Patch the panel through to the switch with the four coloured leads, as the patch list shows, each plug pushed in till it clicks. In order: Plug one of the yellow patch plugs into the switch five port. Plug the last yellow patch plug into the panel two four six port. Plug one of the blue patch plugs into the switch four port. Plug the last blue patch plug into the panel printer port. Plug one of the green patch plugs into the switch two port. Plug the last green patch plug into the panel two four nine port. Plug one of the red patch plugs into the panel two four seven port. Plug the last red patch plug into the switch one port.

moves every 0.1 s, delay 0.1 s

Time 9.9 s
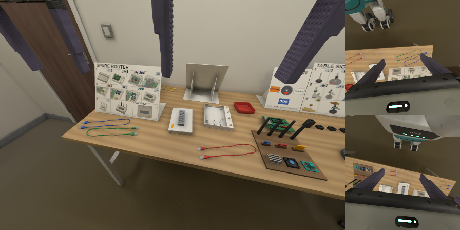C540 R516513286500600500401500514128e578480264 L428525327500600500401500515128e396481264

hold
R500497500 L500497500
R500490500e500491500 L500490500e500491500
R500482500e500482500 L500482500e500482500
R500478500e500478500 L500478500e500478500
R500479500e500479500 L500479500e500479500
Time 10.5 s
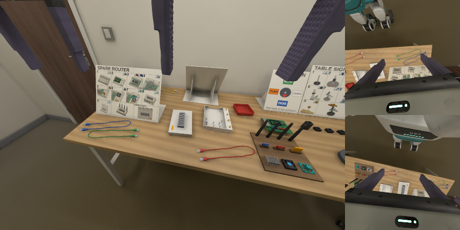C540 R516512286500600500401500514128e578481264 L428524327500600500401500515128e396482264

R500484500e501481500 L500484500e499481500
R500492500e501490500 L500493500e499490500
R500499500
hold
L500499500
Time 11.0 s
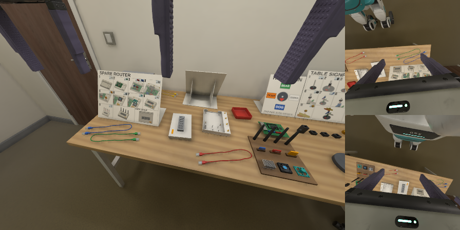C540 R516513286500600500401500514128e578480264 L428525327500600500401500515128e395481264

hold
hold
L499500501
L497500502502500500500
L494499504504500501500
L490498507506500501500
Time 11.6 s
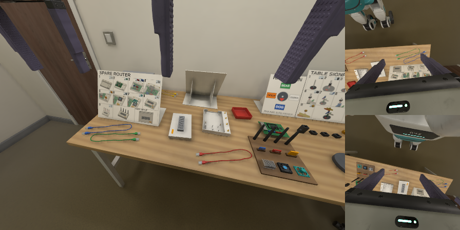C540 R516513286500600500401500514128e578480263 L427524327500600501401500515128e395482263

L486498510507499501500
L481498512509499501500e491501487
L478497513512500502500e489501484
L476495515514501503500e486504483
L473494517515501504500e485507483
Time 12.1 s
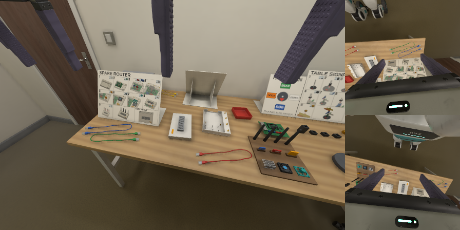C540 R516513286500600500401500514128e578480264 L419523333498599517401495514128e390483258

L470492519517501504500e484509481
L469490520518503505500e483511479
L469488520519504506500e482513479
L470486521521505506500e481516479
L472483521522506507500e480519479
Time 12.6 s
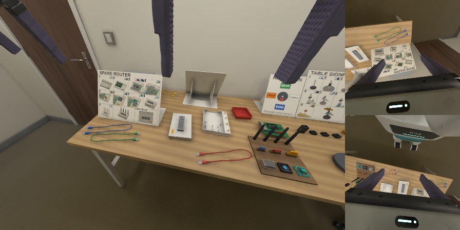C540 R516513286500600500401500514128e578480264 L403519344492588548403483515128e381488247

L475480521523507509500e481522481
L481477521524508510500e482525483
L488472522526510511500e482528485
L497465522529511513500e484529488
L508459520531512514500e487526490
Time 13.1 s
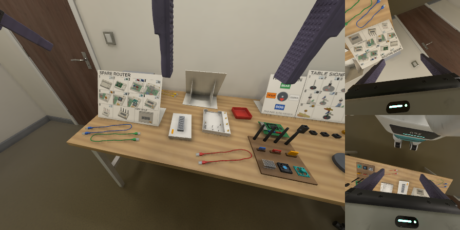C540 R516513286500600500401500514128e578480264 L391507356490556582410460516128e371501237

L519455515531512514500e491520492
L528455509530512513500e495512493
L536458503527513512500e498505493
L541462496525515512500e500500492
L544468489522517514500e501498490
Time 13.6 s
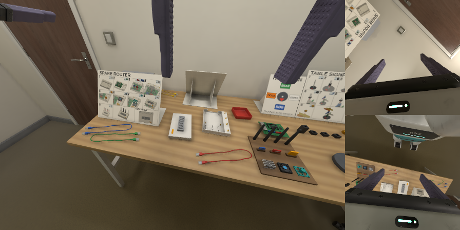C540 R516513286500600500401500515128e578480264 L402484362504502600426433505128e367509233

L543476483519519517500e501498488
L539483478517518521500e502497487
L532490474516516526500
L524498472515514530500
L514504472514511532500e500505485
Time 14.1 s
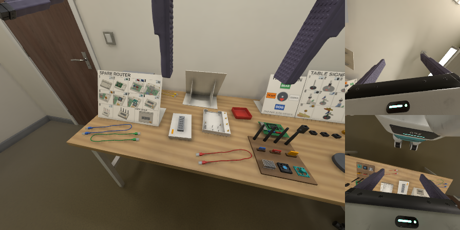C540 R516513286500600500401500514128e578480264 L424472352540477588456410497128e368508226

L504512474513507534500e498510486
L493520477512504536500e497514487
L484527481511502537500e498513488
L476535485508501537500e498513489
L468541488505499536500e498514490
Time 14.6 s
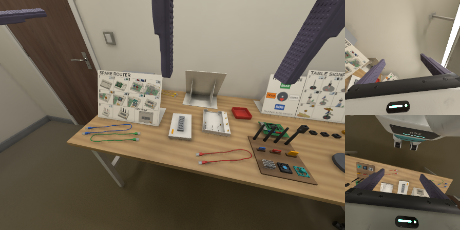C540 R516513286500600500401500515128e578480264 L424480339562492578518405476128e367513218

L460545490501497535500e498515491
L453548491498496533500e498515492
L447550490495496531500e498515493
L443550489493495529500e499512494
R500500500 L441548487491494527500e499513495
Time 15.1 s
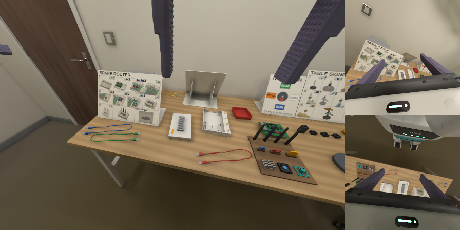C540 R516513286500600500401500514128e578480264 L401505333553528580572435476128e366522213

L441546483489493524500e499513496
L442544481488493521500e499513497
L443541478487493519500e499512498
L447538476486493516500e499511499
L451534475486493514500e499511500
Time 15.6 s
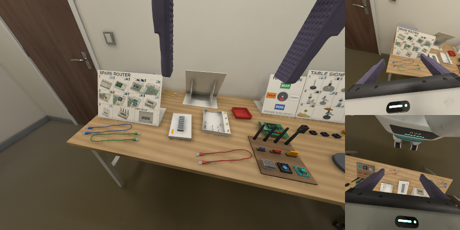C540 R516513286500600500401500514128e578480264 L369530323524561576595469495128e365530210

L456530475487493512500e499509501
L461527475488494510500e499509501
L466523475489495508500e499509501
L472520477490495507500e499508501
L477516480491495506500e499505502
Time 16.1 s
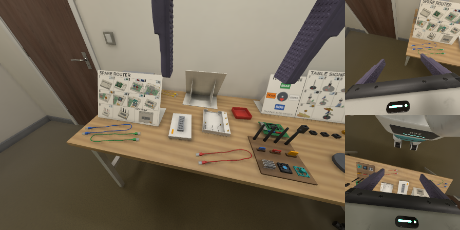C540 R516513286500600500401500514128e578480264 L345546309501579561599490511128e365536210

L481513482492496504500e499503501
L486510486493497503500e499502501
L490508490495498502500e500501500
L494505494497499501500e501502502
L497502497
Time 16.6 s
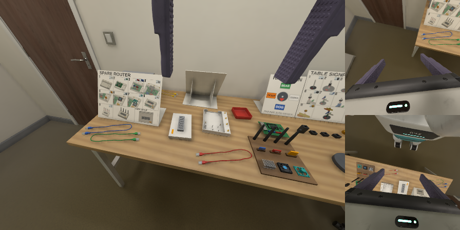C540 R516513286500600500401500515128e578480264 L336553301491586550598499518128e365538210

hold
hold
hold
B497500505
B491500517
B482499533
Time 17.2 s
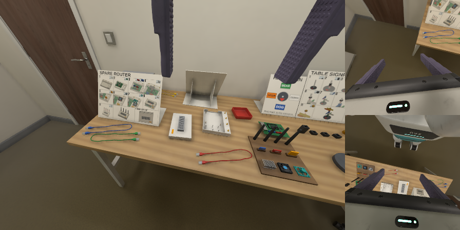C540 R516513286500600500401500514128e578480263 L335554300491587549598500518128e365538210

L499499496 B474499548
R499499498 L499499496500499500500 B468499559
L499500498 B465498565
R499500500 B464497567
B465498566
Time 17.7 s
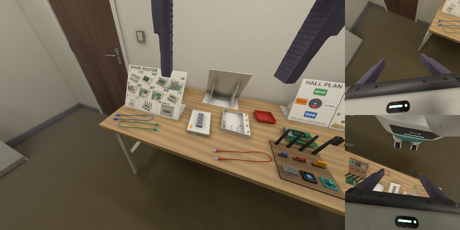C540 R515513286500600500401500514128e578480264 L335554299491587548598500519128e365538210

B469498559
B474499549
B481499535
B490500519
L501500502 B500500506
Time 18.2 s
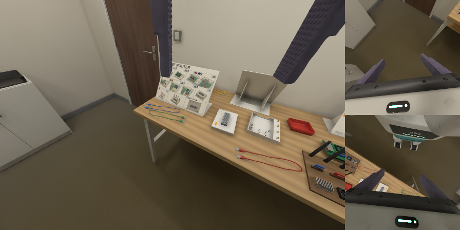C540 R515513286500600500401500515128e578480264 L335554299491587549598500519128e365538210

R502501502 L502500504 B511500505
B521500512
L500501501 B531501520
R499500501 L499501500 B539501526
L499501500 B547501531
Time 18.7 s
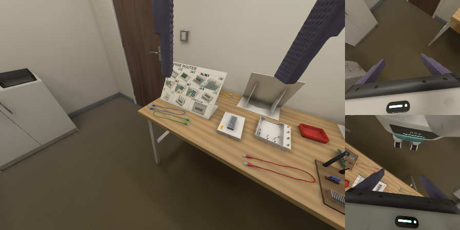C540 R516513286500600500401500514128e578480264 L335553300490587549598500519128e365538211

B555502535
B560502539
L499501501 B564502541
B566503543
B567503543
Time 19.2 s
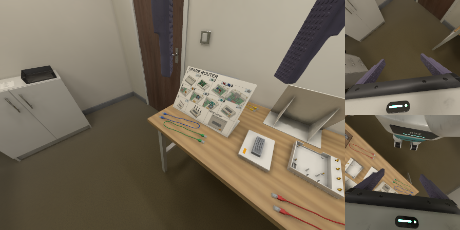C540 R515513286500600500401500515128e578480264 L335554300491587549598500519128e365538210

B565503542
B562502540
B558502538
B552502534
B545501529
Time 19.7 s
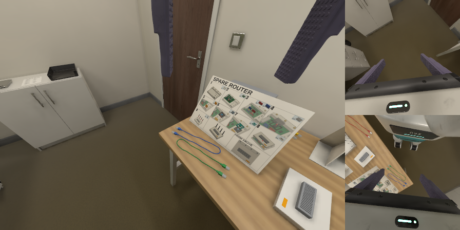C540 R515513286500600500401500514128e578480263 L335554299491587549598500519128e365538210

B536501523
B526500517
L501500500 B516500511
B507500505
hold
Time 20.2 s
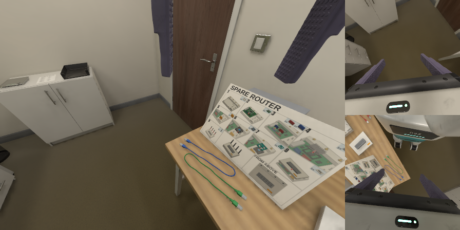C540 R515513286500600500401500514128e578480263 L335554300491587548598500519128e365538210

hold
hold
hold
hold
hold
R517506504496512504460e522500490
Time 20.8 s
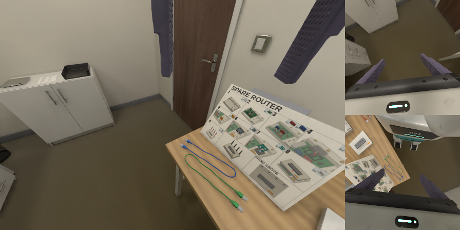C540 R515513286500600500401500514128e578480264 L335554300491587548598500519128e365538210

R533511508492523509460e542502480
R541512510490527512460e548510481
R540512511490528511500
R538513511490528510460
R538512511490527510460
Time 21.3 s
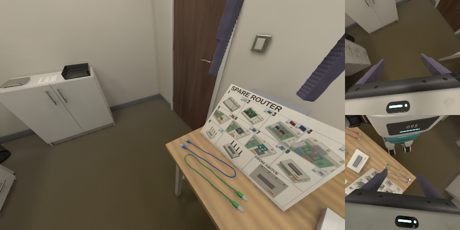C540 R531518290482598490415490551096e597485256 L335554300491587549598500519128e365538210

R539512512490527511473
R539512512490528511500e534523480
R538511512490527510500
R538510513491527510500
R539512514491528510500
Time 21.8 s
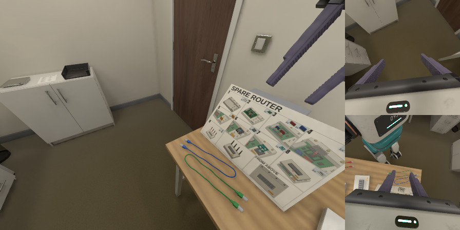C540 R552524296456589488455490589050e617498247 L335554300491587549598500519128e365538210

R540512514490527510500
R540511515490527510500
R539511515491527510500e515519479
R539511515491527510500e513517479
R540510515490528510500
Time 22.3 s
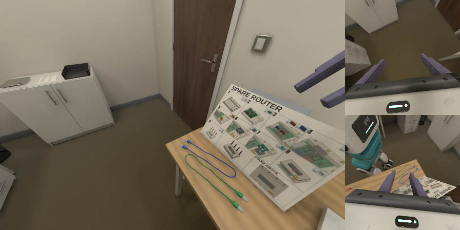C540 R574531304436577501507504600050e628511236 L335554300491587548598500519128e365538210

R541512516490528510500
R541512516491527510500
R542511516491527510500
R542511516490528510500
R543512516490528510500
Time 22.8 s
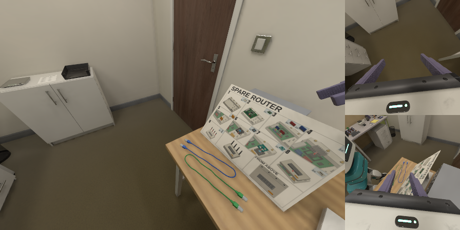C540 R597537312428565525552527581050e633521227 L335554300491587549598500519128e365538210

R541513517491526510500
R530516517493522508500
R516519517495517506500
R497525518497510503500
R484527518
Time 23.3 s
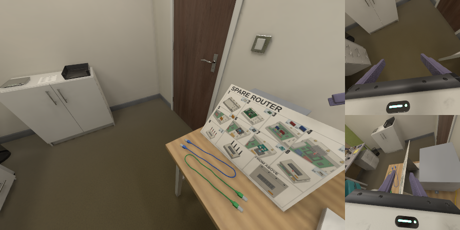C540 R615545321433558546574549546050e635527222 L335554300491587549598500519128e365538210

R486518511
hold
hold
hold
R488509508
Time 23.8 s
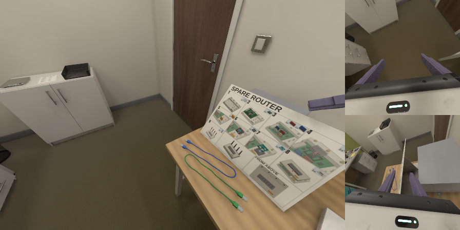C540 R610553326434558548575550543050e635528223 L335554300491587548598500519128e365538210

R478518515500499500500
R476520516
R479518514500499501500
R482515512
R484514511e498496508
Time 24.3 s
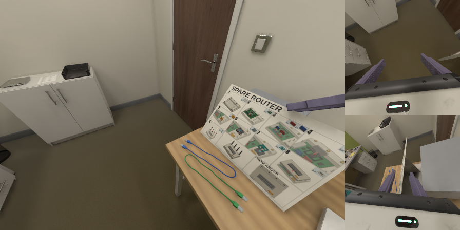C540 R601561332433558547574550544050e635528227 L335554300491587548598500519128e365538210

R485513510
R486512510
R491508506
hold
hold
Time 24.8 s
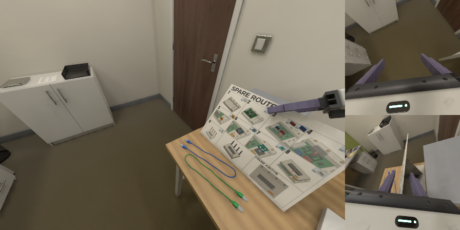C540 R593567337433558547574550544050e634527231 L335554300491587548598500519128e365538210

hold
R500500500500500500460
R500500500500500500460
R500500500500500500460
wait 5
R500500500500500500469
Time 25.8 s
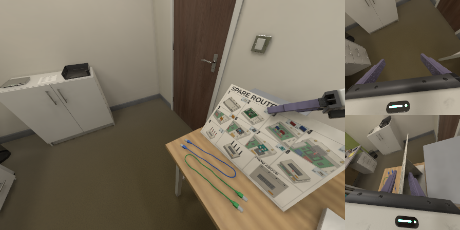C540 R593567337433558547574550544031e634527231 L335554300491587548598500519128e365538210

hold
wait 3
R500499500500500500500
R499498500
hold
hold
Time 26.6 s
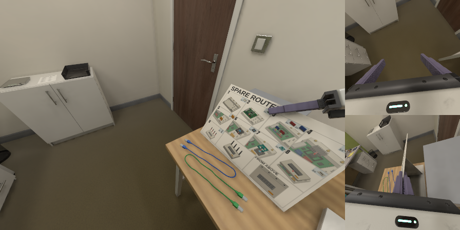C540 R593567337433558547575550544003e634527231 L335554300491587548598500519128e365538210

hold
R499492499
R499485498
R498482498
R498483499
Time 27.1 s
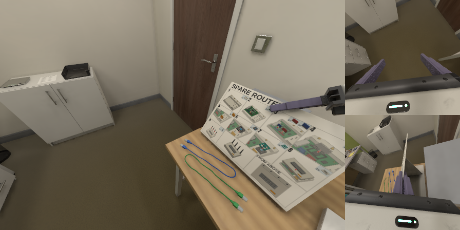C540 R593563337434558547575550544003e634527231 L335554300491587548598500519128e365538210

R498488500
R500495500
hold
hold
hold
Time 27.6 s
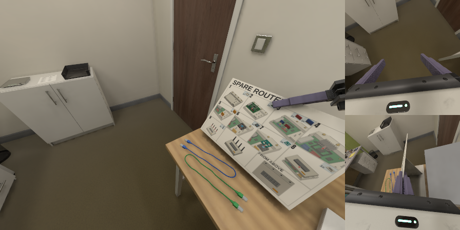C540 R592559337433558547575550544003e633526230 L335554300491587548598500519128e365538210

hold
hold
R500500499
hold
R500500500
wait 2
R491487489
R483475478
R480471473
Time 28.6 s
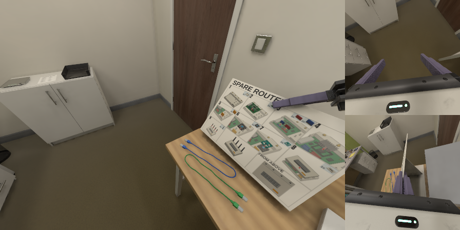C540 R591558335434558547575550544003e634526228 L335554300490587548598500519128e365538210

R479476473
R477482471
R475487469
R474489468
R473490468
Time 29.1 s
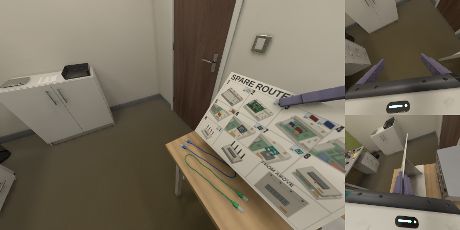C540 R579546320434558547575549544003e635529217 L335554300491587548598500519128e365538210

R473490468
R475491470
R485495481
hold
hold
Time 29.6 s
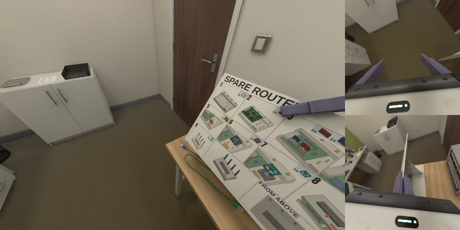C540 R566542305434558547575549544003e636535210 L335554300491587548598500519128e365538210

hold
hold
B500500497
B500500493
B500500487
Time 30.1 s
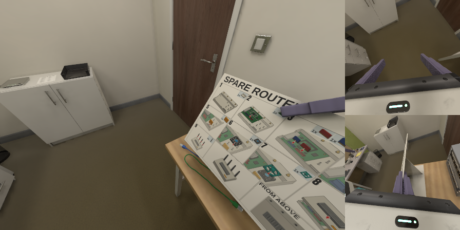C540 R566542305434558547575550544003e636534210 L335554300491587548598500519128e365538210

B500500482
B500500477
L500500501 B500500473
B500500468
R501499499 B500500462
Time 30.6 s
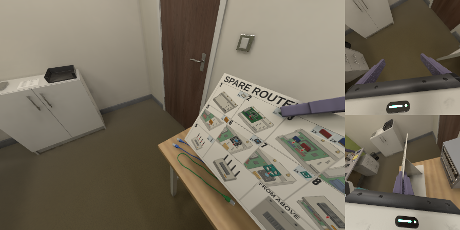C540 R566542305434558547575550544003e636534211 L335554300491587548598500519128e365538209

L501500500 B500500458
B500500454
B500500449
B500500445
B500500441
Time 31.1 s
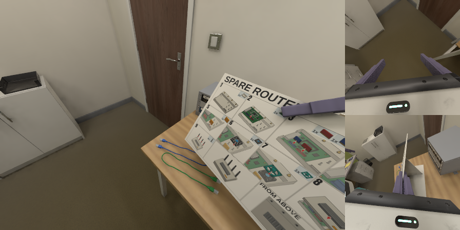C540 R566542304434558547575550544003e636535212 L335554300491587548598500519128e365538207

L500500500 B500500438
B500500434
L500500501 B500500431
B500500428
B500500425
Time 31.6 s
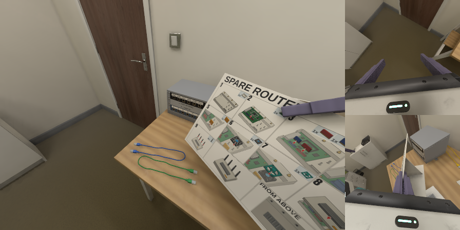C540 R566542304434558547575550544003e636535213 L335554301491587548598500519128e365538207

B500500423
B500500421
B500500419
B500500417
B500500416
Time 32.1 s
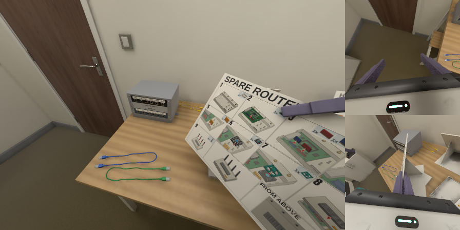C540 R566542304434558547575550544003e636535214 L335554301491587548598500519128e365538206

R500499499 B500500416
B500500415
B500500415
B500500415
B500500415
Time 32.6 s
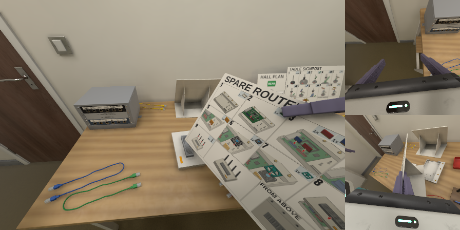C540 R566542304434558547575550544003e636535214 L335554300491587548598500519128e365538206

B500500415
B500500417
B500500418
B500500420
B500500422
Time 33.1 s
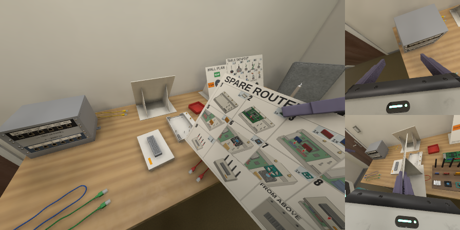C540 R566542304434558547575550544003e636535213 L335554300491587548598500519128e365538206

B500500424
B500500426
B500500429
B500500433
B500500436
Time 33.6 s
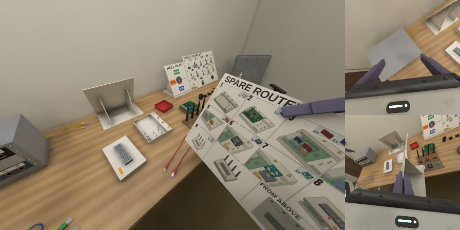C540 R566542304434558547575550544003e636535213 L335554300491587548598500519128e365538207

B500500439
L500500499 B500500443
B500500447
B500500451
B500500455
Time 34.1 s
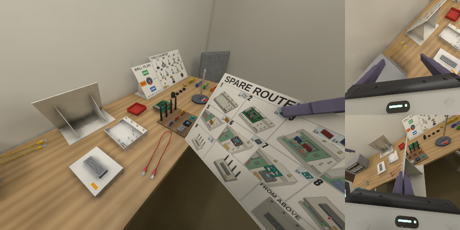C540 R566542304434558547575550544003e636535212 L335554300491587548598500519128e365538208

B500500460
R499500501 B500500465
L499500499 B500500469
B500500474
B500500479
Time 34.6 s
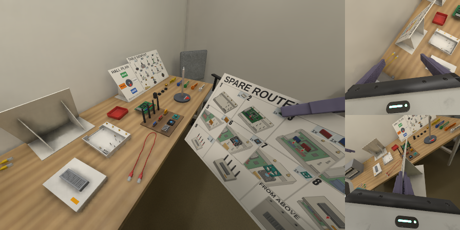C540 R566542305433558547575550544003e636535211 L335554300490587548598500519128e365538209

B500500485
R499499500 L499500499 B500500490
B500500495
hold
hold
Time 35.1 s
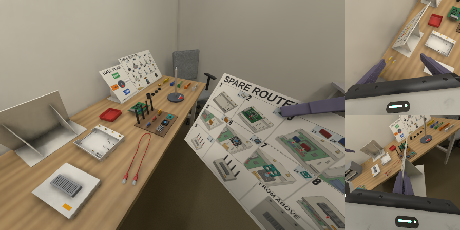C540 R566542305433558547575550544003e636534210 L335554300491587548598500519128e365538210

L486508507500500500460
L473517513501500500460
L468521516501500500460
L468520516
L468519516501500501500
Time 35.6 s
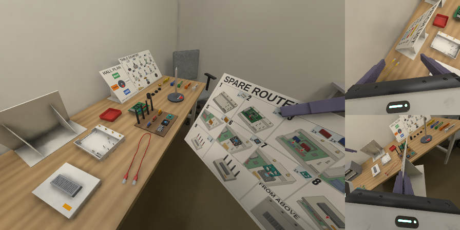C540 R566542305433558547575550544003e636534210 L324561305491587549598499519120e364538214

L468519516501500501460
L467519516501500501460
L469518515501500501462
L481511510501499501500
L494504503e499504503
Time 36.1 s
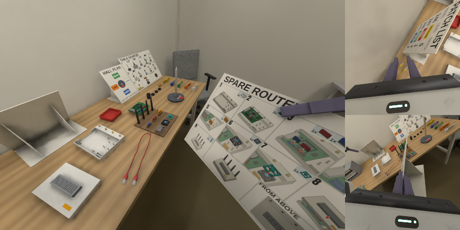C540 R566542305433558547575550544003e636534209 L308571313492586550598499519031e362537226

L499500500
hold
L500503499500501501500
L501517492498507500500
L502532485496514500500
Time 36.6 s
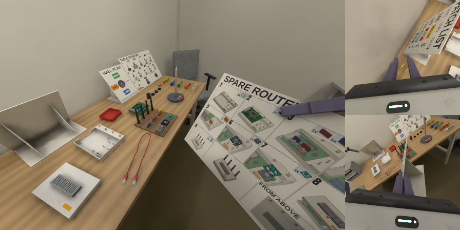C540 R566542305433558547575550544003e636534210 L307572313491586550599500517031e362537227

L502540482495517500500
L502541481495517500500
L502540480495517500500
L502540480495517500500
L502540480494516501500
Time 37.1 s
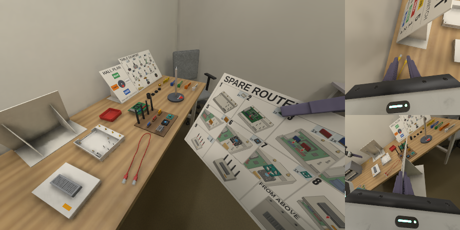C540 R566542305433558547575550544003e636534210 L308594303506590543599500486031e362539226

L502537482495515501500e500506508
L501522489497510501500
L500507496
hold
hold
L502512505
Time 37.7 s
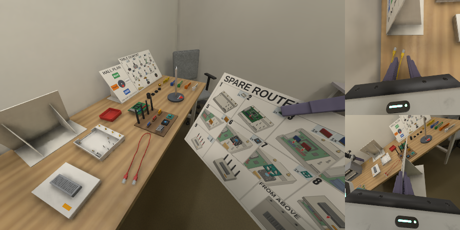C540 R566542305433558547575550544003e636534210 L309606297511593536595501468031e361540228

L504524511
L504528513
L504526511
L502520507500500500500
L501515503
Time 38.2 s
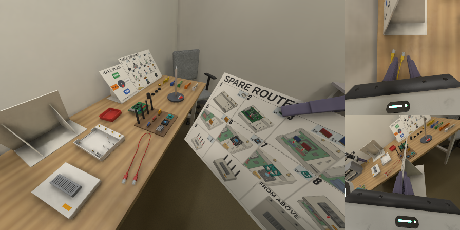C540 R566542305433558547575550544003e636534210 L311618302512593536595500468031e361541233

L500513501
L500512500
L500507500
hold
hold
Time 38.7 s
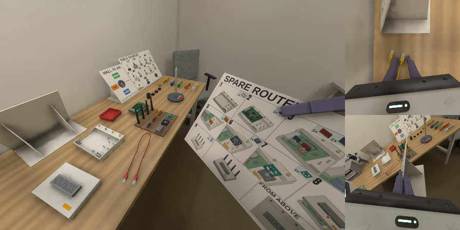C540 R566542305433558547575550544003e635534210 L311624303512593536595500468031e361542236

L500503499499500500469
hold
hold
L500503500500500500500
L499503500
hold
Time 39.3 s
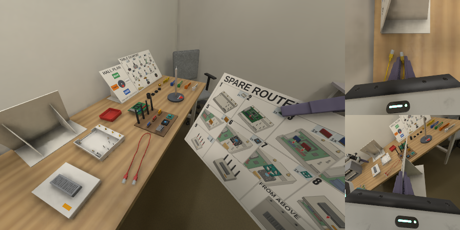C540 R566542305433558547575550544003e635534210 L311624303512593536595500468013e361541236

hold
L500503500
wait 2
L502489501
L506474502500498500500
L517463504500492499500e502499467
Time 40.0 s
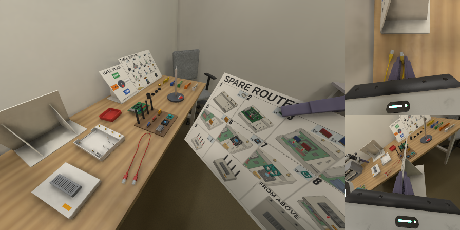C540 R566542305434558547575550544003e636534210 L311622303512593535595500468012e361541235

L527460506500487499500
L534459506500487500500
L539460503500489500500
L543461496500493499500e507497470
L545464488
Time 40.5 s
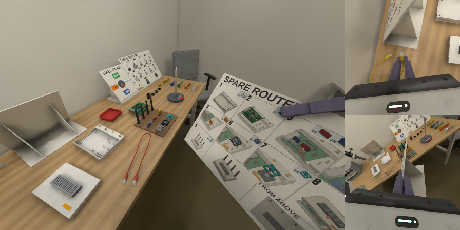C540 R566542305434558547575550544003e636534210 L326601305503593537599501488012e363539216

L547467484
L548468482500502498500
L549468481500504498500e509500478
L549468480499504498500e508502481
L548468480499503498500e507500484
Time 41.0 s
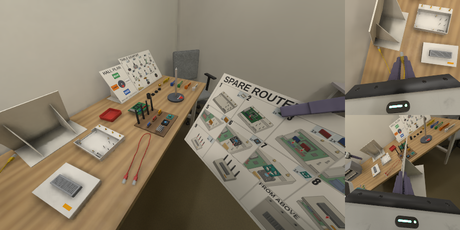C540 R566542305434558547575550544003e636534210 L351582296503593538599502488012e368538201

Re500501499 L548468480499504498500e506498488
Re500501501 L549467481499504498500e505498492
Re500501500 L549467481499504498500e503498496
Re499500500 L549468480500504498500e501497499
Re501500500 L547469481500504498500e499495503
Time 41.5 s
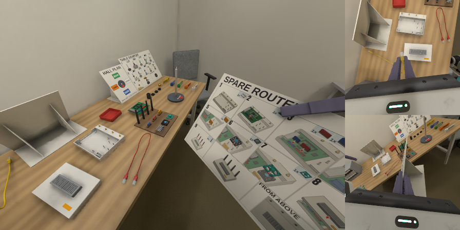C540 R566542305434558547575550544003e636534210 L376563285505593537599502484012e372537194

L532479487499503498500
L514492495
hold
L501500500
hold
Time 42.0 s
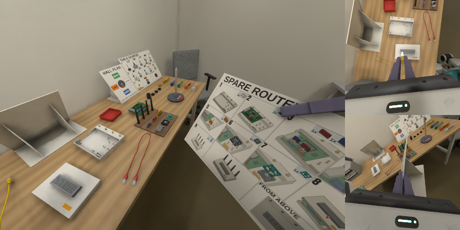C540 R566542305433558547575550544003e636534209 L390555280507593537598500480012e371535195

hold
hold
hold
L501499501
hold
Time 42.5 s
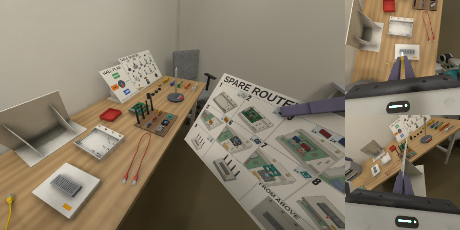C540 R566542305433558547575550544003e636534210 L390555280508593537598500480012e371535195

L500500500
hold
B500500501
B500500509
B500500520
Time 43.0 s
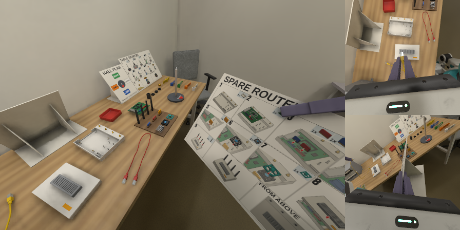C540 R566542305433558547575550544003e636534210 L390554280508593537598500480012e371535195

L499500499 B500500533
R499499500 B500500544
B500500554
B500500561
B500500568
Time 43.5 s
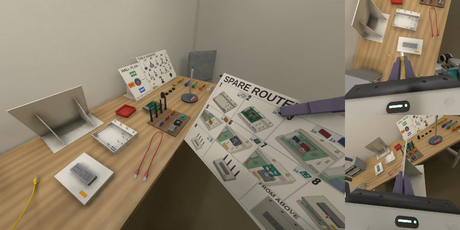C540 R566542305433558547575550544003e636534210 L390554280508593537598500480012e371535195

L499500499 B500500573
R499499500 B500500576
B500500576
B500500575
B500500571
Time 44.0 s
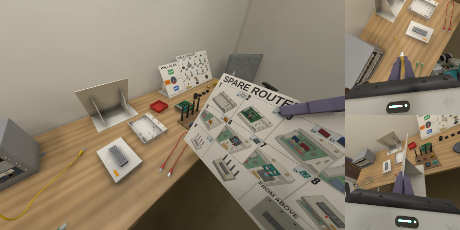C540 R566542305433558547575550544003e636534210 L390554279508593537598500480012e371535195

B500500566
B500500560
R501500500 B500500551
L501500500 B500500541
R501499499 B500500530
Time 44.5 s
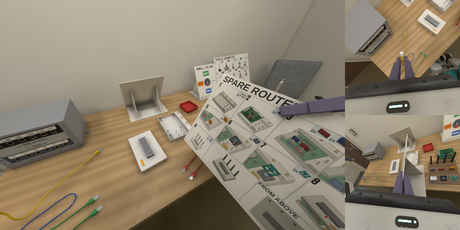C540 R566542305433558547575550544003e636534210 L390554279508593537598500480012e371535195

B500500519
L500500501
R501499499
hold
hold
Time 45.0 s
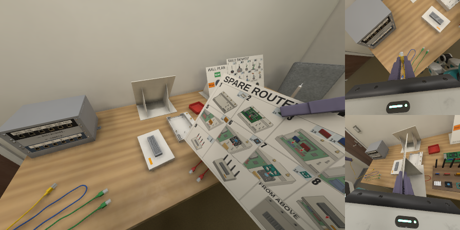C540 R566542305434558547575550544003e636534209 L390554280508593537598500480012e371535195

L500500500
hold
R500500500
hold
hold
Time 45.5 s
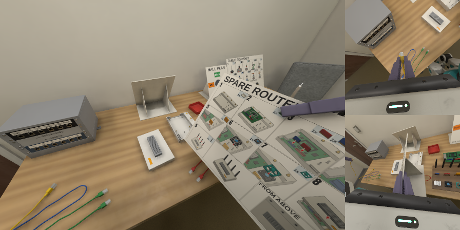C540 R566542305433558547575550544003e636534209 L390554280508593537598500480012e371535195

hold
hold
hold
hold
hold
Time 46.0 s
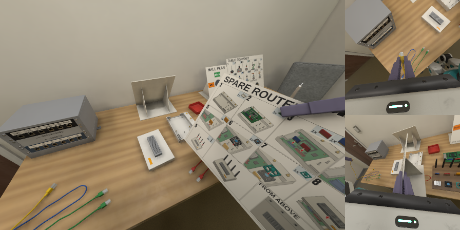C540 R566542305433558547575550544003e636535209 L390554280508593537598500480012e371535195

hold
L496512522500494500500
L492524544500487500500
L492531551500484500500
L493533549501483501500
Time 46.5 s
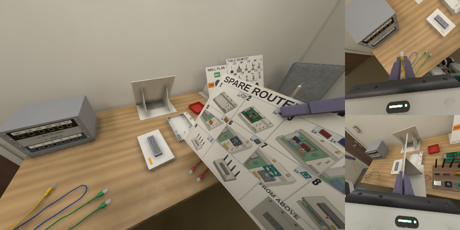C540 R566542305434558547575550544003e636535210 L388560289505593536599499489012e369532200

L494537545502482501500e489496534
L496541541502482500500
L498544533501482500500
L501546524501483501500
L505547512501487501500
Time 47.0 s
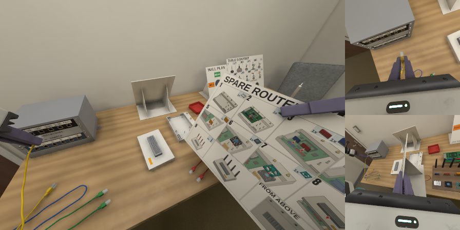C540 R566542305434558547575550544003e636534209 L386581312492593536598500522012e363529219

L508547504501490500500
L503543507501494500500
L496537514
L496522511
hold
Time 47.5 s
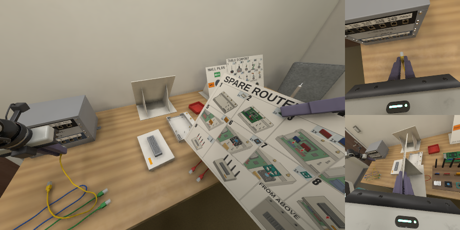C540 R566542305433558547575550544003e636534210 L387605318486593535593500537012e362530229

hold
hold
L499500500
hold
L500500500
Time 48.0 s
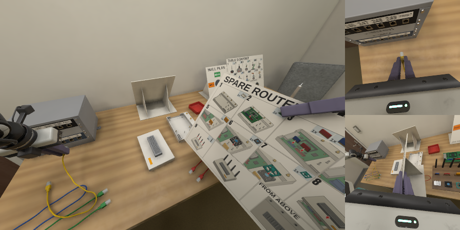C540 R566542305433558547575550544003e636534209 L387606319486593535593500537012e362530230

L497503505500499500500
L492507514
L489510521
L487511523
L488510521
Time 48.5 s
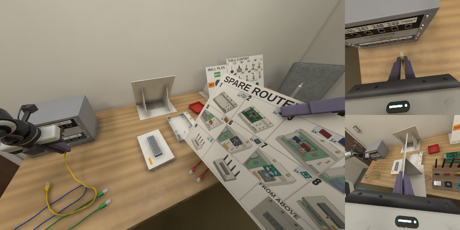C540 R566542305433558547575550544003e636534209 L384609325486593535593500538012e362532235

L490508518
L492505515
L494502511
L496500509
L497499508
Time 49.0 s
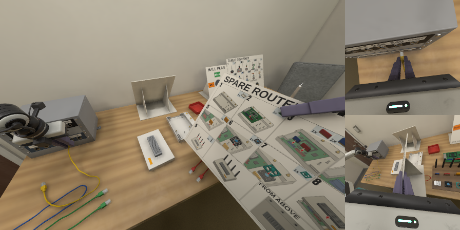C540 R566542305433558547575550544003e636534209 L379613334486593535593500538012e362535242

L497500507
hold
L498500505
hold
hold
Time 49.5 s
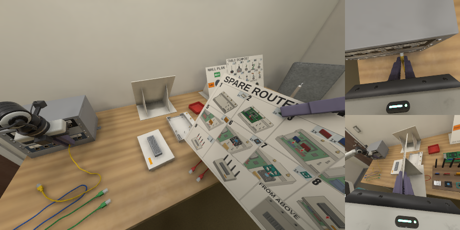C540 R566542305433558547575550544003e636535210 L378613335486593534593500538012e362536244

hold
L496500509
L495500511
L495500511
hold
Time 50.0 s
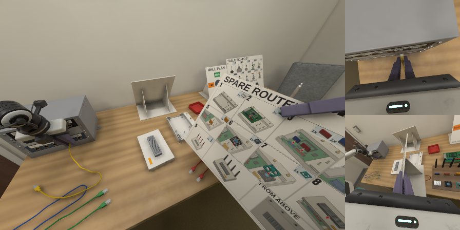C540 R566542305433558547575550544003e635535210 L378613337486593533593500538012e362537245

hold
hold
hold
L499500503
L500500499
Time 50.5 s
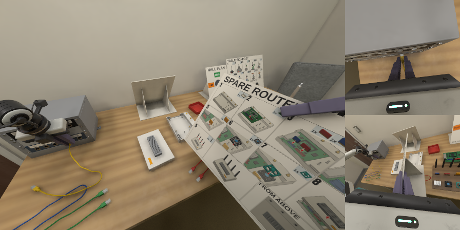C540 R566542305433558547575550544003e635535210 L378613337486593533593500538012e362537245

L501500499
hold
hold
L501500499500500500514
L501500499500500500509
hold
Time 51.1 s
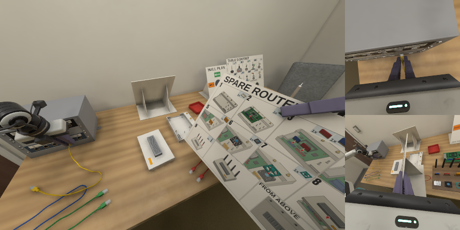C540 R566542305434558547575550544003e636534209 L378613336486593535593500538012e362536243

hold
hold
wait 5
L499500500
hold
L499500499
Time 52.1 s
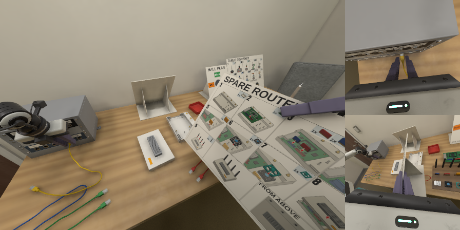C540 R566542305433558547575550544003e636534209 L378613336486593535593500538021e362536243

hold
hold
L503483493500500500507
L506467484500499500500
L505467477500494500500
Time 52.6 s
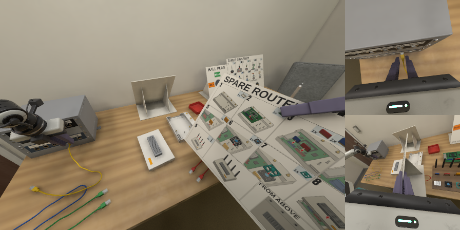C540 R566542305434558547575550544003e636534209 L379608334486593535593500538021e362535241

L503477471500488500500e499495480
L499491462500479500500
L496503453500470499500
L494511448499466499500
L494514447499465500500
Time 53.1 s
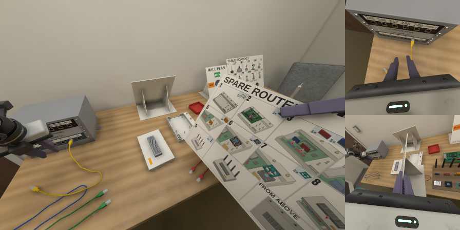C540 R566543305433558547575550544003e636535209 L378601313474592528572499569028e362531229

L494516446499464500500
L495516450499466500500
L497510469499479500500
hold
L500500499
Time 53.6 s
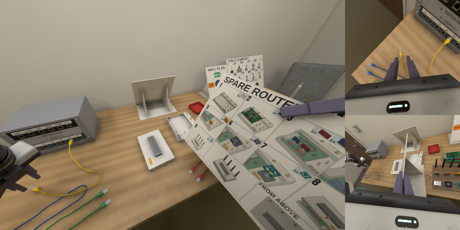C540 R566542305433558547575550544003e636535209 L376608291464593511528500596028e363526221

L500500500500500500500
hold
hold
L491515501e499502498
L483529501500501499500
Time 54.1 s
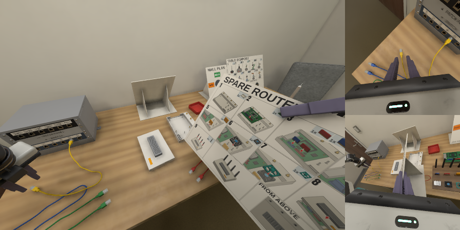C540 R566542305433558547575550544003e636535209 L376609291464593511528500596028e363526221

L483531500500502499500
L488526499
L495520500
L499516501
L500509500
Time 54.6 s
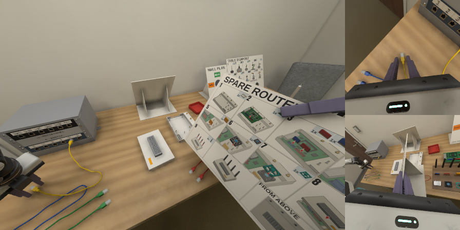C540 R566542305433558547575550544003e636535209 L369623291465593511529500596028e363527223

hold
hold
L500501500500500500472
hold
hold
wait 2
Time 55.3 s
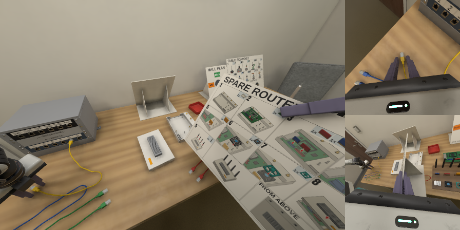C540 R566542305433558547575550544003e636535210 L369624291464593511529500596016e362527224

hold
hold
hold
L500487501
L499472501500502500500
L497463505500507500500
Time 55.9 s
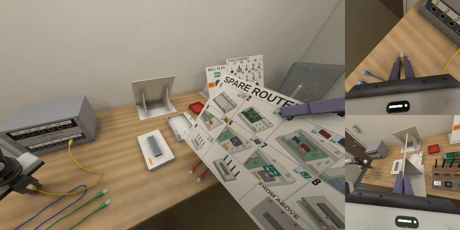C540 R566542305434558547575550544003e636535209 L369620291464593511530500596012e363527223

L495460512500514500500e505495482
L492458519500524500500e506498481
L490456524500531500500e505499480
L490455527500534500500
L490456527500535500500
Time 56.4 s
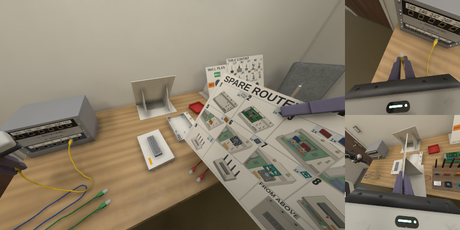C540 R566542305433558547575550544003e636535210 L365597300472593524565500576012e365524212

L490462526500532500500
L490473525501527500500
L490497525501517501500
L491518522500507501500
L494517513500502501500
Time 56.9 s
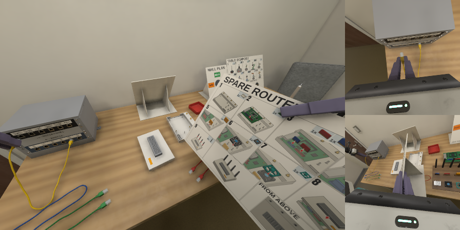C540 R566542305433558547575550544003e636535209 L360586314486593534592499539012e364526215

L498506504
hold
hold
L496503510
L492506519
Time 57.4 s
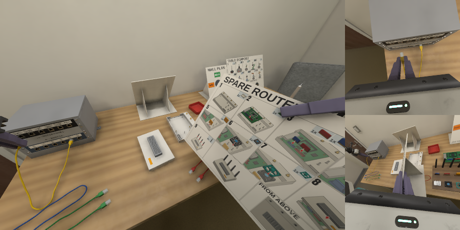C540 R566542305433558547575550544003e636535209 L359589317486593535592500538012e364526218

L492506520
L494503515
L496501510
L496500508
L497500508500501500500
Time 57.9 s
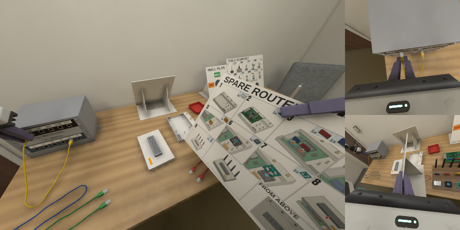C540 R566542305433558547575550544003e636535209 L356591325486593535592500538012e362529226

L496500508
L496501510
L495501511
hold
L497501507
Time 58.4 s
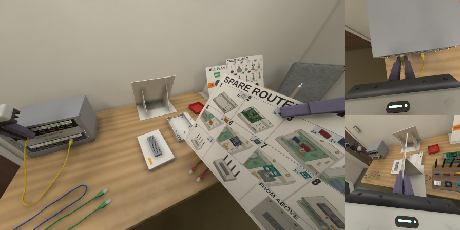C540 R566542305433558547575550544003e635535210 L355591328487593533593500537012e362530231

hold
hold
L498501503
L500501499
hold
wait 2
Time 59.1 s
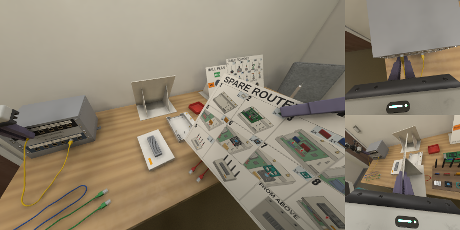C540 R566542305433558547575550544003e636535209 L355591327486593535593500538012e362529229

hold
L500500499
L501501498
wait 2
L501501498499500500514
L501501498499500500509e500503501
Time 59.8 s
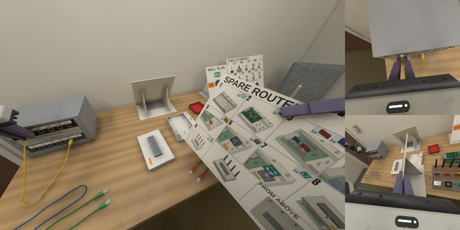C540 R566542305433558547575550544003e636535209 L355591327486592535593500538012e362529228

Le500503500
hold
hold
hold
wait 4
L499499501
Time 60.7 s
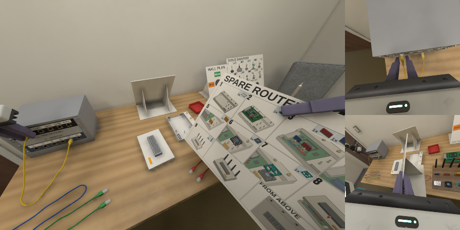C540 R566542305433558547575550544003e636534210 L355590327486593535593500538021e362529228

hold
L500500500
hold
hold
L502488494500500500510
L504476489
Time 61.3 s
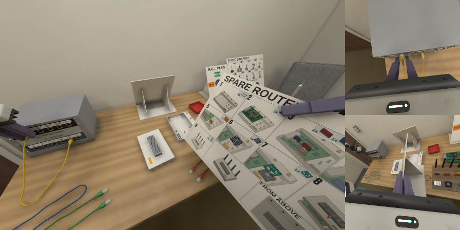C540 R566542305433558547575550544003e636534210 L355590327486593534593500538021e362529229

L506471487
L505474488
L503484493
L501495497
hold
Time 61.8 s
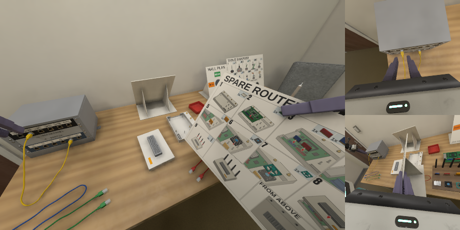C540 R566542305433558547575550544003e636534210 L357577321486593535593500537031e362527224

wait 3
B500500503
B500500513
B500500528
R499499500 L499500499 B500500542
L498500499 B500500554
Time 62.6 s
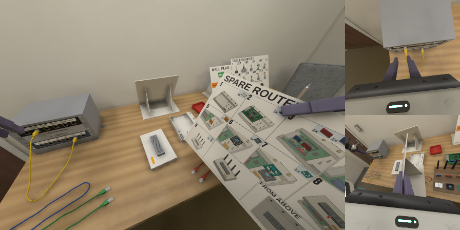C540 R566542305433558547575550544003e636534210 L357578321486593534593500537031e362527224

R499499500 L499500499 B500500563
B500500569
L500500499500499500500 B500500572
B500500571
B500500568
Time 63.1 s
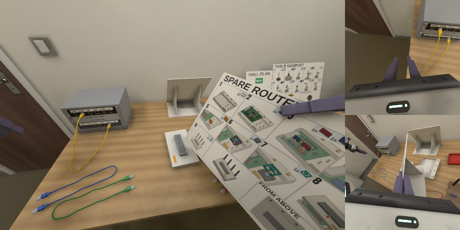C540 R566542305433558547575550544003e636534210 L357578321486593535592500538031e363527223

L500500500 B500500562
B500500553
L500500501 B500500542
B500500528
L501500501 B500500513
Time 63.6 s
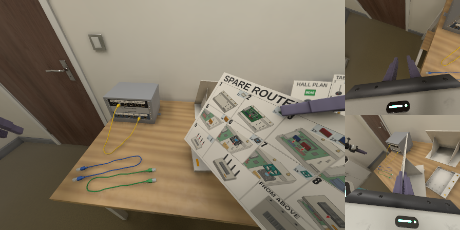C540 R566542305433558547575550544003e636534210 L357578321486593535592500538031e363527223

R502500499 L502500501500501500500 B497500497
B490500480
L500499499500500500500 B481501464
L500499499 B474501450
R500498498 B468501440
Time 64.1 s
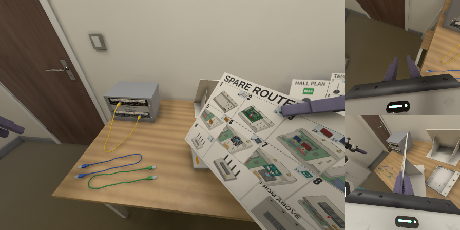C540 R566542305433558547575550544003e636534209 L357578321486593535593500538031e362527223

L501500501 B465502435
B465502434
R500499499 B468502438
B473502447
B479501460
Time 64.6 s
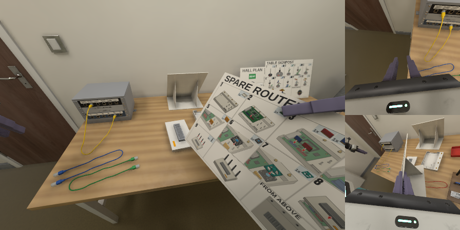C540 R566542304434558547575550544003e636535210 L358578322486593535593500538031e362528225

R498499501 L499501500 B487500476
L499500500
R499500502 L499500500e499504499
L499501500e499504499
hold
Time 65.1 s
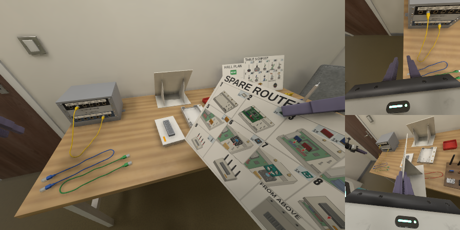C540 R566542305433558547575550544003e636535209 L357578321486593534593500538031e362529224

hold
R500499500
hold
hold
L507502495500486500500
L515505490500473500500
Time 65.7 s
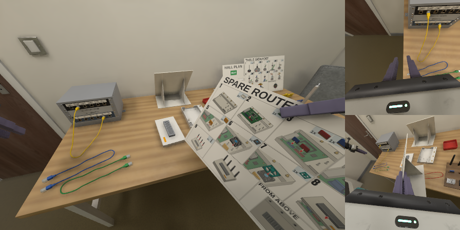C540 R566543305433558547575550544003e636535209 L357579321486593535593500538031e362530224

L518506487500469500500
L518507487500468500500
L518511487500468500500
L518516487500468500500
L519521487500467500500
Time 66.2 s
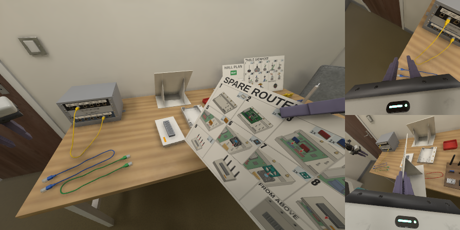C540 R566543305434558547575550544003e636535209 L366583315469593522558500581031e362529230

L520527486500467500500
L520533486500468499500
L519536486500468499500
L520538486500468500500
L520536487499470500500
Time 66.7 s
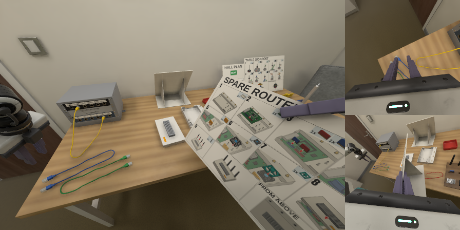C540 R566543305434558547575550544003e636535209 L377598307463593501501500600031e362535243

L512522492500481500500
L504507497
hold
L500500500
L499502500
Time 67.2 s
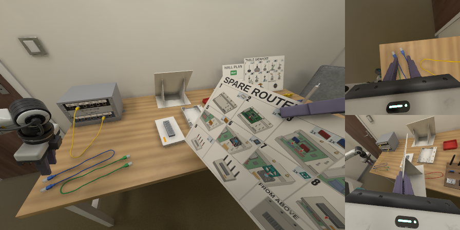C540 R566543305433558547575550544003e636535209 L382608303463593490472500596031e363539250

L492511498
L485520496500501499500
L483524496500502499500
L484523496
L490519497500501500500
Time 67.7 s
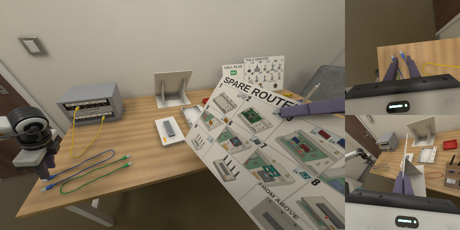C540 R566543305433558547575550544003e636535209 L377616302464593490474500596031e363537247

L495515498
L499513499
L500511501
L500507500
hold
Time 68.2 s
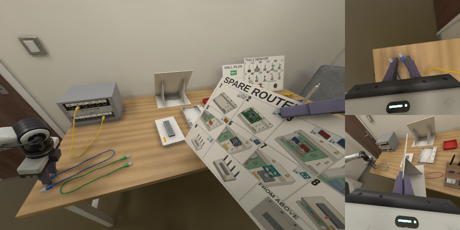C540 R566543305433558547575550544003e636535209 L374624301464593490475500597031e363538246

hold
L500501500500500500469
hold
hold
hold
hold
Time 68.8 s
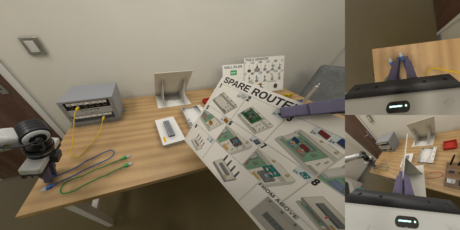C540 R566543305433558547575550544003e636535209 L374625302464593491475500597013e362538247

hold
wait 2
L500487500
L500472502500501500500
L502464509500507500500
L504463519500515500500
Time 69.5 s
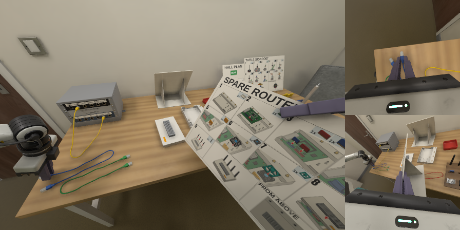C540 R566543305433558547575550544003e636535209 L375619302464593491475500597012e362536245

L508463532499524500500
L511463541499530501500
L512466545500533501500
L512469546501534500500
L512473546501535500500
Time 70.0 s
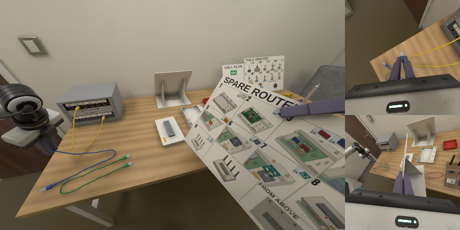C540 R566543305434558547575550544003e636535209 L379599320463593507521501598012e364539251

L514477547501535500500e505502519
L514479546501535500500
L514480545501535500500
L515482544501534500500
L514485543501533500500
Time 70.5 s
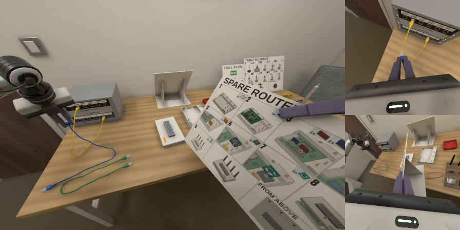C540 R566543305433558547575550544003e636535209 L387586345476593528577500564012e367542262

L511495536501527500500
L508507528501520500500
L504522520501512500500
L500534513500506500500
L498540509e500506499
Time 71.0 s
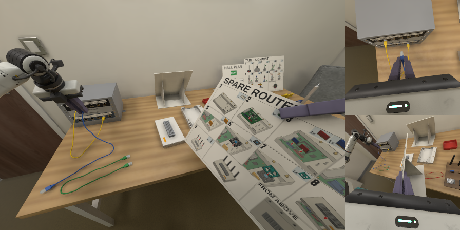C540 R566543305433558547575550544003e636535209 L392587363491593536597499525012e372545271

L498542508
L498542507
L498539507
L499524504
L500508501
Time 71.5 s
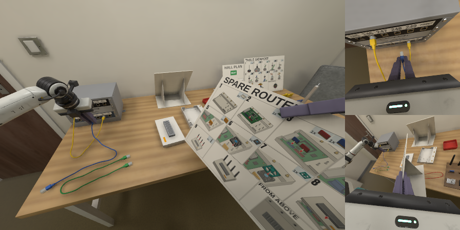C540 R566543305433558547575550544003e636535209 L391609367492593536597500523012e373549272

hold
hold
L497503510
L495506519
L496506519501500501500
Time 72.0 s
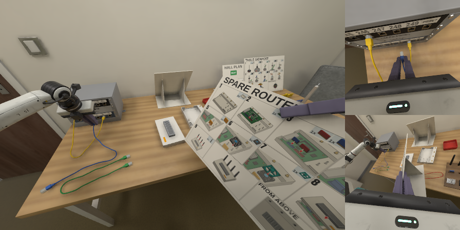C540 R566543305433558547575550544003e636535209 L391611369492593536597500523012e374550273

L496503515
L497501511
L498500509
L498500508
L498500508
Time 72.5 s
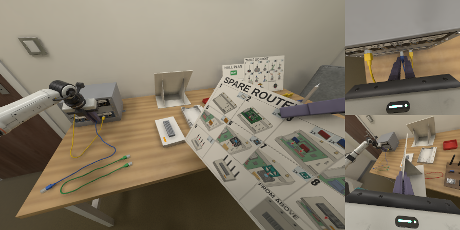C540 R566543305433558547575550544003e636535209 L389613377491593536597500523012e378552279

L497500510
L497500511
L497500510
hold
hold
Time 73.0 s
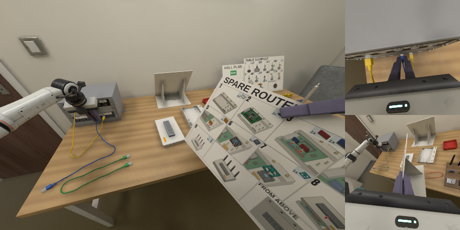C540 R566543305433558547575550544003e635535210 L389613379491593535597500523012e381553282

hold
L499500503
L500500499
L501500498
hold
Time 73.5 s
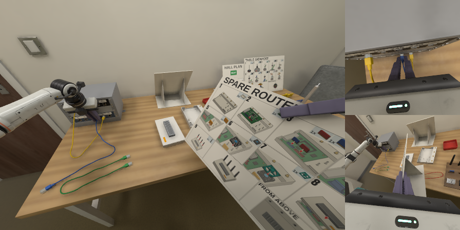C540 R566543305433558547575550544003e636535209 L389613378491593537597500523012e380552280

hold
L501499498499500499514
L501499498499500499509
L501500498500500500500
hold
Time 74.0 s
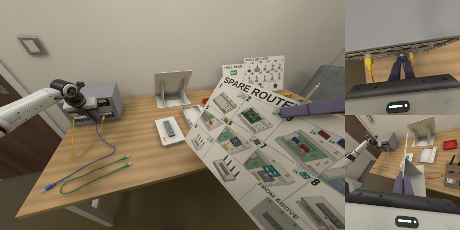C540 R566543305434558547575550544003e636535209 L389613378491593536597500523016e379553280

hold
hold
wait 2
L501482496500500500509
L502465492
L502457490
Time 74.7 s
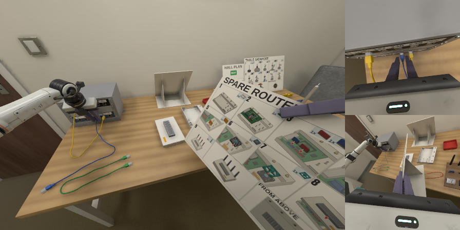C540 R566543305434558547575550544003e636535209 L389611377491593537597500523021e379552279

L502459489
L502460490
L502460489
L498464486499497500500
L491471481499492500500
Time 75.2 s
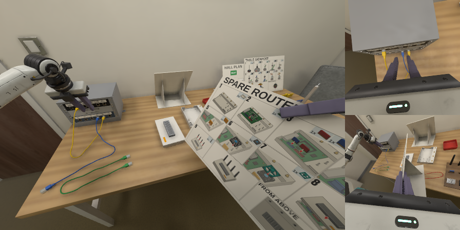C540 R566543305433558547575550544003e636535209 L390588372491592537597500523030e376545277

L479484472500483500500
L468496462500474500500
L462503457500470499500
L462506456500469499500
L468508455499469500500
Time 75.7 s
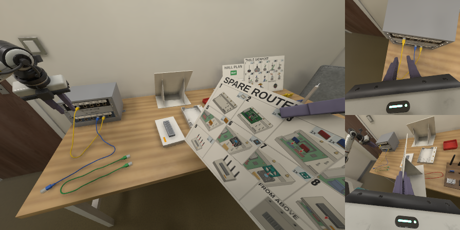C540 R566543305433558547575550544003e636535209 L377580355479592532582499557030e369541266

L475509456499470500500
L485512457499471500500
L494515458499471500500
L503518459499472500500
L512521460499473499500
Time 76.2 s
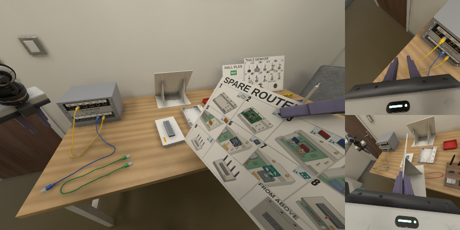C540 R566543305433558547575550544003e636535209 L366586331465592515539499592030e364538252

L521524461499474499500
L527525462500474500500
L530526463500474500500
L530526463499474499500
L531526463499474499500
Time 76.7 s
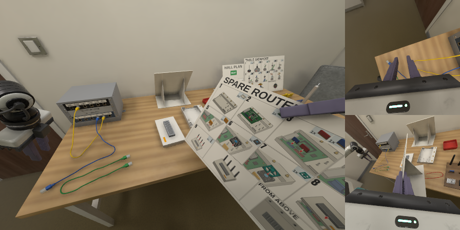C540 R566543305433558547575550544003e636535209 L377599310462593497490499600030e363537248

L530524465499476499500
L518515478500485499500
L506505493
hold
L500500501499500500500
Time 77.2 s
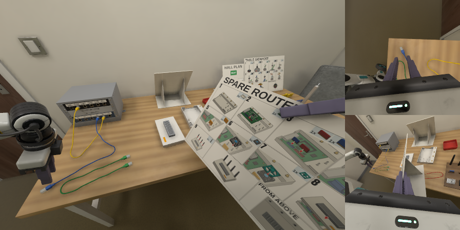C540 R566543305433558547575550544003e636535209 L388609296466593485459499591030e363538249

hold
hold
L492510497
L484521494
L481524493500501500500
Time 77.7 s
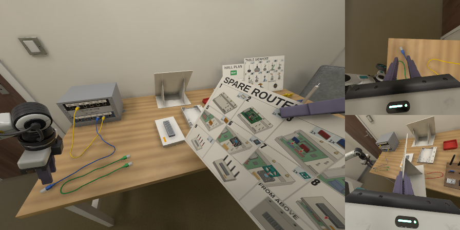C540 R566543305433558547575550544003e636535209 L387610295466593484459500591030e363538248

L484523494
L489519496
L494515498
L499513499
L500512500
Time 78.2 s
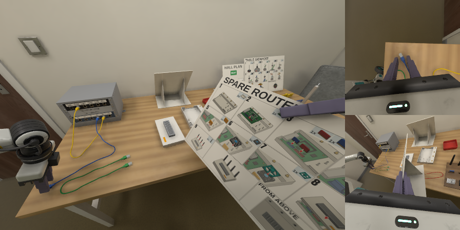C540 R566543305433558547575550544003e636535209 L380622293465593484459500591030e362536245

L500507500
L500502500
hold
hold
L500501500500500499470
hold
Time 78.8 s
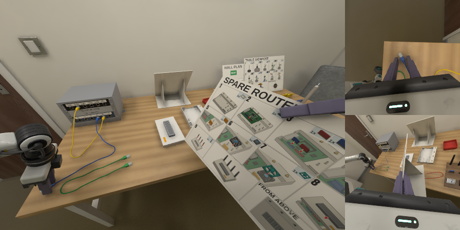C540 R566543305433558547575550544003e636535209 L380625293465593485459500591030e362537246

hold
hold
L500501499500500500500
hold
hold
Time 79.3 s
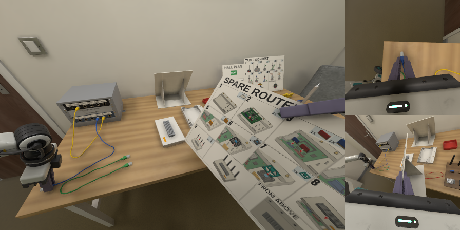C540 R566543305433558547575550544003e636535209 L380625293466593485460500591012e362537245

hold
L500486499
L501471501500502500500
L504465513500509500500
L508466525499517500500
L513469539499526500500
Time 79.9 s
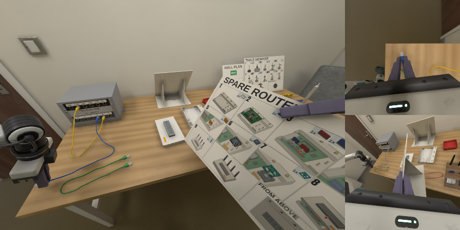C540 R566543305433558547575550544003e636535209 L381615295465593488465500594012e362535244

L517471549500533501500
L518472553501535501500e507512530
L519473554501536500500e508507529
L520474553501537500500
L520475553501537500500
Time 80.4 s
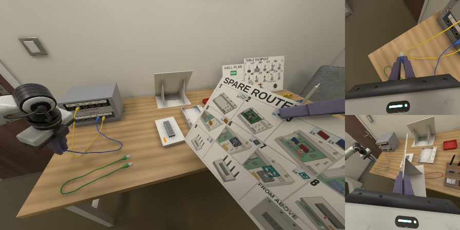C540 R566543305434558547575550544003e636535209 L390599321464593508524500597012e366542258

L520476553501536500500
L521477552501536500500
L522478552501536500500
L521480551501536500500
L518486548501532500500
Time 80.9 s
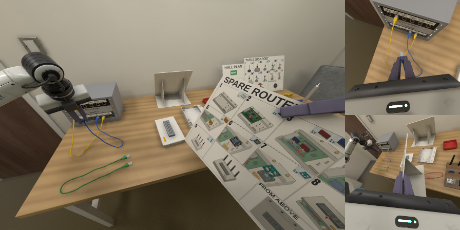C540 R566543305434558547575550544003e636535209 L402585349478593529580500560012e372543272

L515495543501526500500
L507512535501517500500
L499525526501507500500
L497521514
L498509504501500500500
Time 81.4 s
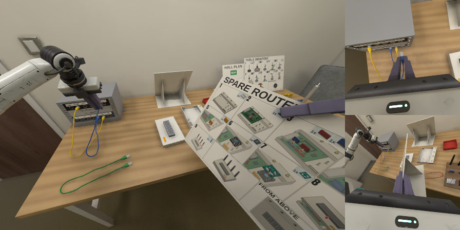C540 R566543305434558547575550544003e636535209 L407586371491593536597500524012e380545283

hold
hold
hold
hold
L498503510
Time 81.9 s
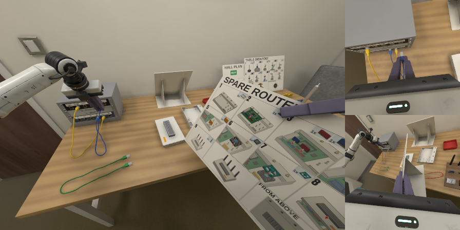C540 R566543305433558547575550544003e636535209 L407589372491593537597500524012e380546282

L496506519
L496506519
L497504515
L497501511
L498500509
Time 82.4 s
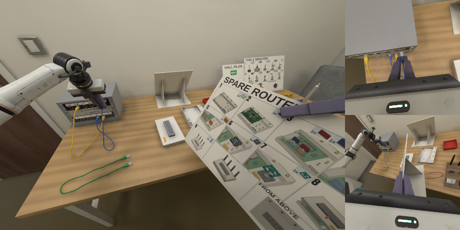C540 R566543305434558547575550544003e636535209 L405591380491593536597500524012e384546287

L498499508
L498500508
L497500510
L497500511
L497500510
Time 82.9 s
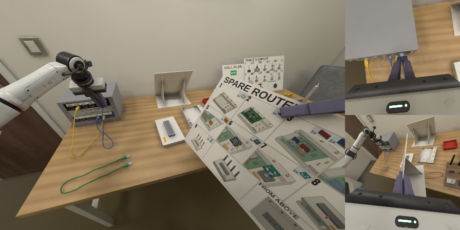C540 R566543305433558547575550544003e636535210 L405591383492593535597500524012e387546290

hold
hold
hold
hold
L499500503
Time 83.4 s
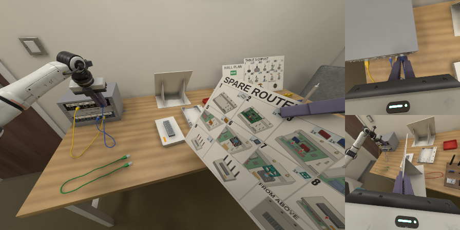C540 R566543305433558547575550544003e636535210 L405591383492594534597500523012e388546291

L500500499
L500500498
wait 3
L500499499500500500514
L500499498500500500509
hold
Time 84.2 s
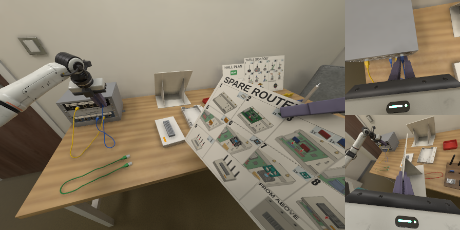C540 R566543305433558547575550544003e636535209 L405591383491593537597500523012e386546289

hold
L500499499
hold
hold
hold
L502485493500500500507
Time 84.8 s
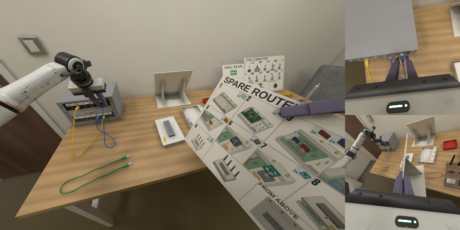C540 R566543305433558547575550544003e636535209 L405591382491593537597500524021e386546289

L505471485500501500500
L509471477500506500500e488489489
L513481471499513500500e483492482
L519493464499521500500
L524502458499528500500
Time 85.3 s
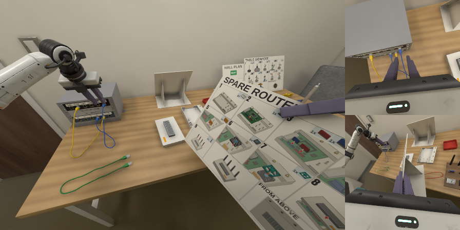C540 R566543305433558547575550544003e636535209 L408580373495592538599500514028e381542284

L526508455499531500500
L527512455499531499500
L526517457499530499500
L524521459499529499500
L523525460499527499500
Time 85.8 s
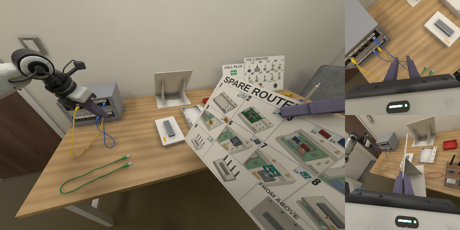C540 R566543305433558547575550544003e636535209 L422584350514593535592501461028e370542268

L522529462499526500500
L521531463499525500500
L520532463499524499500
L519532464499524499500
L517530466500522500500
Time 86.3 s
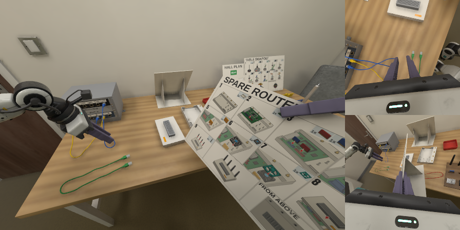C540 R566543305433558547575550544003e636535209 L434600329529593524563501422028e365541256

L511518479500514500500
hold
L500500500
hold
L501502501
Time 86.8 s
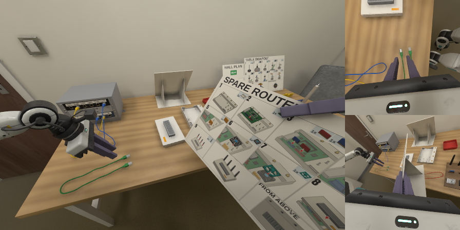C540 R566543305433558547575550544003e636535209 L438608319533593517545500410028e364541253

L507515506
L512528510500499500500
L512530509
L508525507500499500500
L504520503
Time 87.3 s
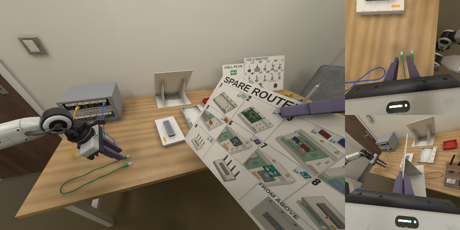C540 R566543305434558547575550544003e636535209 L442618323533593517545500411028e366546259

L501516501
L500509500
hold
hold
L500501500500500499472
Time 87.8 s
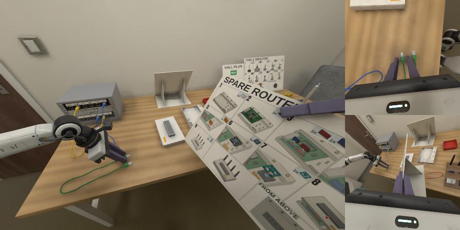C540 R566543305433558547575550544003e636535209 L443624324533593517546500411028e367549261

hold
L500501500500499500500
hold
hold
hold
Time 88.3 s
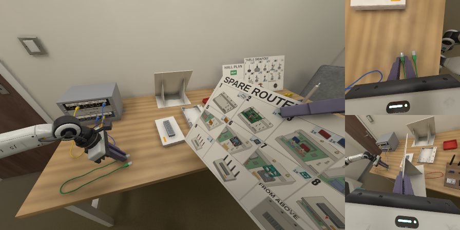C540 R566543305433558547575550544003e636535209 L443624324533593517547500411013e367549261

hold
hold
L500486500
L499471501
L492464505500495500500
L483464510500489500500
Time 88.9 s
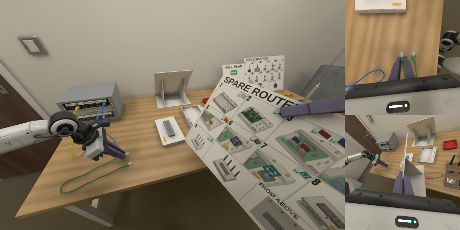C540 R566543305433558547575550544003e636535209 L443618324533593518547500412012e367547260

L471463517500482500500
L463463523500477500500
L459465525500474500500
L456468526500472500500
L453472527500471500500
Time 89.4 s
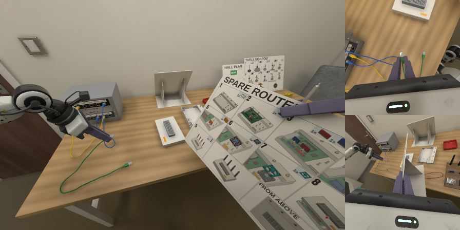C540 R566543305433558547575550544003e636535209 L427598334525593528575500433012e365541255

L452476528500470501500
L451479528500470501500e502499509
L451480528500470501500e503499512
L452482527500470501500e505500516
L454486526500471501500
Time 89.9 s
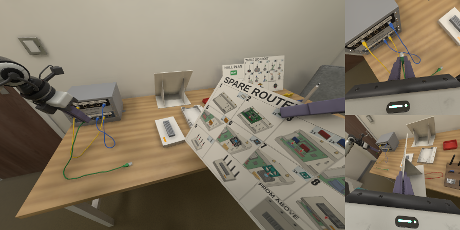C540 R566543305433558547575550544003e636535209 L401585349507593536599499484012e366540258

L461496522501476501500
L471508518501482501500
L483524514500490501500
L492536511500496501500
L496541509
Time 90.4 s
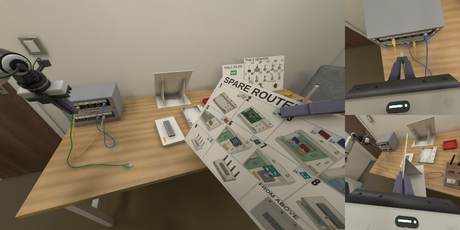C540 R566543305434558547575550544003e636535209 L383586360492593536597499523012e369542266

L498542508
L499542508
L499539507
L499524504
hold
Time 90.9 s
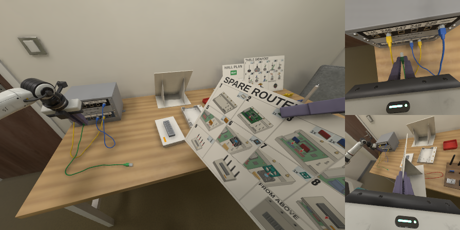C540 R566543305433558547575550544003e636535209 L381609365491593536597500524012e370547267

hold
hold
L500500500
L498501501
L491503507
L484505514
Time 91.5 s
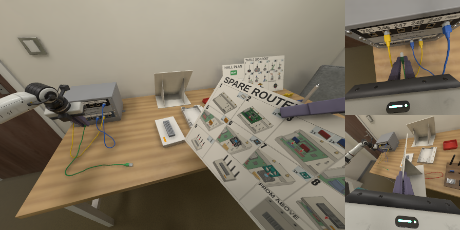C540 R566543305433558547575550544003e636535209 L381611365491593536597500524012e370548267

L482505516
L485504515
L491502512
L495501510
L497500509
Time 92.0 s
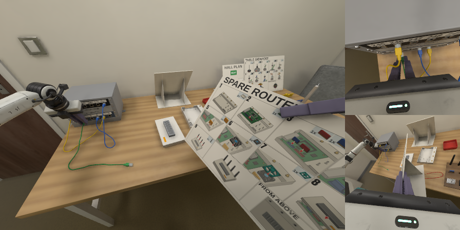C540 R566543305434558547575550544003e636535209 L373613373492593536597500524012e374550273

L498500509
L497500511
L497500512
L497500511
hold
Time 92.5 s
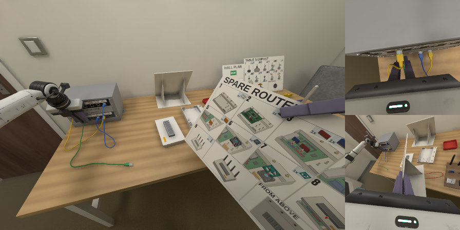C540 R566543305433558547575550544003e635535210 L372613376492593535597499524012e376551277

hold
L499500505501500501500
L499500503
L500500500
L500500498
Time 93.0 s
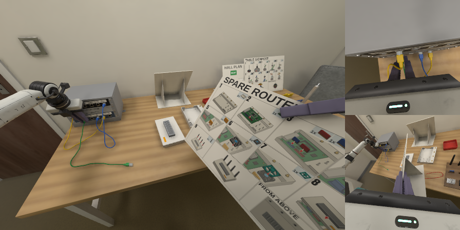C540 R566543305433558547575550544003e636535209 L372613376491593536597500524012e376551276

L501500498
hold
hold
L501500498499500500514
L501500498499500500509
hold
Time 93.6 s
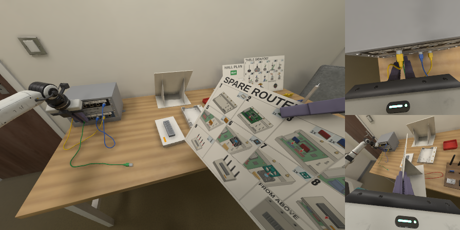C540 R566543305434558547575550544003e636535209 L372613375491592538597500524012e375551275

hold
hold
hold
hold
hold
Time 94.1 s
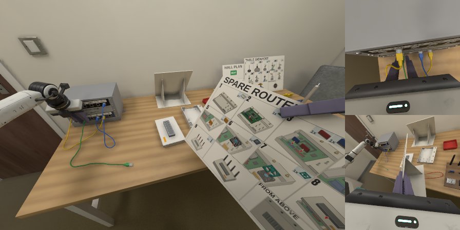C540 R566543305433558547575550544003e636535209 L373613375491593537597500524021e375551275

L501481496500500500507
L502463491
L503455489
L502456489
L502456490
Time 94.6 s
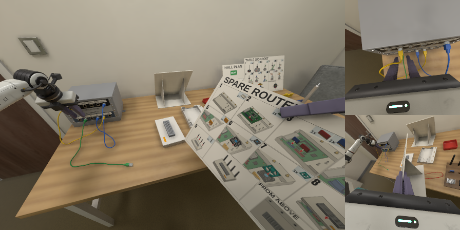C540 R566543305433558547575550544003e636535209 L374598371491592537597500524028e373547273

L504458489499501499500
L510464486499506500500
L517473482500512500500
L529486477500522500500
L540499472499531500500
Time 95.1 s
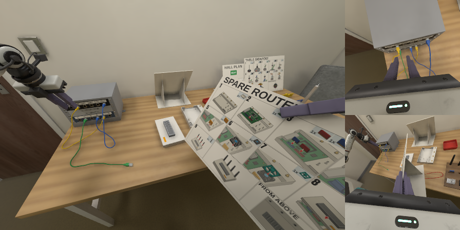C540 R566543305433558547575550544003e636535209 L379580363496592538599500510028e370542269

L545505469499535500500
L546507468499535499500
L546510467499535499500
L545514467499535499500
L544518468499535499500
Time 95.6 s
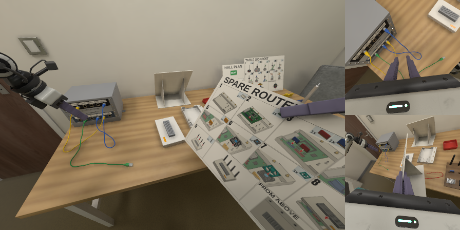C540 R566543305433558547575550544003e636535209 L404583346518593533586501448028e365540257

L543521468499534499500
L542525468499533499500
L540527469500532499500
L540529469500532499500
L539530469499531499500
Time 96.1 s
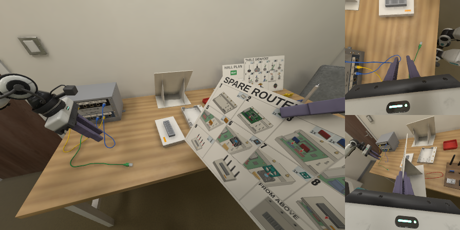C540 R566543305433558547575550544003e636535209 L426596329534593515539501408028e364540254

L538530469499531500500e505507516
L535528471500529500500e506510515
L521516482500518499500e504506510
L507506493e502503504
hold
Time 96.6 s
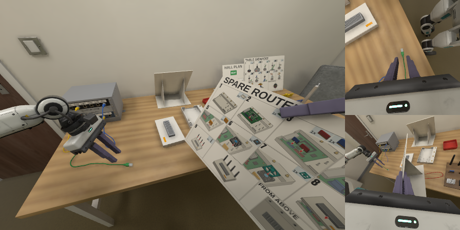C540 R566543305433558547575550544003e636535209 L442608315538593498494500400028e367545261

L500500500500500500500
L501502500
L508515499500499500500
L515527499500497500500
L515529499500497500500
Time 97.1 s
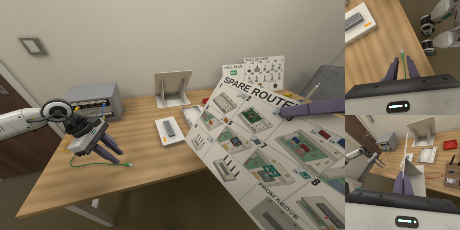C540 R566543305433558547575550544003e636535209 L445613315538593498495500400028e367546262

L511526499500498500500
L505521500
L502516500
L500509500
hold
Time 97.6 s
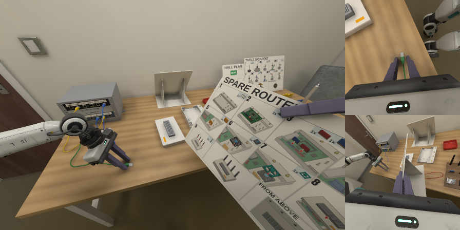C540 R566543305433558547575550544003e636535209 L449624315538593499497500400028e369551265

hold
hold
L500501500500500500472
hold
hold
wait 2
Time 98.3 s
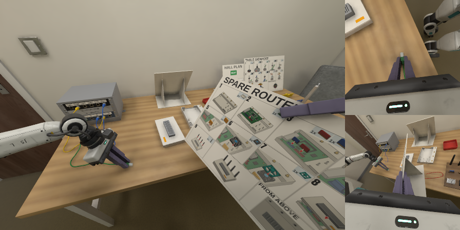C540 R566543305433558547575550544003e636535209 L449624315538593500497501400013e369551265

hold
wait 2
L500487499
L499473501500499500500
L494466507500493501500
L488467513499486500500
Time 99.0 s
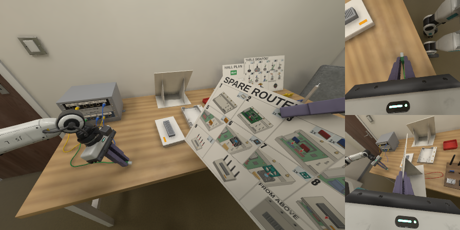C540 R566543305433558547575550544003e636535209 L449619315538593500498501400012e369549264

L480469521499478500500
L474470528500471500500
L471471532500467500500
L470473533500466500500
L469475532501467500500
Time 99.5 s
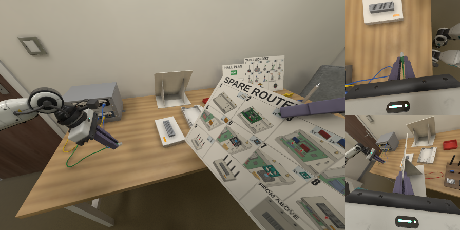C540 R566543305433558547575550544003e636535209 L438602328534593515542499409012e366544260

L469478531501467501500
L469479531500466501500
L469480531500466500500
L468482531501466500500e505497513
L468482530501466501500
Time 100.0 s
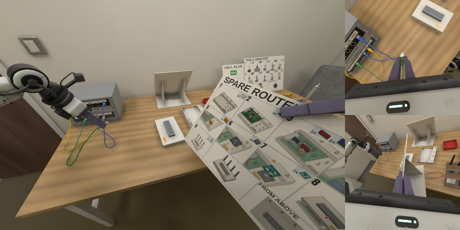C540 R566543305434558547575550544003e636535209 L421589345518593532588499452012e367542262

L468482530500467501500
L469485529500468500500
L472492527501471501500
L477501526501477501500
L484515524500487501500
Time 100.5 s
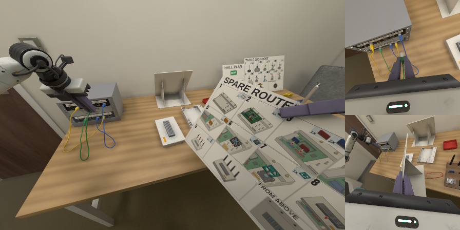C540 R566543305434558547575550544003e636535209 L404581361496593537599499511012e373542273

L491525521500495501500
L497520512
L499508503501500500500
hold
hold
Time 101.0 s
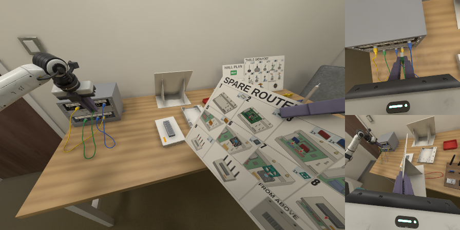C540 R566543305433558547575550544003e636535209 L399589370491593536597500524012e376545278

L498503511
L496506520
L497506521
L497503516
L497501511
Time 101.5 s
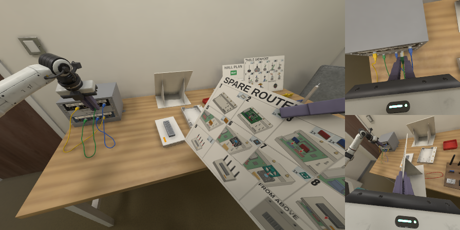C540 R566543305434558547575550544003e636535209 L398591376492593536597500523012e380546283

L497500508
L498500508
L498500509
L497500510
L497500511
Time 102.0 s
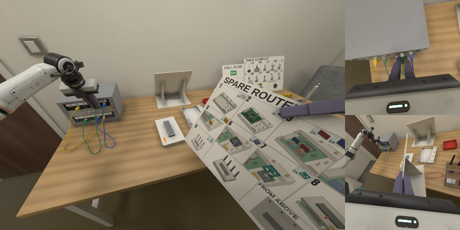C540 R566543305433558547575550544003e636535210 L397591381492593535597500523012e383546287

L497501510
hold
hold
hold
L499500503
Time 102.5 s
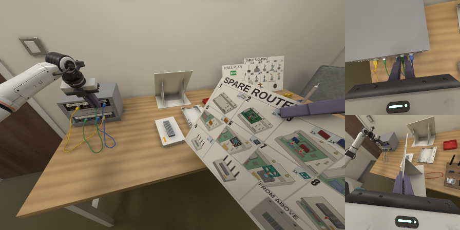C540 R566543305433558547575550544003e635535210 L396591382492594534597500523012e385545288

L500500499
hold
L501500499
hold
hold
L501500499500500500514
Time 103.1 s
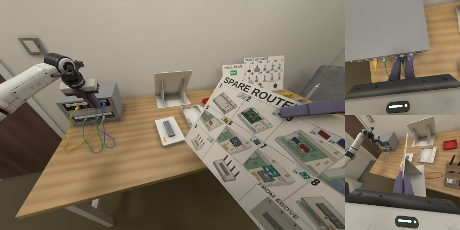C540 R566543305434558547575550544003e636535209 L397591381491593537597500524012e383546286

L501500499500500500509
hold
hold
hold
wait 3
L502482491500500500507
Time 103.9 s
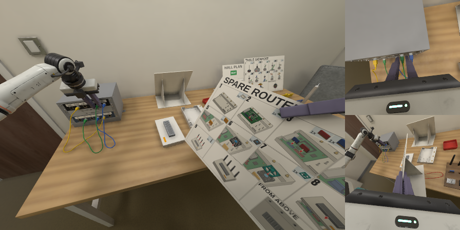C540 R566543305433558547575550544003e636535209 L397591381491593537597500524021e383546286

L505467481499501500500
L513471471497503499500
L522486464494506498500
L530498458491508498500
L538506453488510498500
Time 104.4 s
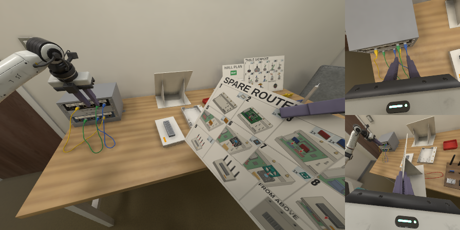C540 R566543305433558547575550544003e636535209 L404580367495595532598500517028e379542282

L544508456487512499500e502498503
L549506462486513499500
L554505468485513499500
L557505474485513500500e524490527
L557508480486513501500e527482528
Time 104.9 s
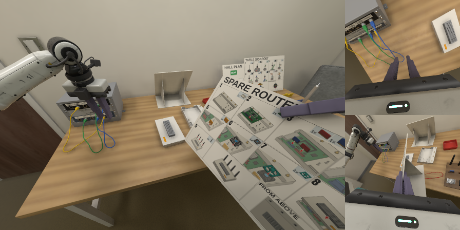C540 R566543305434558547575550544003e636535209 L430583347500600509600500495028e382542285

Re500499499 L554512485487512501500e532481527
Re501500499 L552519490488512501500e537488528
L550523494489511502500e542497527
L550524495489511502500e546499525
L549524495490511502500e552502524
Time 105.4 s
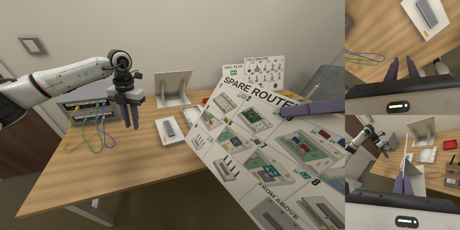C540 R566543305434558547575550544003e636535209 L459592340495599486596501472028e401535301

L549525495491510503500e557507521
L549526495491510504500
L548524497491511504500
L545523497491510504500
L528514498495506502500
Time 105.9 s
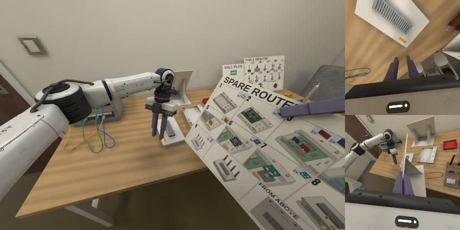C540 R566543305434558547575550544003e636535209 L485606337484594469589500453028e435539310

L509505499
hold
hold
hold
hold
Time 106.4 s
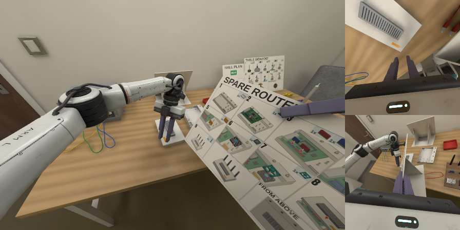C540 R566543305434558547575550544003e636535209 L490608337482593467587500450028e446541310

B500500496
B500500486
B500500471
R502499499 L502499500 B500500456
B500500444
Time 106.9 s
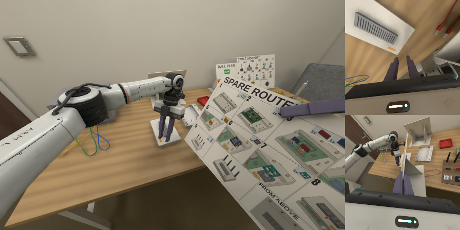C540 R566543305434558547575550544003e636535212 L490608337482593467587499451028e444541309

B500500436
R500500499 L500500500 B500500432
L500500500500501500500 B500500430
B500500433
B500500440
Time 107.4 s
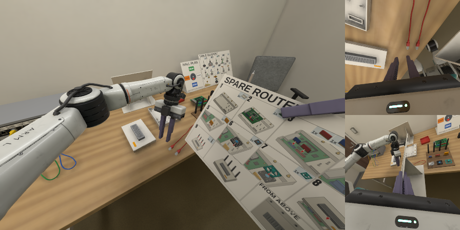C540 R566543304434558547575550544003e636535213 L490608337482593467587499450028e444541308

B500500449
B500500461
R499499500 L499500500 B500500476
hold
R498499501 L498500500500499500500
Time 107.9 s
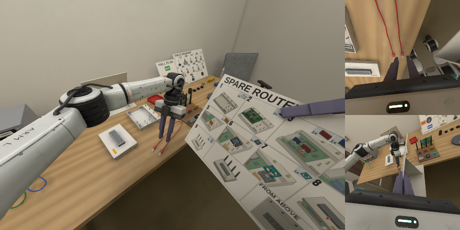C540 R566543304433558547575550544003e635535210 L490608337481593467586500450028e446541310

hold
L500500500
hold
hold
hold
L495515492500502500500
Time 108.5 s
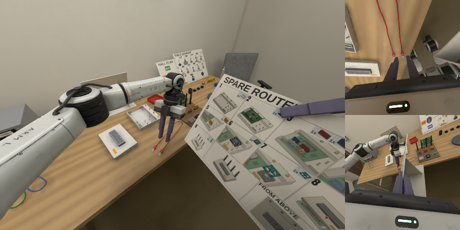C540 R566543305433558547575550544003e636535209 L490608337481593467587500450028e446541310

L491529485500504500500
L491531486500503500500
L495526490500502500500
L497521495
L499516498
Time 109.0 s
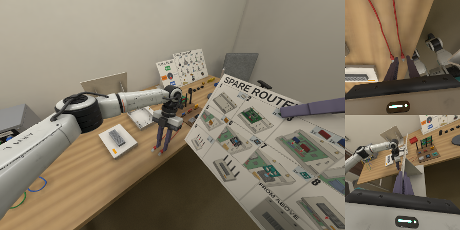C540 R566543305433558547575550544003e636535209 L487620332480593468584500447028e440547310

L500509500
hold
L500501500
hold
L500501500500500500472
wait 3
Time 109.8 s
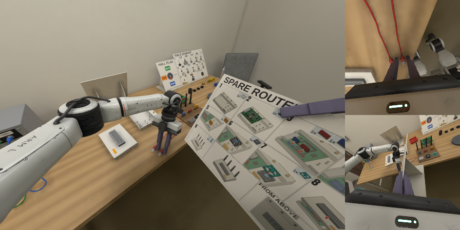C540 R566543305433558547575550544003e636535209 L486624331480593468584500446028e440550310

hold
hold
hold
hold
L493492492
L485484484
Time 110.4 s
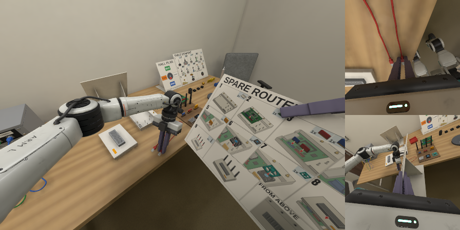C540 R566543305433558547575550544003e636535209 L487624331480593468584500446012e440550309

L474484480500501499500
L464489479
L458493479
L456495479499501501500
L455495479
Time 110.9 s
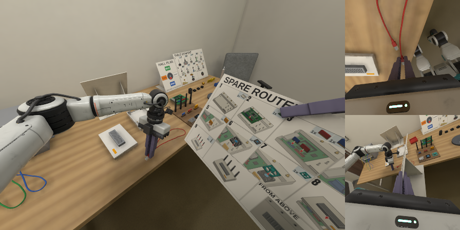C540 R566543305433558547575550544003e636535209 L471618321480593469584500445012e418546307

L455495479
L455495479499501500500
L455495479
L455495479
L455495479499501501500
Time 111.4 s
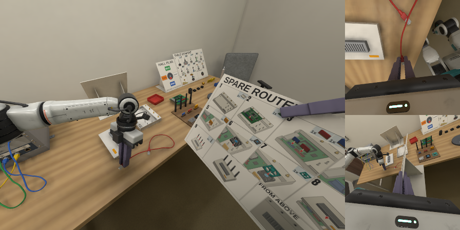C540 R566543305433558547575550544003e636535209 L447616310479593470583500444012e394544296

L455495479
L458495480
L474497488500501500500
hold
L500499500
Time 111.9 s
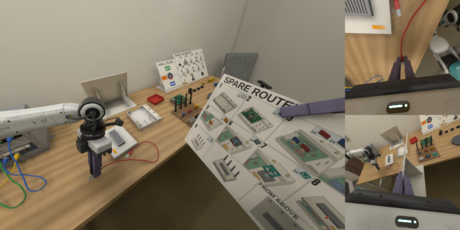C540 R566543305433558547575550544003e636535209 L425613300479593470582500443012e377542279

hold
L500500500
L497500500
L480496500500504500500
L461492500500509500500
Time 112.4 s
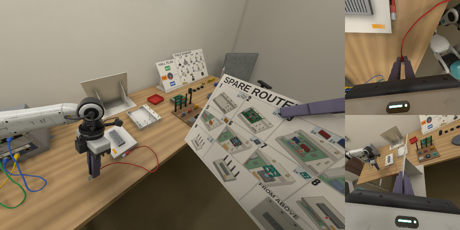C540 R566543305433558547575550544003e636535209 L425613300479593470582500442012e377542279

L452490499500511500500
L451490498499511501500
L452490496499511501500
L452491494500512501500
L453493489500514500500
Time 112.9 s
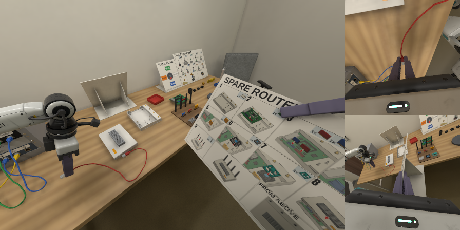C540 R566543305433558547575550544003e636535209 L400608299473593474569499428012e367539262

L455494484498515500500
L456496479496516499500
L457497475495518497500e493499453
L457497473494519497500e496500453
L456495473493521498500e500499456
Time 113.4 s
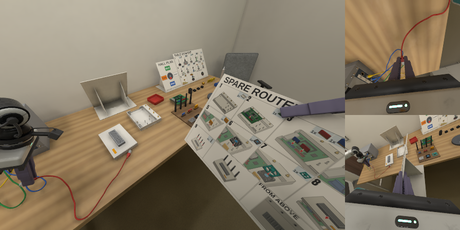C540 R566543305433558547575550544003e636535209 L376605290469593479545494411012e361537238

L455493475493522499500e502499460
Re501500499 L455492478493523499500e505494464
L455490480491525499500e506487471
L454487482490527501500e506489475
L454485484489527502500
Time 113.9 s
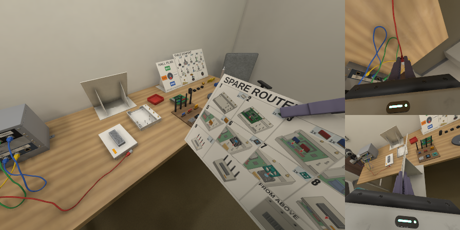C540 R566543305434558547575550544003e636535209 L351601277464591480504480402012e363535216

L454486485487527503500
L456486486487527504500
L461486490489526505500
L470486497495523503500e507497484
L480486506501520499500
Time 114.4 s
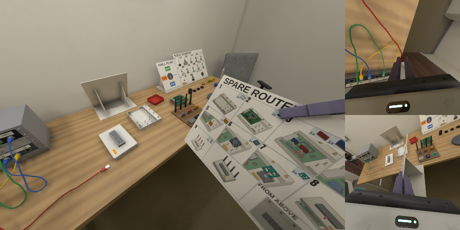C540 R566544305433558547575550544003e636535209 L327595269450585483459459418012e366530206

L492487516509517493500
L502488524514514489500
L511487532516512486500
L518488538516510486500e498516502
L518491540513508488500
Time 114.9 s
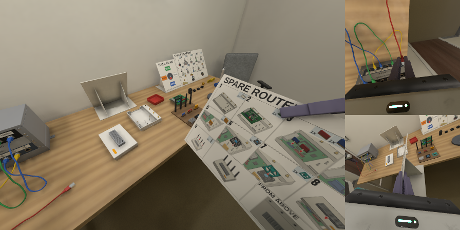C540 R566543305433558547575550544003e636535209 L324587279461591512432480430012e369532199

L513496538509506491500
L501507532504504495500
L490516525
L491513514
hold
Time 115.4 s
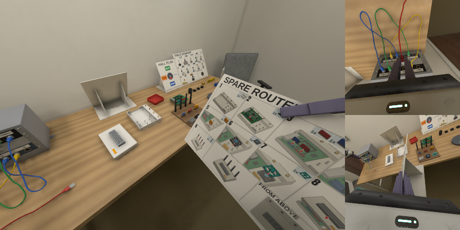C540 R566543305433558547575550544003e636535209 L327587298476593528423500436012e365535208

hold
hold
hold
hold
hold
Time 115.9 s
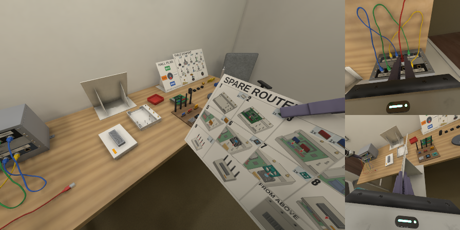C540 R566543305433558547575550544003e636535209 L327589299476593528424499436012e365536209

L493503508
L486506516501501500500
L486506518
L489504514500500500500
L492502509e497504512
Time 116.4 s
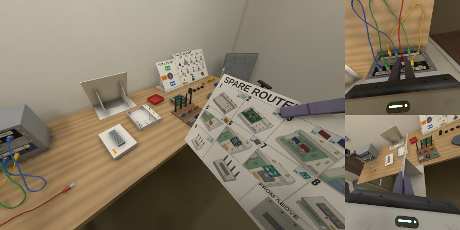C540 R566543305434558547575550544003e636535209 L322590304476593529423500436012e364536214

L494501507
L494500507
L494500507
hold
hold
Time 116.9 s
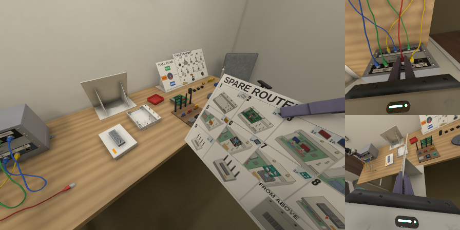C540 R566543305433558547575550544003e635535210 L319591308477593528423500436012e362536220

hold
L494500507
L492500510
L493500509
hold
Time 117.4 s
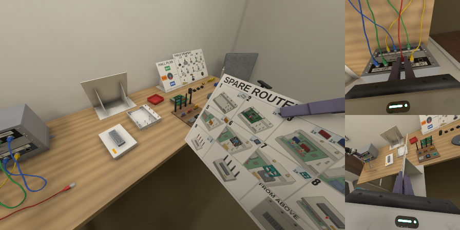C540 R566543305433558547575550544003e635535210 L318591309478594527423500436012e362536222

hold
L493500508
L492500509
L492500510
hold
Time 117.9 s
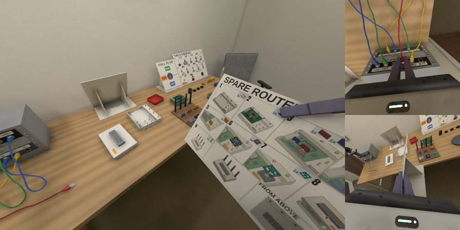C540 R566543305433558547575550544003e635535210 L318591309478594526423500436012e361536223

hold
L494500507
L496500504
L499500502
L501500500
L501500500
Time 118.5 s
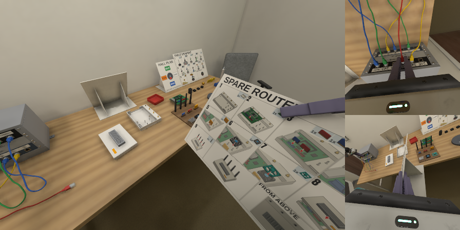C540 R566543305433558547575550544003e636535209 L319591309477593528423500436012e362536221

hold
hold
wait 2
L501500499500500500514
L501500499500500500509
hold
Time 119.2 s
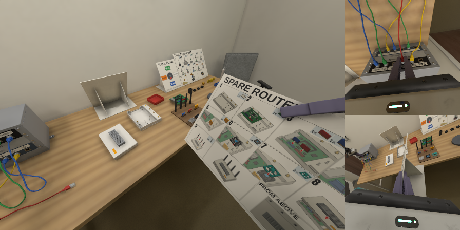C540 R566543305434558547575550544003e636535209 L319591308476593529423500436012e363536219

hold
hold
hold
hold
hold
hold
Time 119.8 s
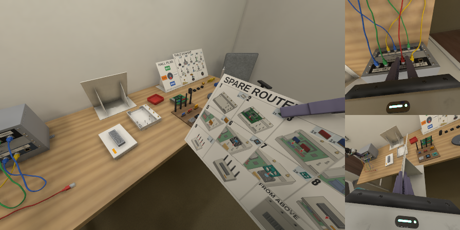C540 R566543305433558547575550544003e636535209 L319591308476593529423500436021e363536219

L505483494500500500507
L513469487499498499500
L523472484497492497500e501499495
L531484485495485494500e499500504
L541495486492477490500
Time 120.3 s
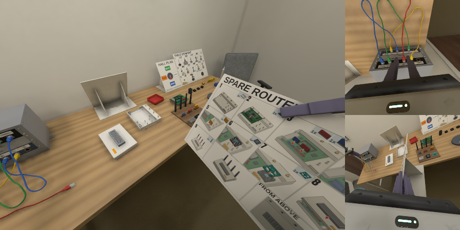C540 R566543305433558547575550544003e636535210 L326580303476594524429500430028e363535217

L549504487491471487500
L552509487491469486500
L553512488493469484500
L553515489495469483500e499505502
L552519490497470483500
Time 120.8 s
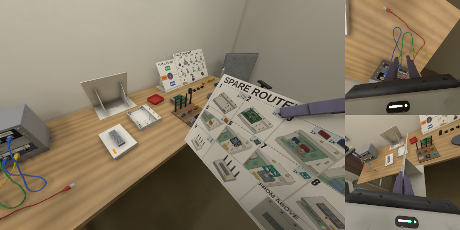C540 R566543305433558547575550544003e636535209 L352584296494600502476501403028e362534221

L551524491499471484500
L550528492500471484500
L550531494502471484500
Re500501500 L548533495504472485500e508505470
Re499501500 L547533495506472485500e511507466
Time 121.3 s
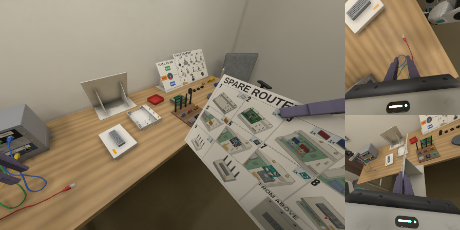C540 R566543305433558547575550544003e636535209 L379598291520598507530500405028e364536214

L544530496507474486500e512506466
L528518497505484491500
L510506499502494496500
hold
hold
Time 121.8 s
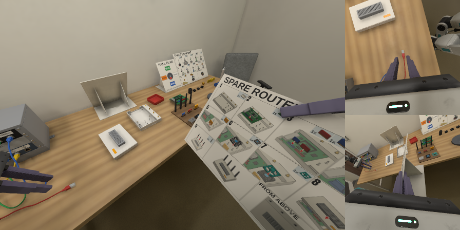C540 R566543305433558547575550544003e636535209 L394608290531593521557500418028e368538201

L506516503500500500500
L511530505
L511531505
Re501500500 L507525504e496503510
L503520502
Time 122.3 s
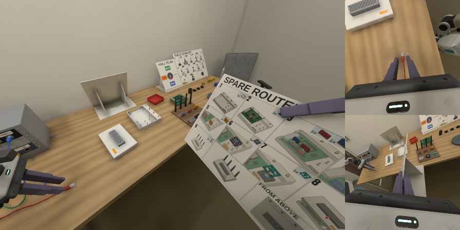C540 R566543305433558547575550544003e636535209 L398619292531593521557500418028e366537205

L501515500
L500509499
hold
hold
hold
L500501500500500500472
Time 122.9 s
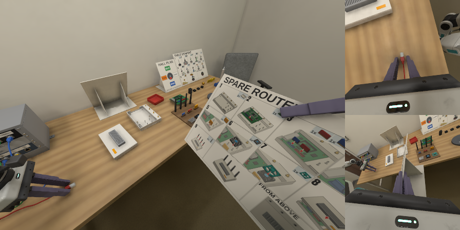C540 R566543305433558547575550544003e636535209 L398624292531593522557500418028e366538207

hold
hold
hold
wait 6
L498486500500499500500
L494470501500497500500
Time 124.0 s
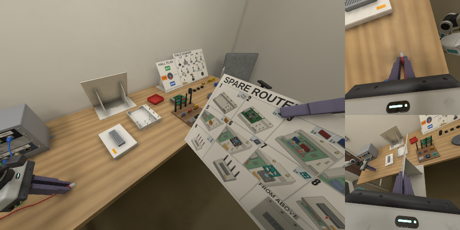C540 R566543305433558547575550544003e636535209 L398624292531593522557500418012e366538207

L483464503500490500500e505501487
L471464506500483500500e505503486
L462465508500478500500
L458466508500475500500
L457467507500475500500
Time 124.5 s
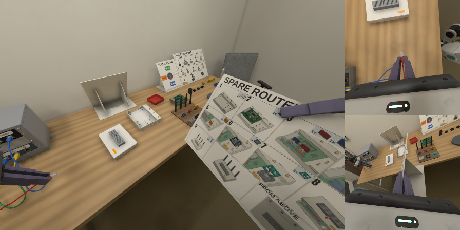C540 R566543305433558547575550544003e636535209 L386606295525593528575500434012e368538200

L455469506500475500500e501497499
L454472503500474500500e501497499
L453476499500474500500e501496499
L451480495500475501500e501495499
L450484492500475501500e501494499
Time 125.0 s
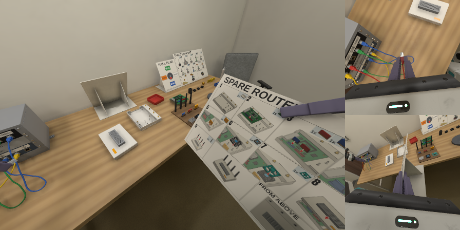C540 R566543305433558547575550544003e636535209 L362590297510593536597499477012e369535199

L449488488500474501500e502493497
L448491485500474501500e501495499
L447494483500474501500
L447496481500475500500
L447497481500475501500
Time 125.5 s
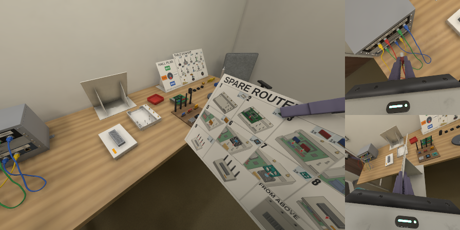C540 R566543305433558547575550544003e636535209 L333583290491593536597499525012e370532198

L450499482500476501500e498497505
L457507484500480501500e497500506
L466516488500485501500e497501506
L478526493500491501500e497505505
L487535496499496501500e498508503
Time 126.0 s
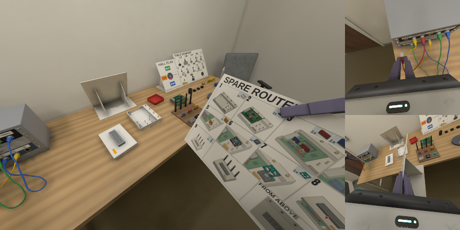C540 R566543305433558547575550544003e636535209 L308586281478593530579499561012e368531201

L492540498e498508503
L495541499e498509503
L498536503e498508504
L502528509e497505507
L508517515e497505507
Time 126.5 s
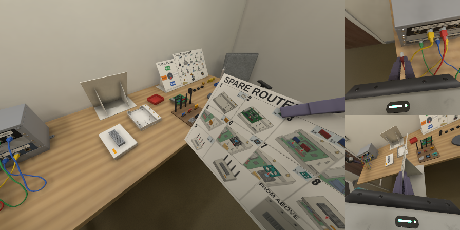C540 R566543305433558547575550544003e636535209 L304606281476593529577500564012e367535203

L514507519e498501506
L519501518
L520500514
L513500508
L504500503501500499500
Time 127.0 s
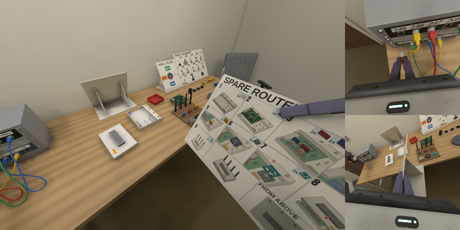C540 R566543305434558547575550544003e636535209 L312611289476593528577501564012e366535206

hold
hold
hold
hold
L494503507
L488506514
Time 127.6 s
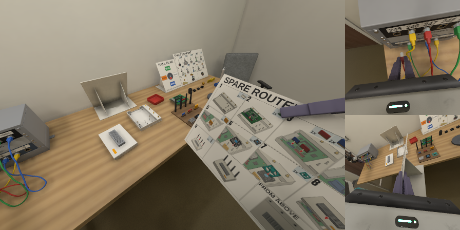C540 R566543305433558547575550544003e636535209 L313611290477593529577499564012e366536206

L488505515499499501500
L492503510
L494501507
L494500505
L495500506
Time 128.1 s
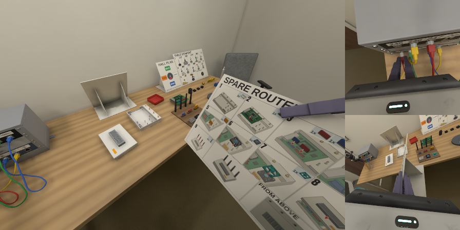C540 R566543305433558547575550544003e636535209 L308613296475593528576501564012e363536215

L494500507
L493501508
L492501510
L493501509502500501500
hold
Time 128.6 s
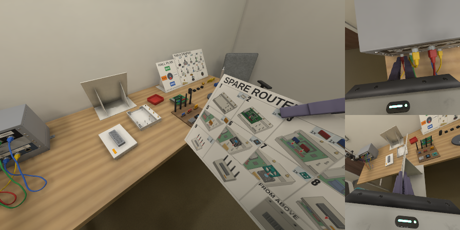C540 R566543305433558547575550544003e635535210 L306613298476593527577501564012e362537219

hold
L497501504
L498500502
L500500501
L501500499
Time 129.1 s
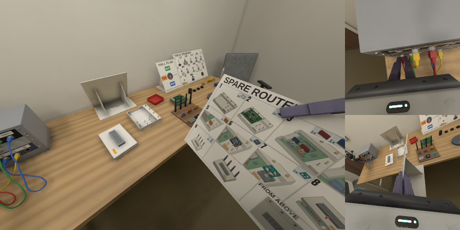C540 R566543305433558547575550544003e636535209 L306613298476593528577500564012e363537217

hold
L501500499
hold
hold
L501500499499500500514
L501500499499500499509
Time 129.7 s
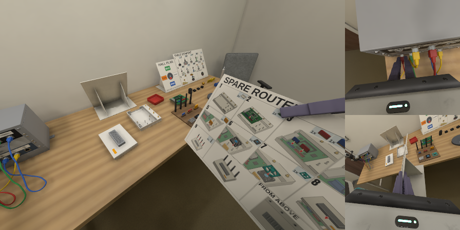C540 R566543305434558547575550544003e636535209 L306613298475592529577500564012e363536216

hold
L501500499500500500500
hold
hold
hold
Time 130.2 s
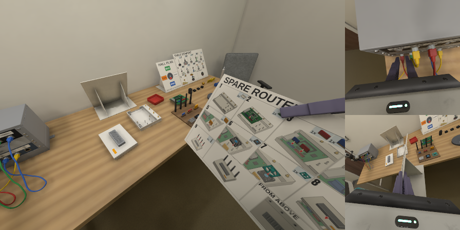C540 R566543305433558547575550544003e636535209 L306613297476593529577500564021e363536216

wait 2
L503486495e502500492
L507471489e504498484
L509461483e507496477
L510457481e507494478
L510458479e509493477
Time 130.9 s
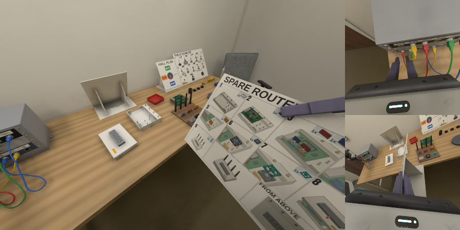C540 R566542305434558547575550544003e636535209 L309600292475593529577500564021e365535210

L514462480500501499500e509492479
L526470486500502499500e509495480
L539478494499503499500e509496481
L548485499499504500500
L554490502500505500500
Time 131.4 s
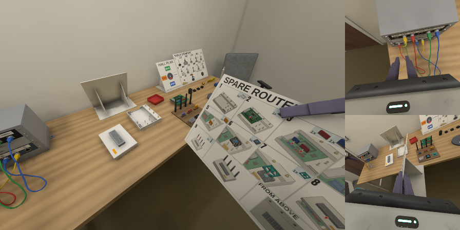C540 R566543305433558547575550544003e636535209 L323584285476593530579500562021e370532198

L557491503500506499500
L557491504500506498500e505501492
L557492504499505499500e502501497
L553492503499505499500
L533495501
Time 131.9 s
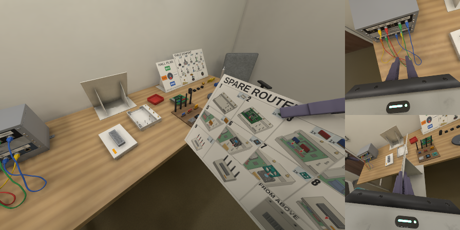C540 R566543305434558547575550544003e636535209 L354578286478592531584501554021e373531192

hold
hold
L500501501
hold
B500500503
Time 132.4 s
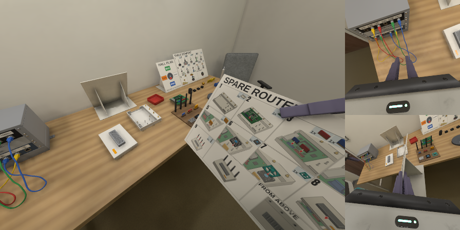C540 R566543305433558547575550544003e636535209 L359577287480593532585500552021e373530192

B500500509
B500500515
B500500521
L500500499 B500500528
B500500534
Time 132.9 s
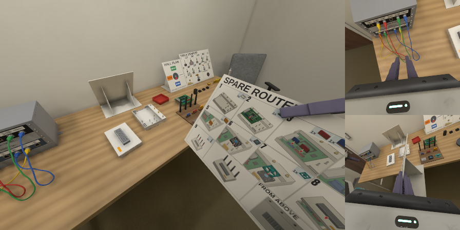C540 R566543305433558547575550544003e636535208 L359577287480593532585500552021e373530193

R499499500 B500500539
B500500544
B500500549
L499500499 B500500555
B500500559
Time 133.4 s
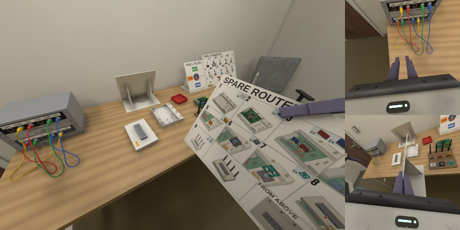C540 R566543305433558547575550544003e636535206 L359577286480593532585500552021e373530194

B500500563
B500500567
B500500572
R499499500 B500500575
L500500499 B500500577
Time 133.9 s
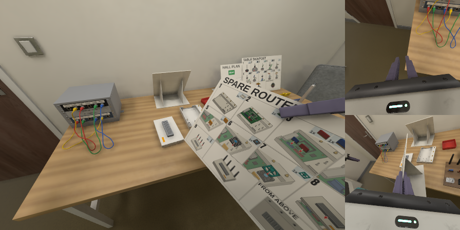C540 R566543305433558547575550544003e636535205 L359577286480593532585500552021e373530195

B500500579
B500500581
B500500583
B500500584
B500500584
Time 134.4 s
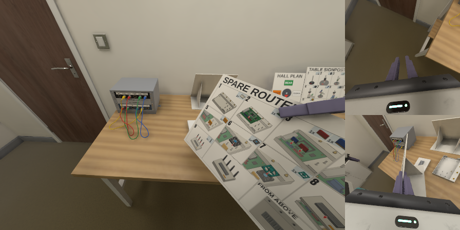C540 R566543305433558547575550544003e636535205 L359577286480593532585500552021e373530195

B500500584
B500500584
B500500583
B500500581
B500500579
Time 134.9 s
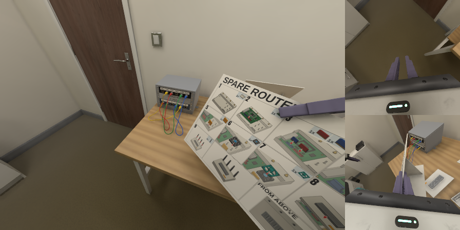C540 R566543305433558547575550544003e636535205 L359577286480593532585500552021e373530195

B500500578
B500500575
B500500572
B500500568
B500500564
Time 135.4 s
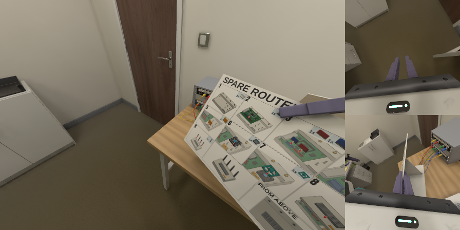C540 R566543305433558547575550544003e636535206 L359577286480593532585500552021e373530194

B500500560
R501500500 B500500555
L500500501 B500500550
B500500545
B500500540
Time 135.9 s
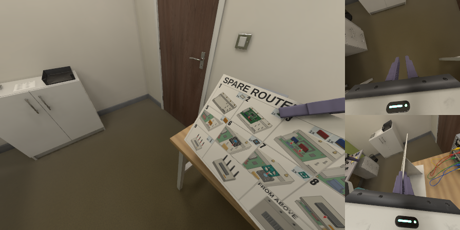C540 R566543305433558547575550544003e636535207 L359577286480593532585500552021e373530193

R500499499 B500500535
B500500529
B500500522
B500500516
R501499499 L501500501 B500500510
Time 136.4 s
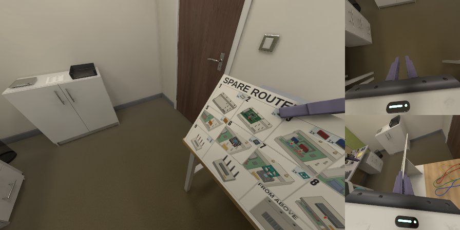C540 R566543305433558547575550544003e636535209 L359577286480593532585500552021e374530192

hold
hold
hold
hold
R496511513
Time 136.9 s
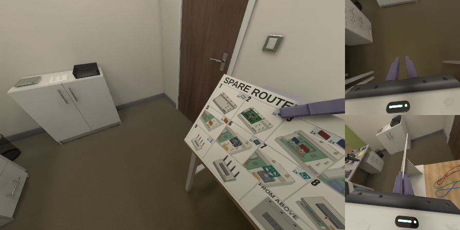C540 R566543305433558547575550544003e636535209 L359577287480593532585500552021e373530192

R492523527
R491528532
R492527531
R492527530
R492526530
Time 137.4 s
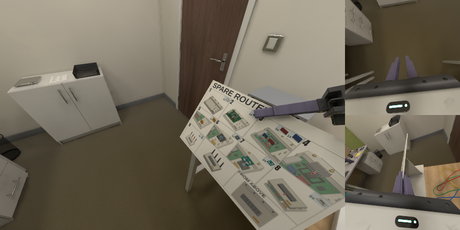C540 R562555319433558547574550545003e636531218 L359577287480593532585500552021e373530192

R497522526
R502518521
R508514516
R511510513
R515505512
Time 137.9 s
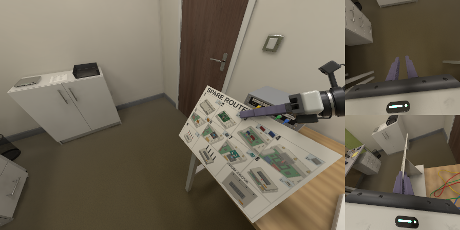C540 R563566331433558547574550544003e634529229 L359577286480593532585500552021e373530192

R517502511
R518500511500500500500e498495506
R518499511e498495506
R518498511
R517499510
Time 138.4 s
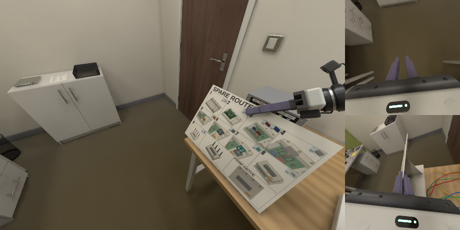C540 R572567337433558546574550545003e633528232 L359577286480593532585500552021e374530192

R511500506
hold
R500499500
hold
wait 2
R502499505
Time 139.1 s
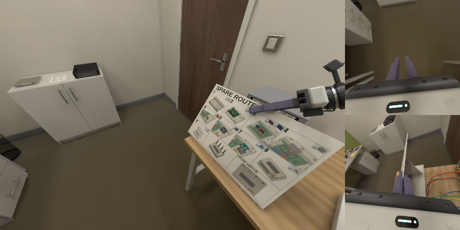C540 R576567339433558546575550544003e633528234 L359577286480593532585500552021e373530192

R505500510
R506500513
R507499515
R507499516
R507500515
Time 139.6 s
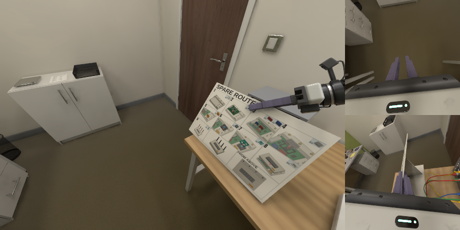C540 R579567345433558546574550544003e631527239 L359577287480593532585500552021e373530192

R509499513
R512499511
R512499509
R513499508
R513499508
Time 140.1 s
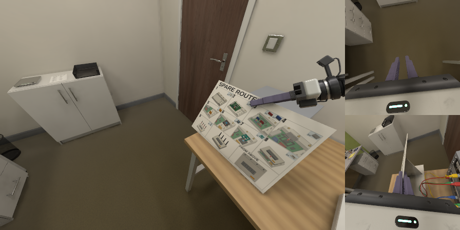C540 R584567351433558546574550545003e629527245 L359577287480593532585500552021e373530192

R512499507
R508499504
hold
hold
hold
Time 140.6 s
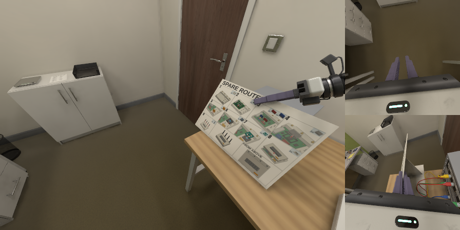C540 R589567354433558546574550545003e628528248 L359577287480593532585500552021e373530192

R508499498
R515499495
R519499494
R518499494
R518499495
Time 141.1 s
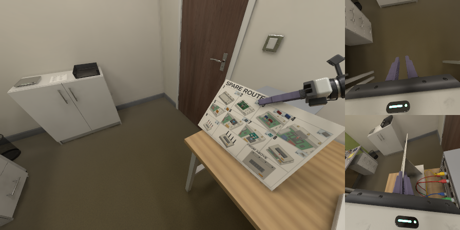C540 R594567353433558546574550545003e628528247 L359577287480593532585500552021e373530192

R518500495
R517500494
R517499495
R515498495
R513499495
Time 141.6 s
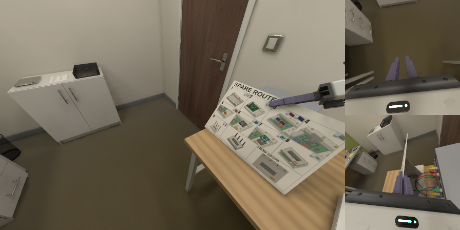C540 R604567350433558546574550544003e629529246 L359577287480593532585500552021e373530192

R511500496
R509500496
R505500498
hold
hold
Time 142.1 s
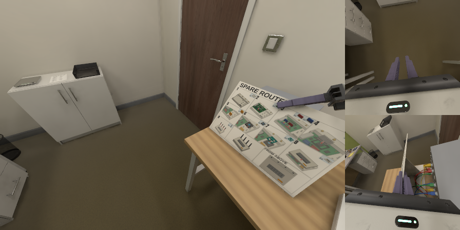C540 R609568348433558546574550545003e629530245 L359577287480593532585500552021e373530192

R500499500
hold
hold
hold
hold
R500499501500500500532
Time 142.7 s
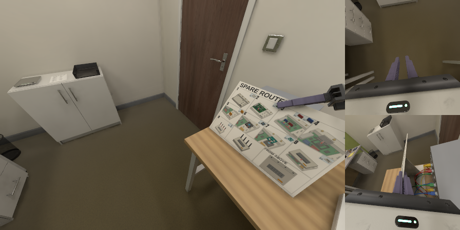C540 R609568348433558546574550545003e629530245 L359577287480593532585500552021e373530192

hold
hold
hold
R500501499
hold
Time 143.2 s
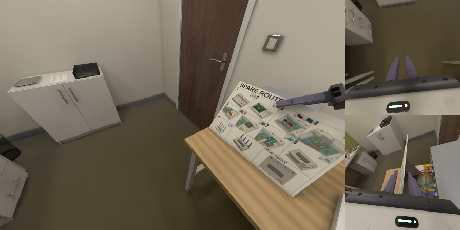C540 R609567348433558546574550545035e629530246 L359577287480593532585500552021e374530192

hold
hold
R509493494e501495498
R517486489e501492495
R520483487
R519483487
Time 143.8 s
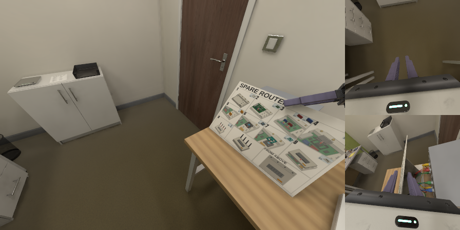C540 R614564345433558546574550544035e630528245 L359577287480593532585500552021e374530192

R519480487
R519476487
R518473487
R516473488
R510483493
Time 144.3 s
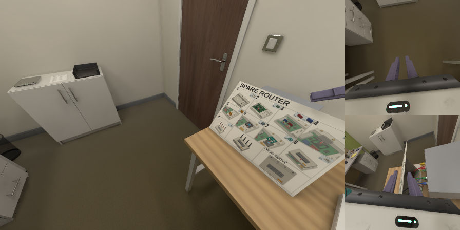C540 R624551337433558547574550545035e629525243 L359577287480593532585500552021e374530192

R503494498
R500500500
hold
hold
hold
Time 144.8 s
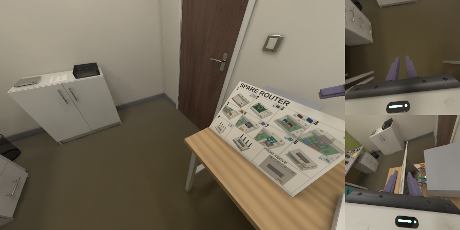C540 R626548336433558546574550545035e629523245 L359577287480593532585500552021e374530192

hold
hold
hold
hold
hold
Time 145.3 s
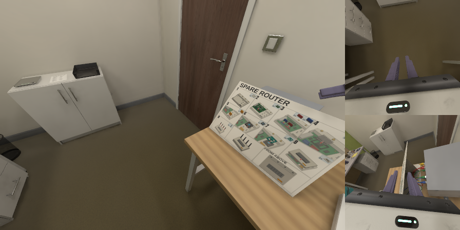C540 R626548336433558546574550545035e629523245 L359577287480593532585500552021e374530192

done
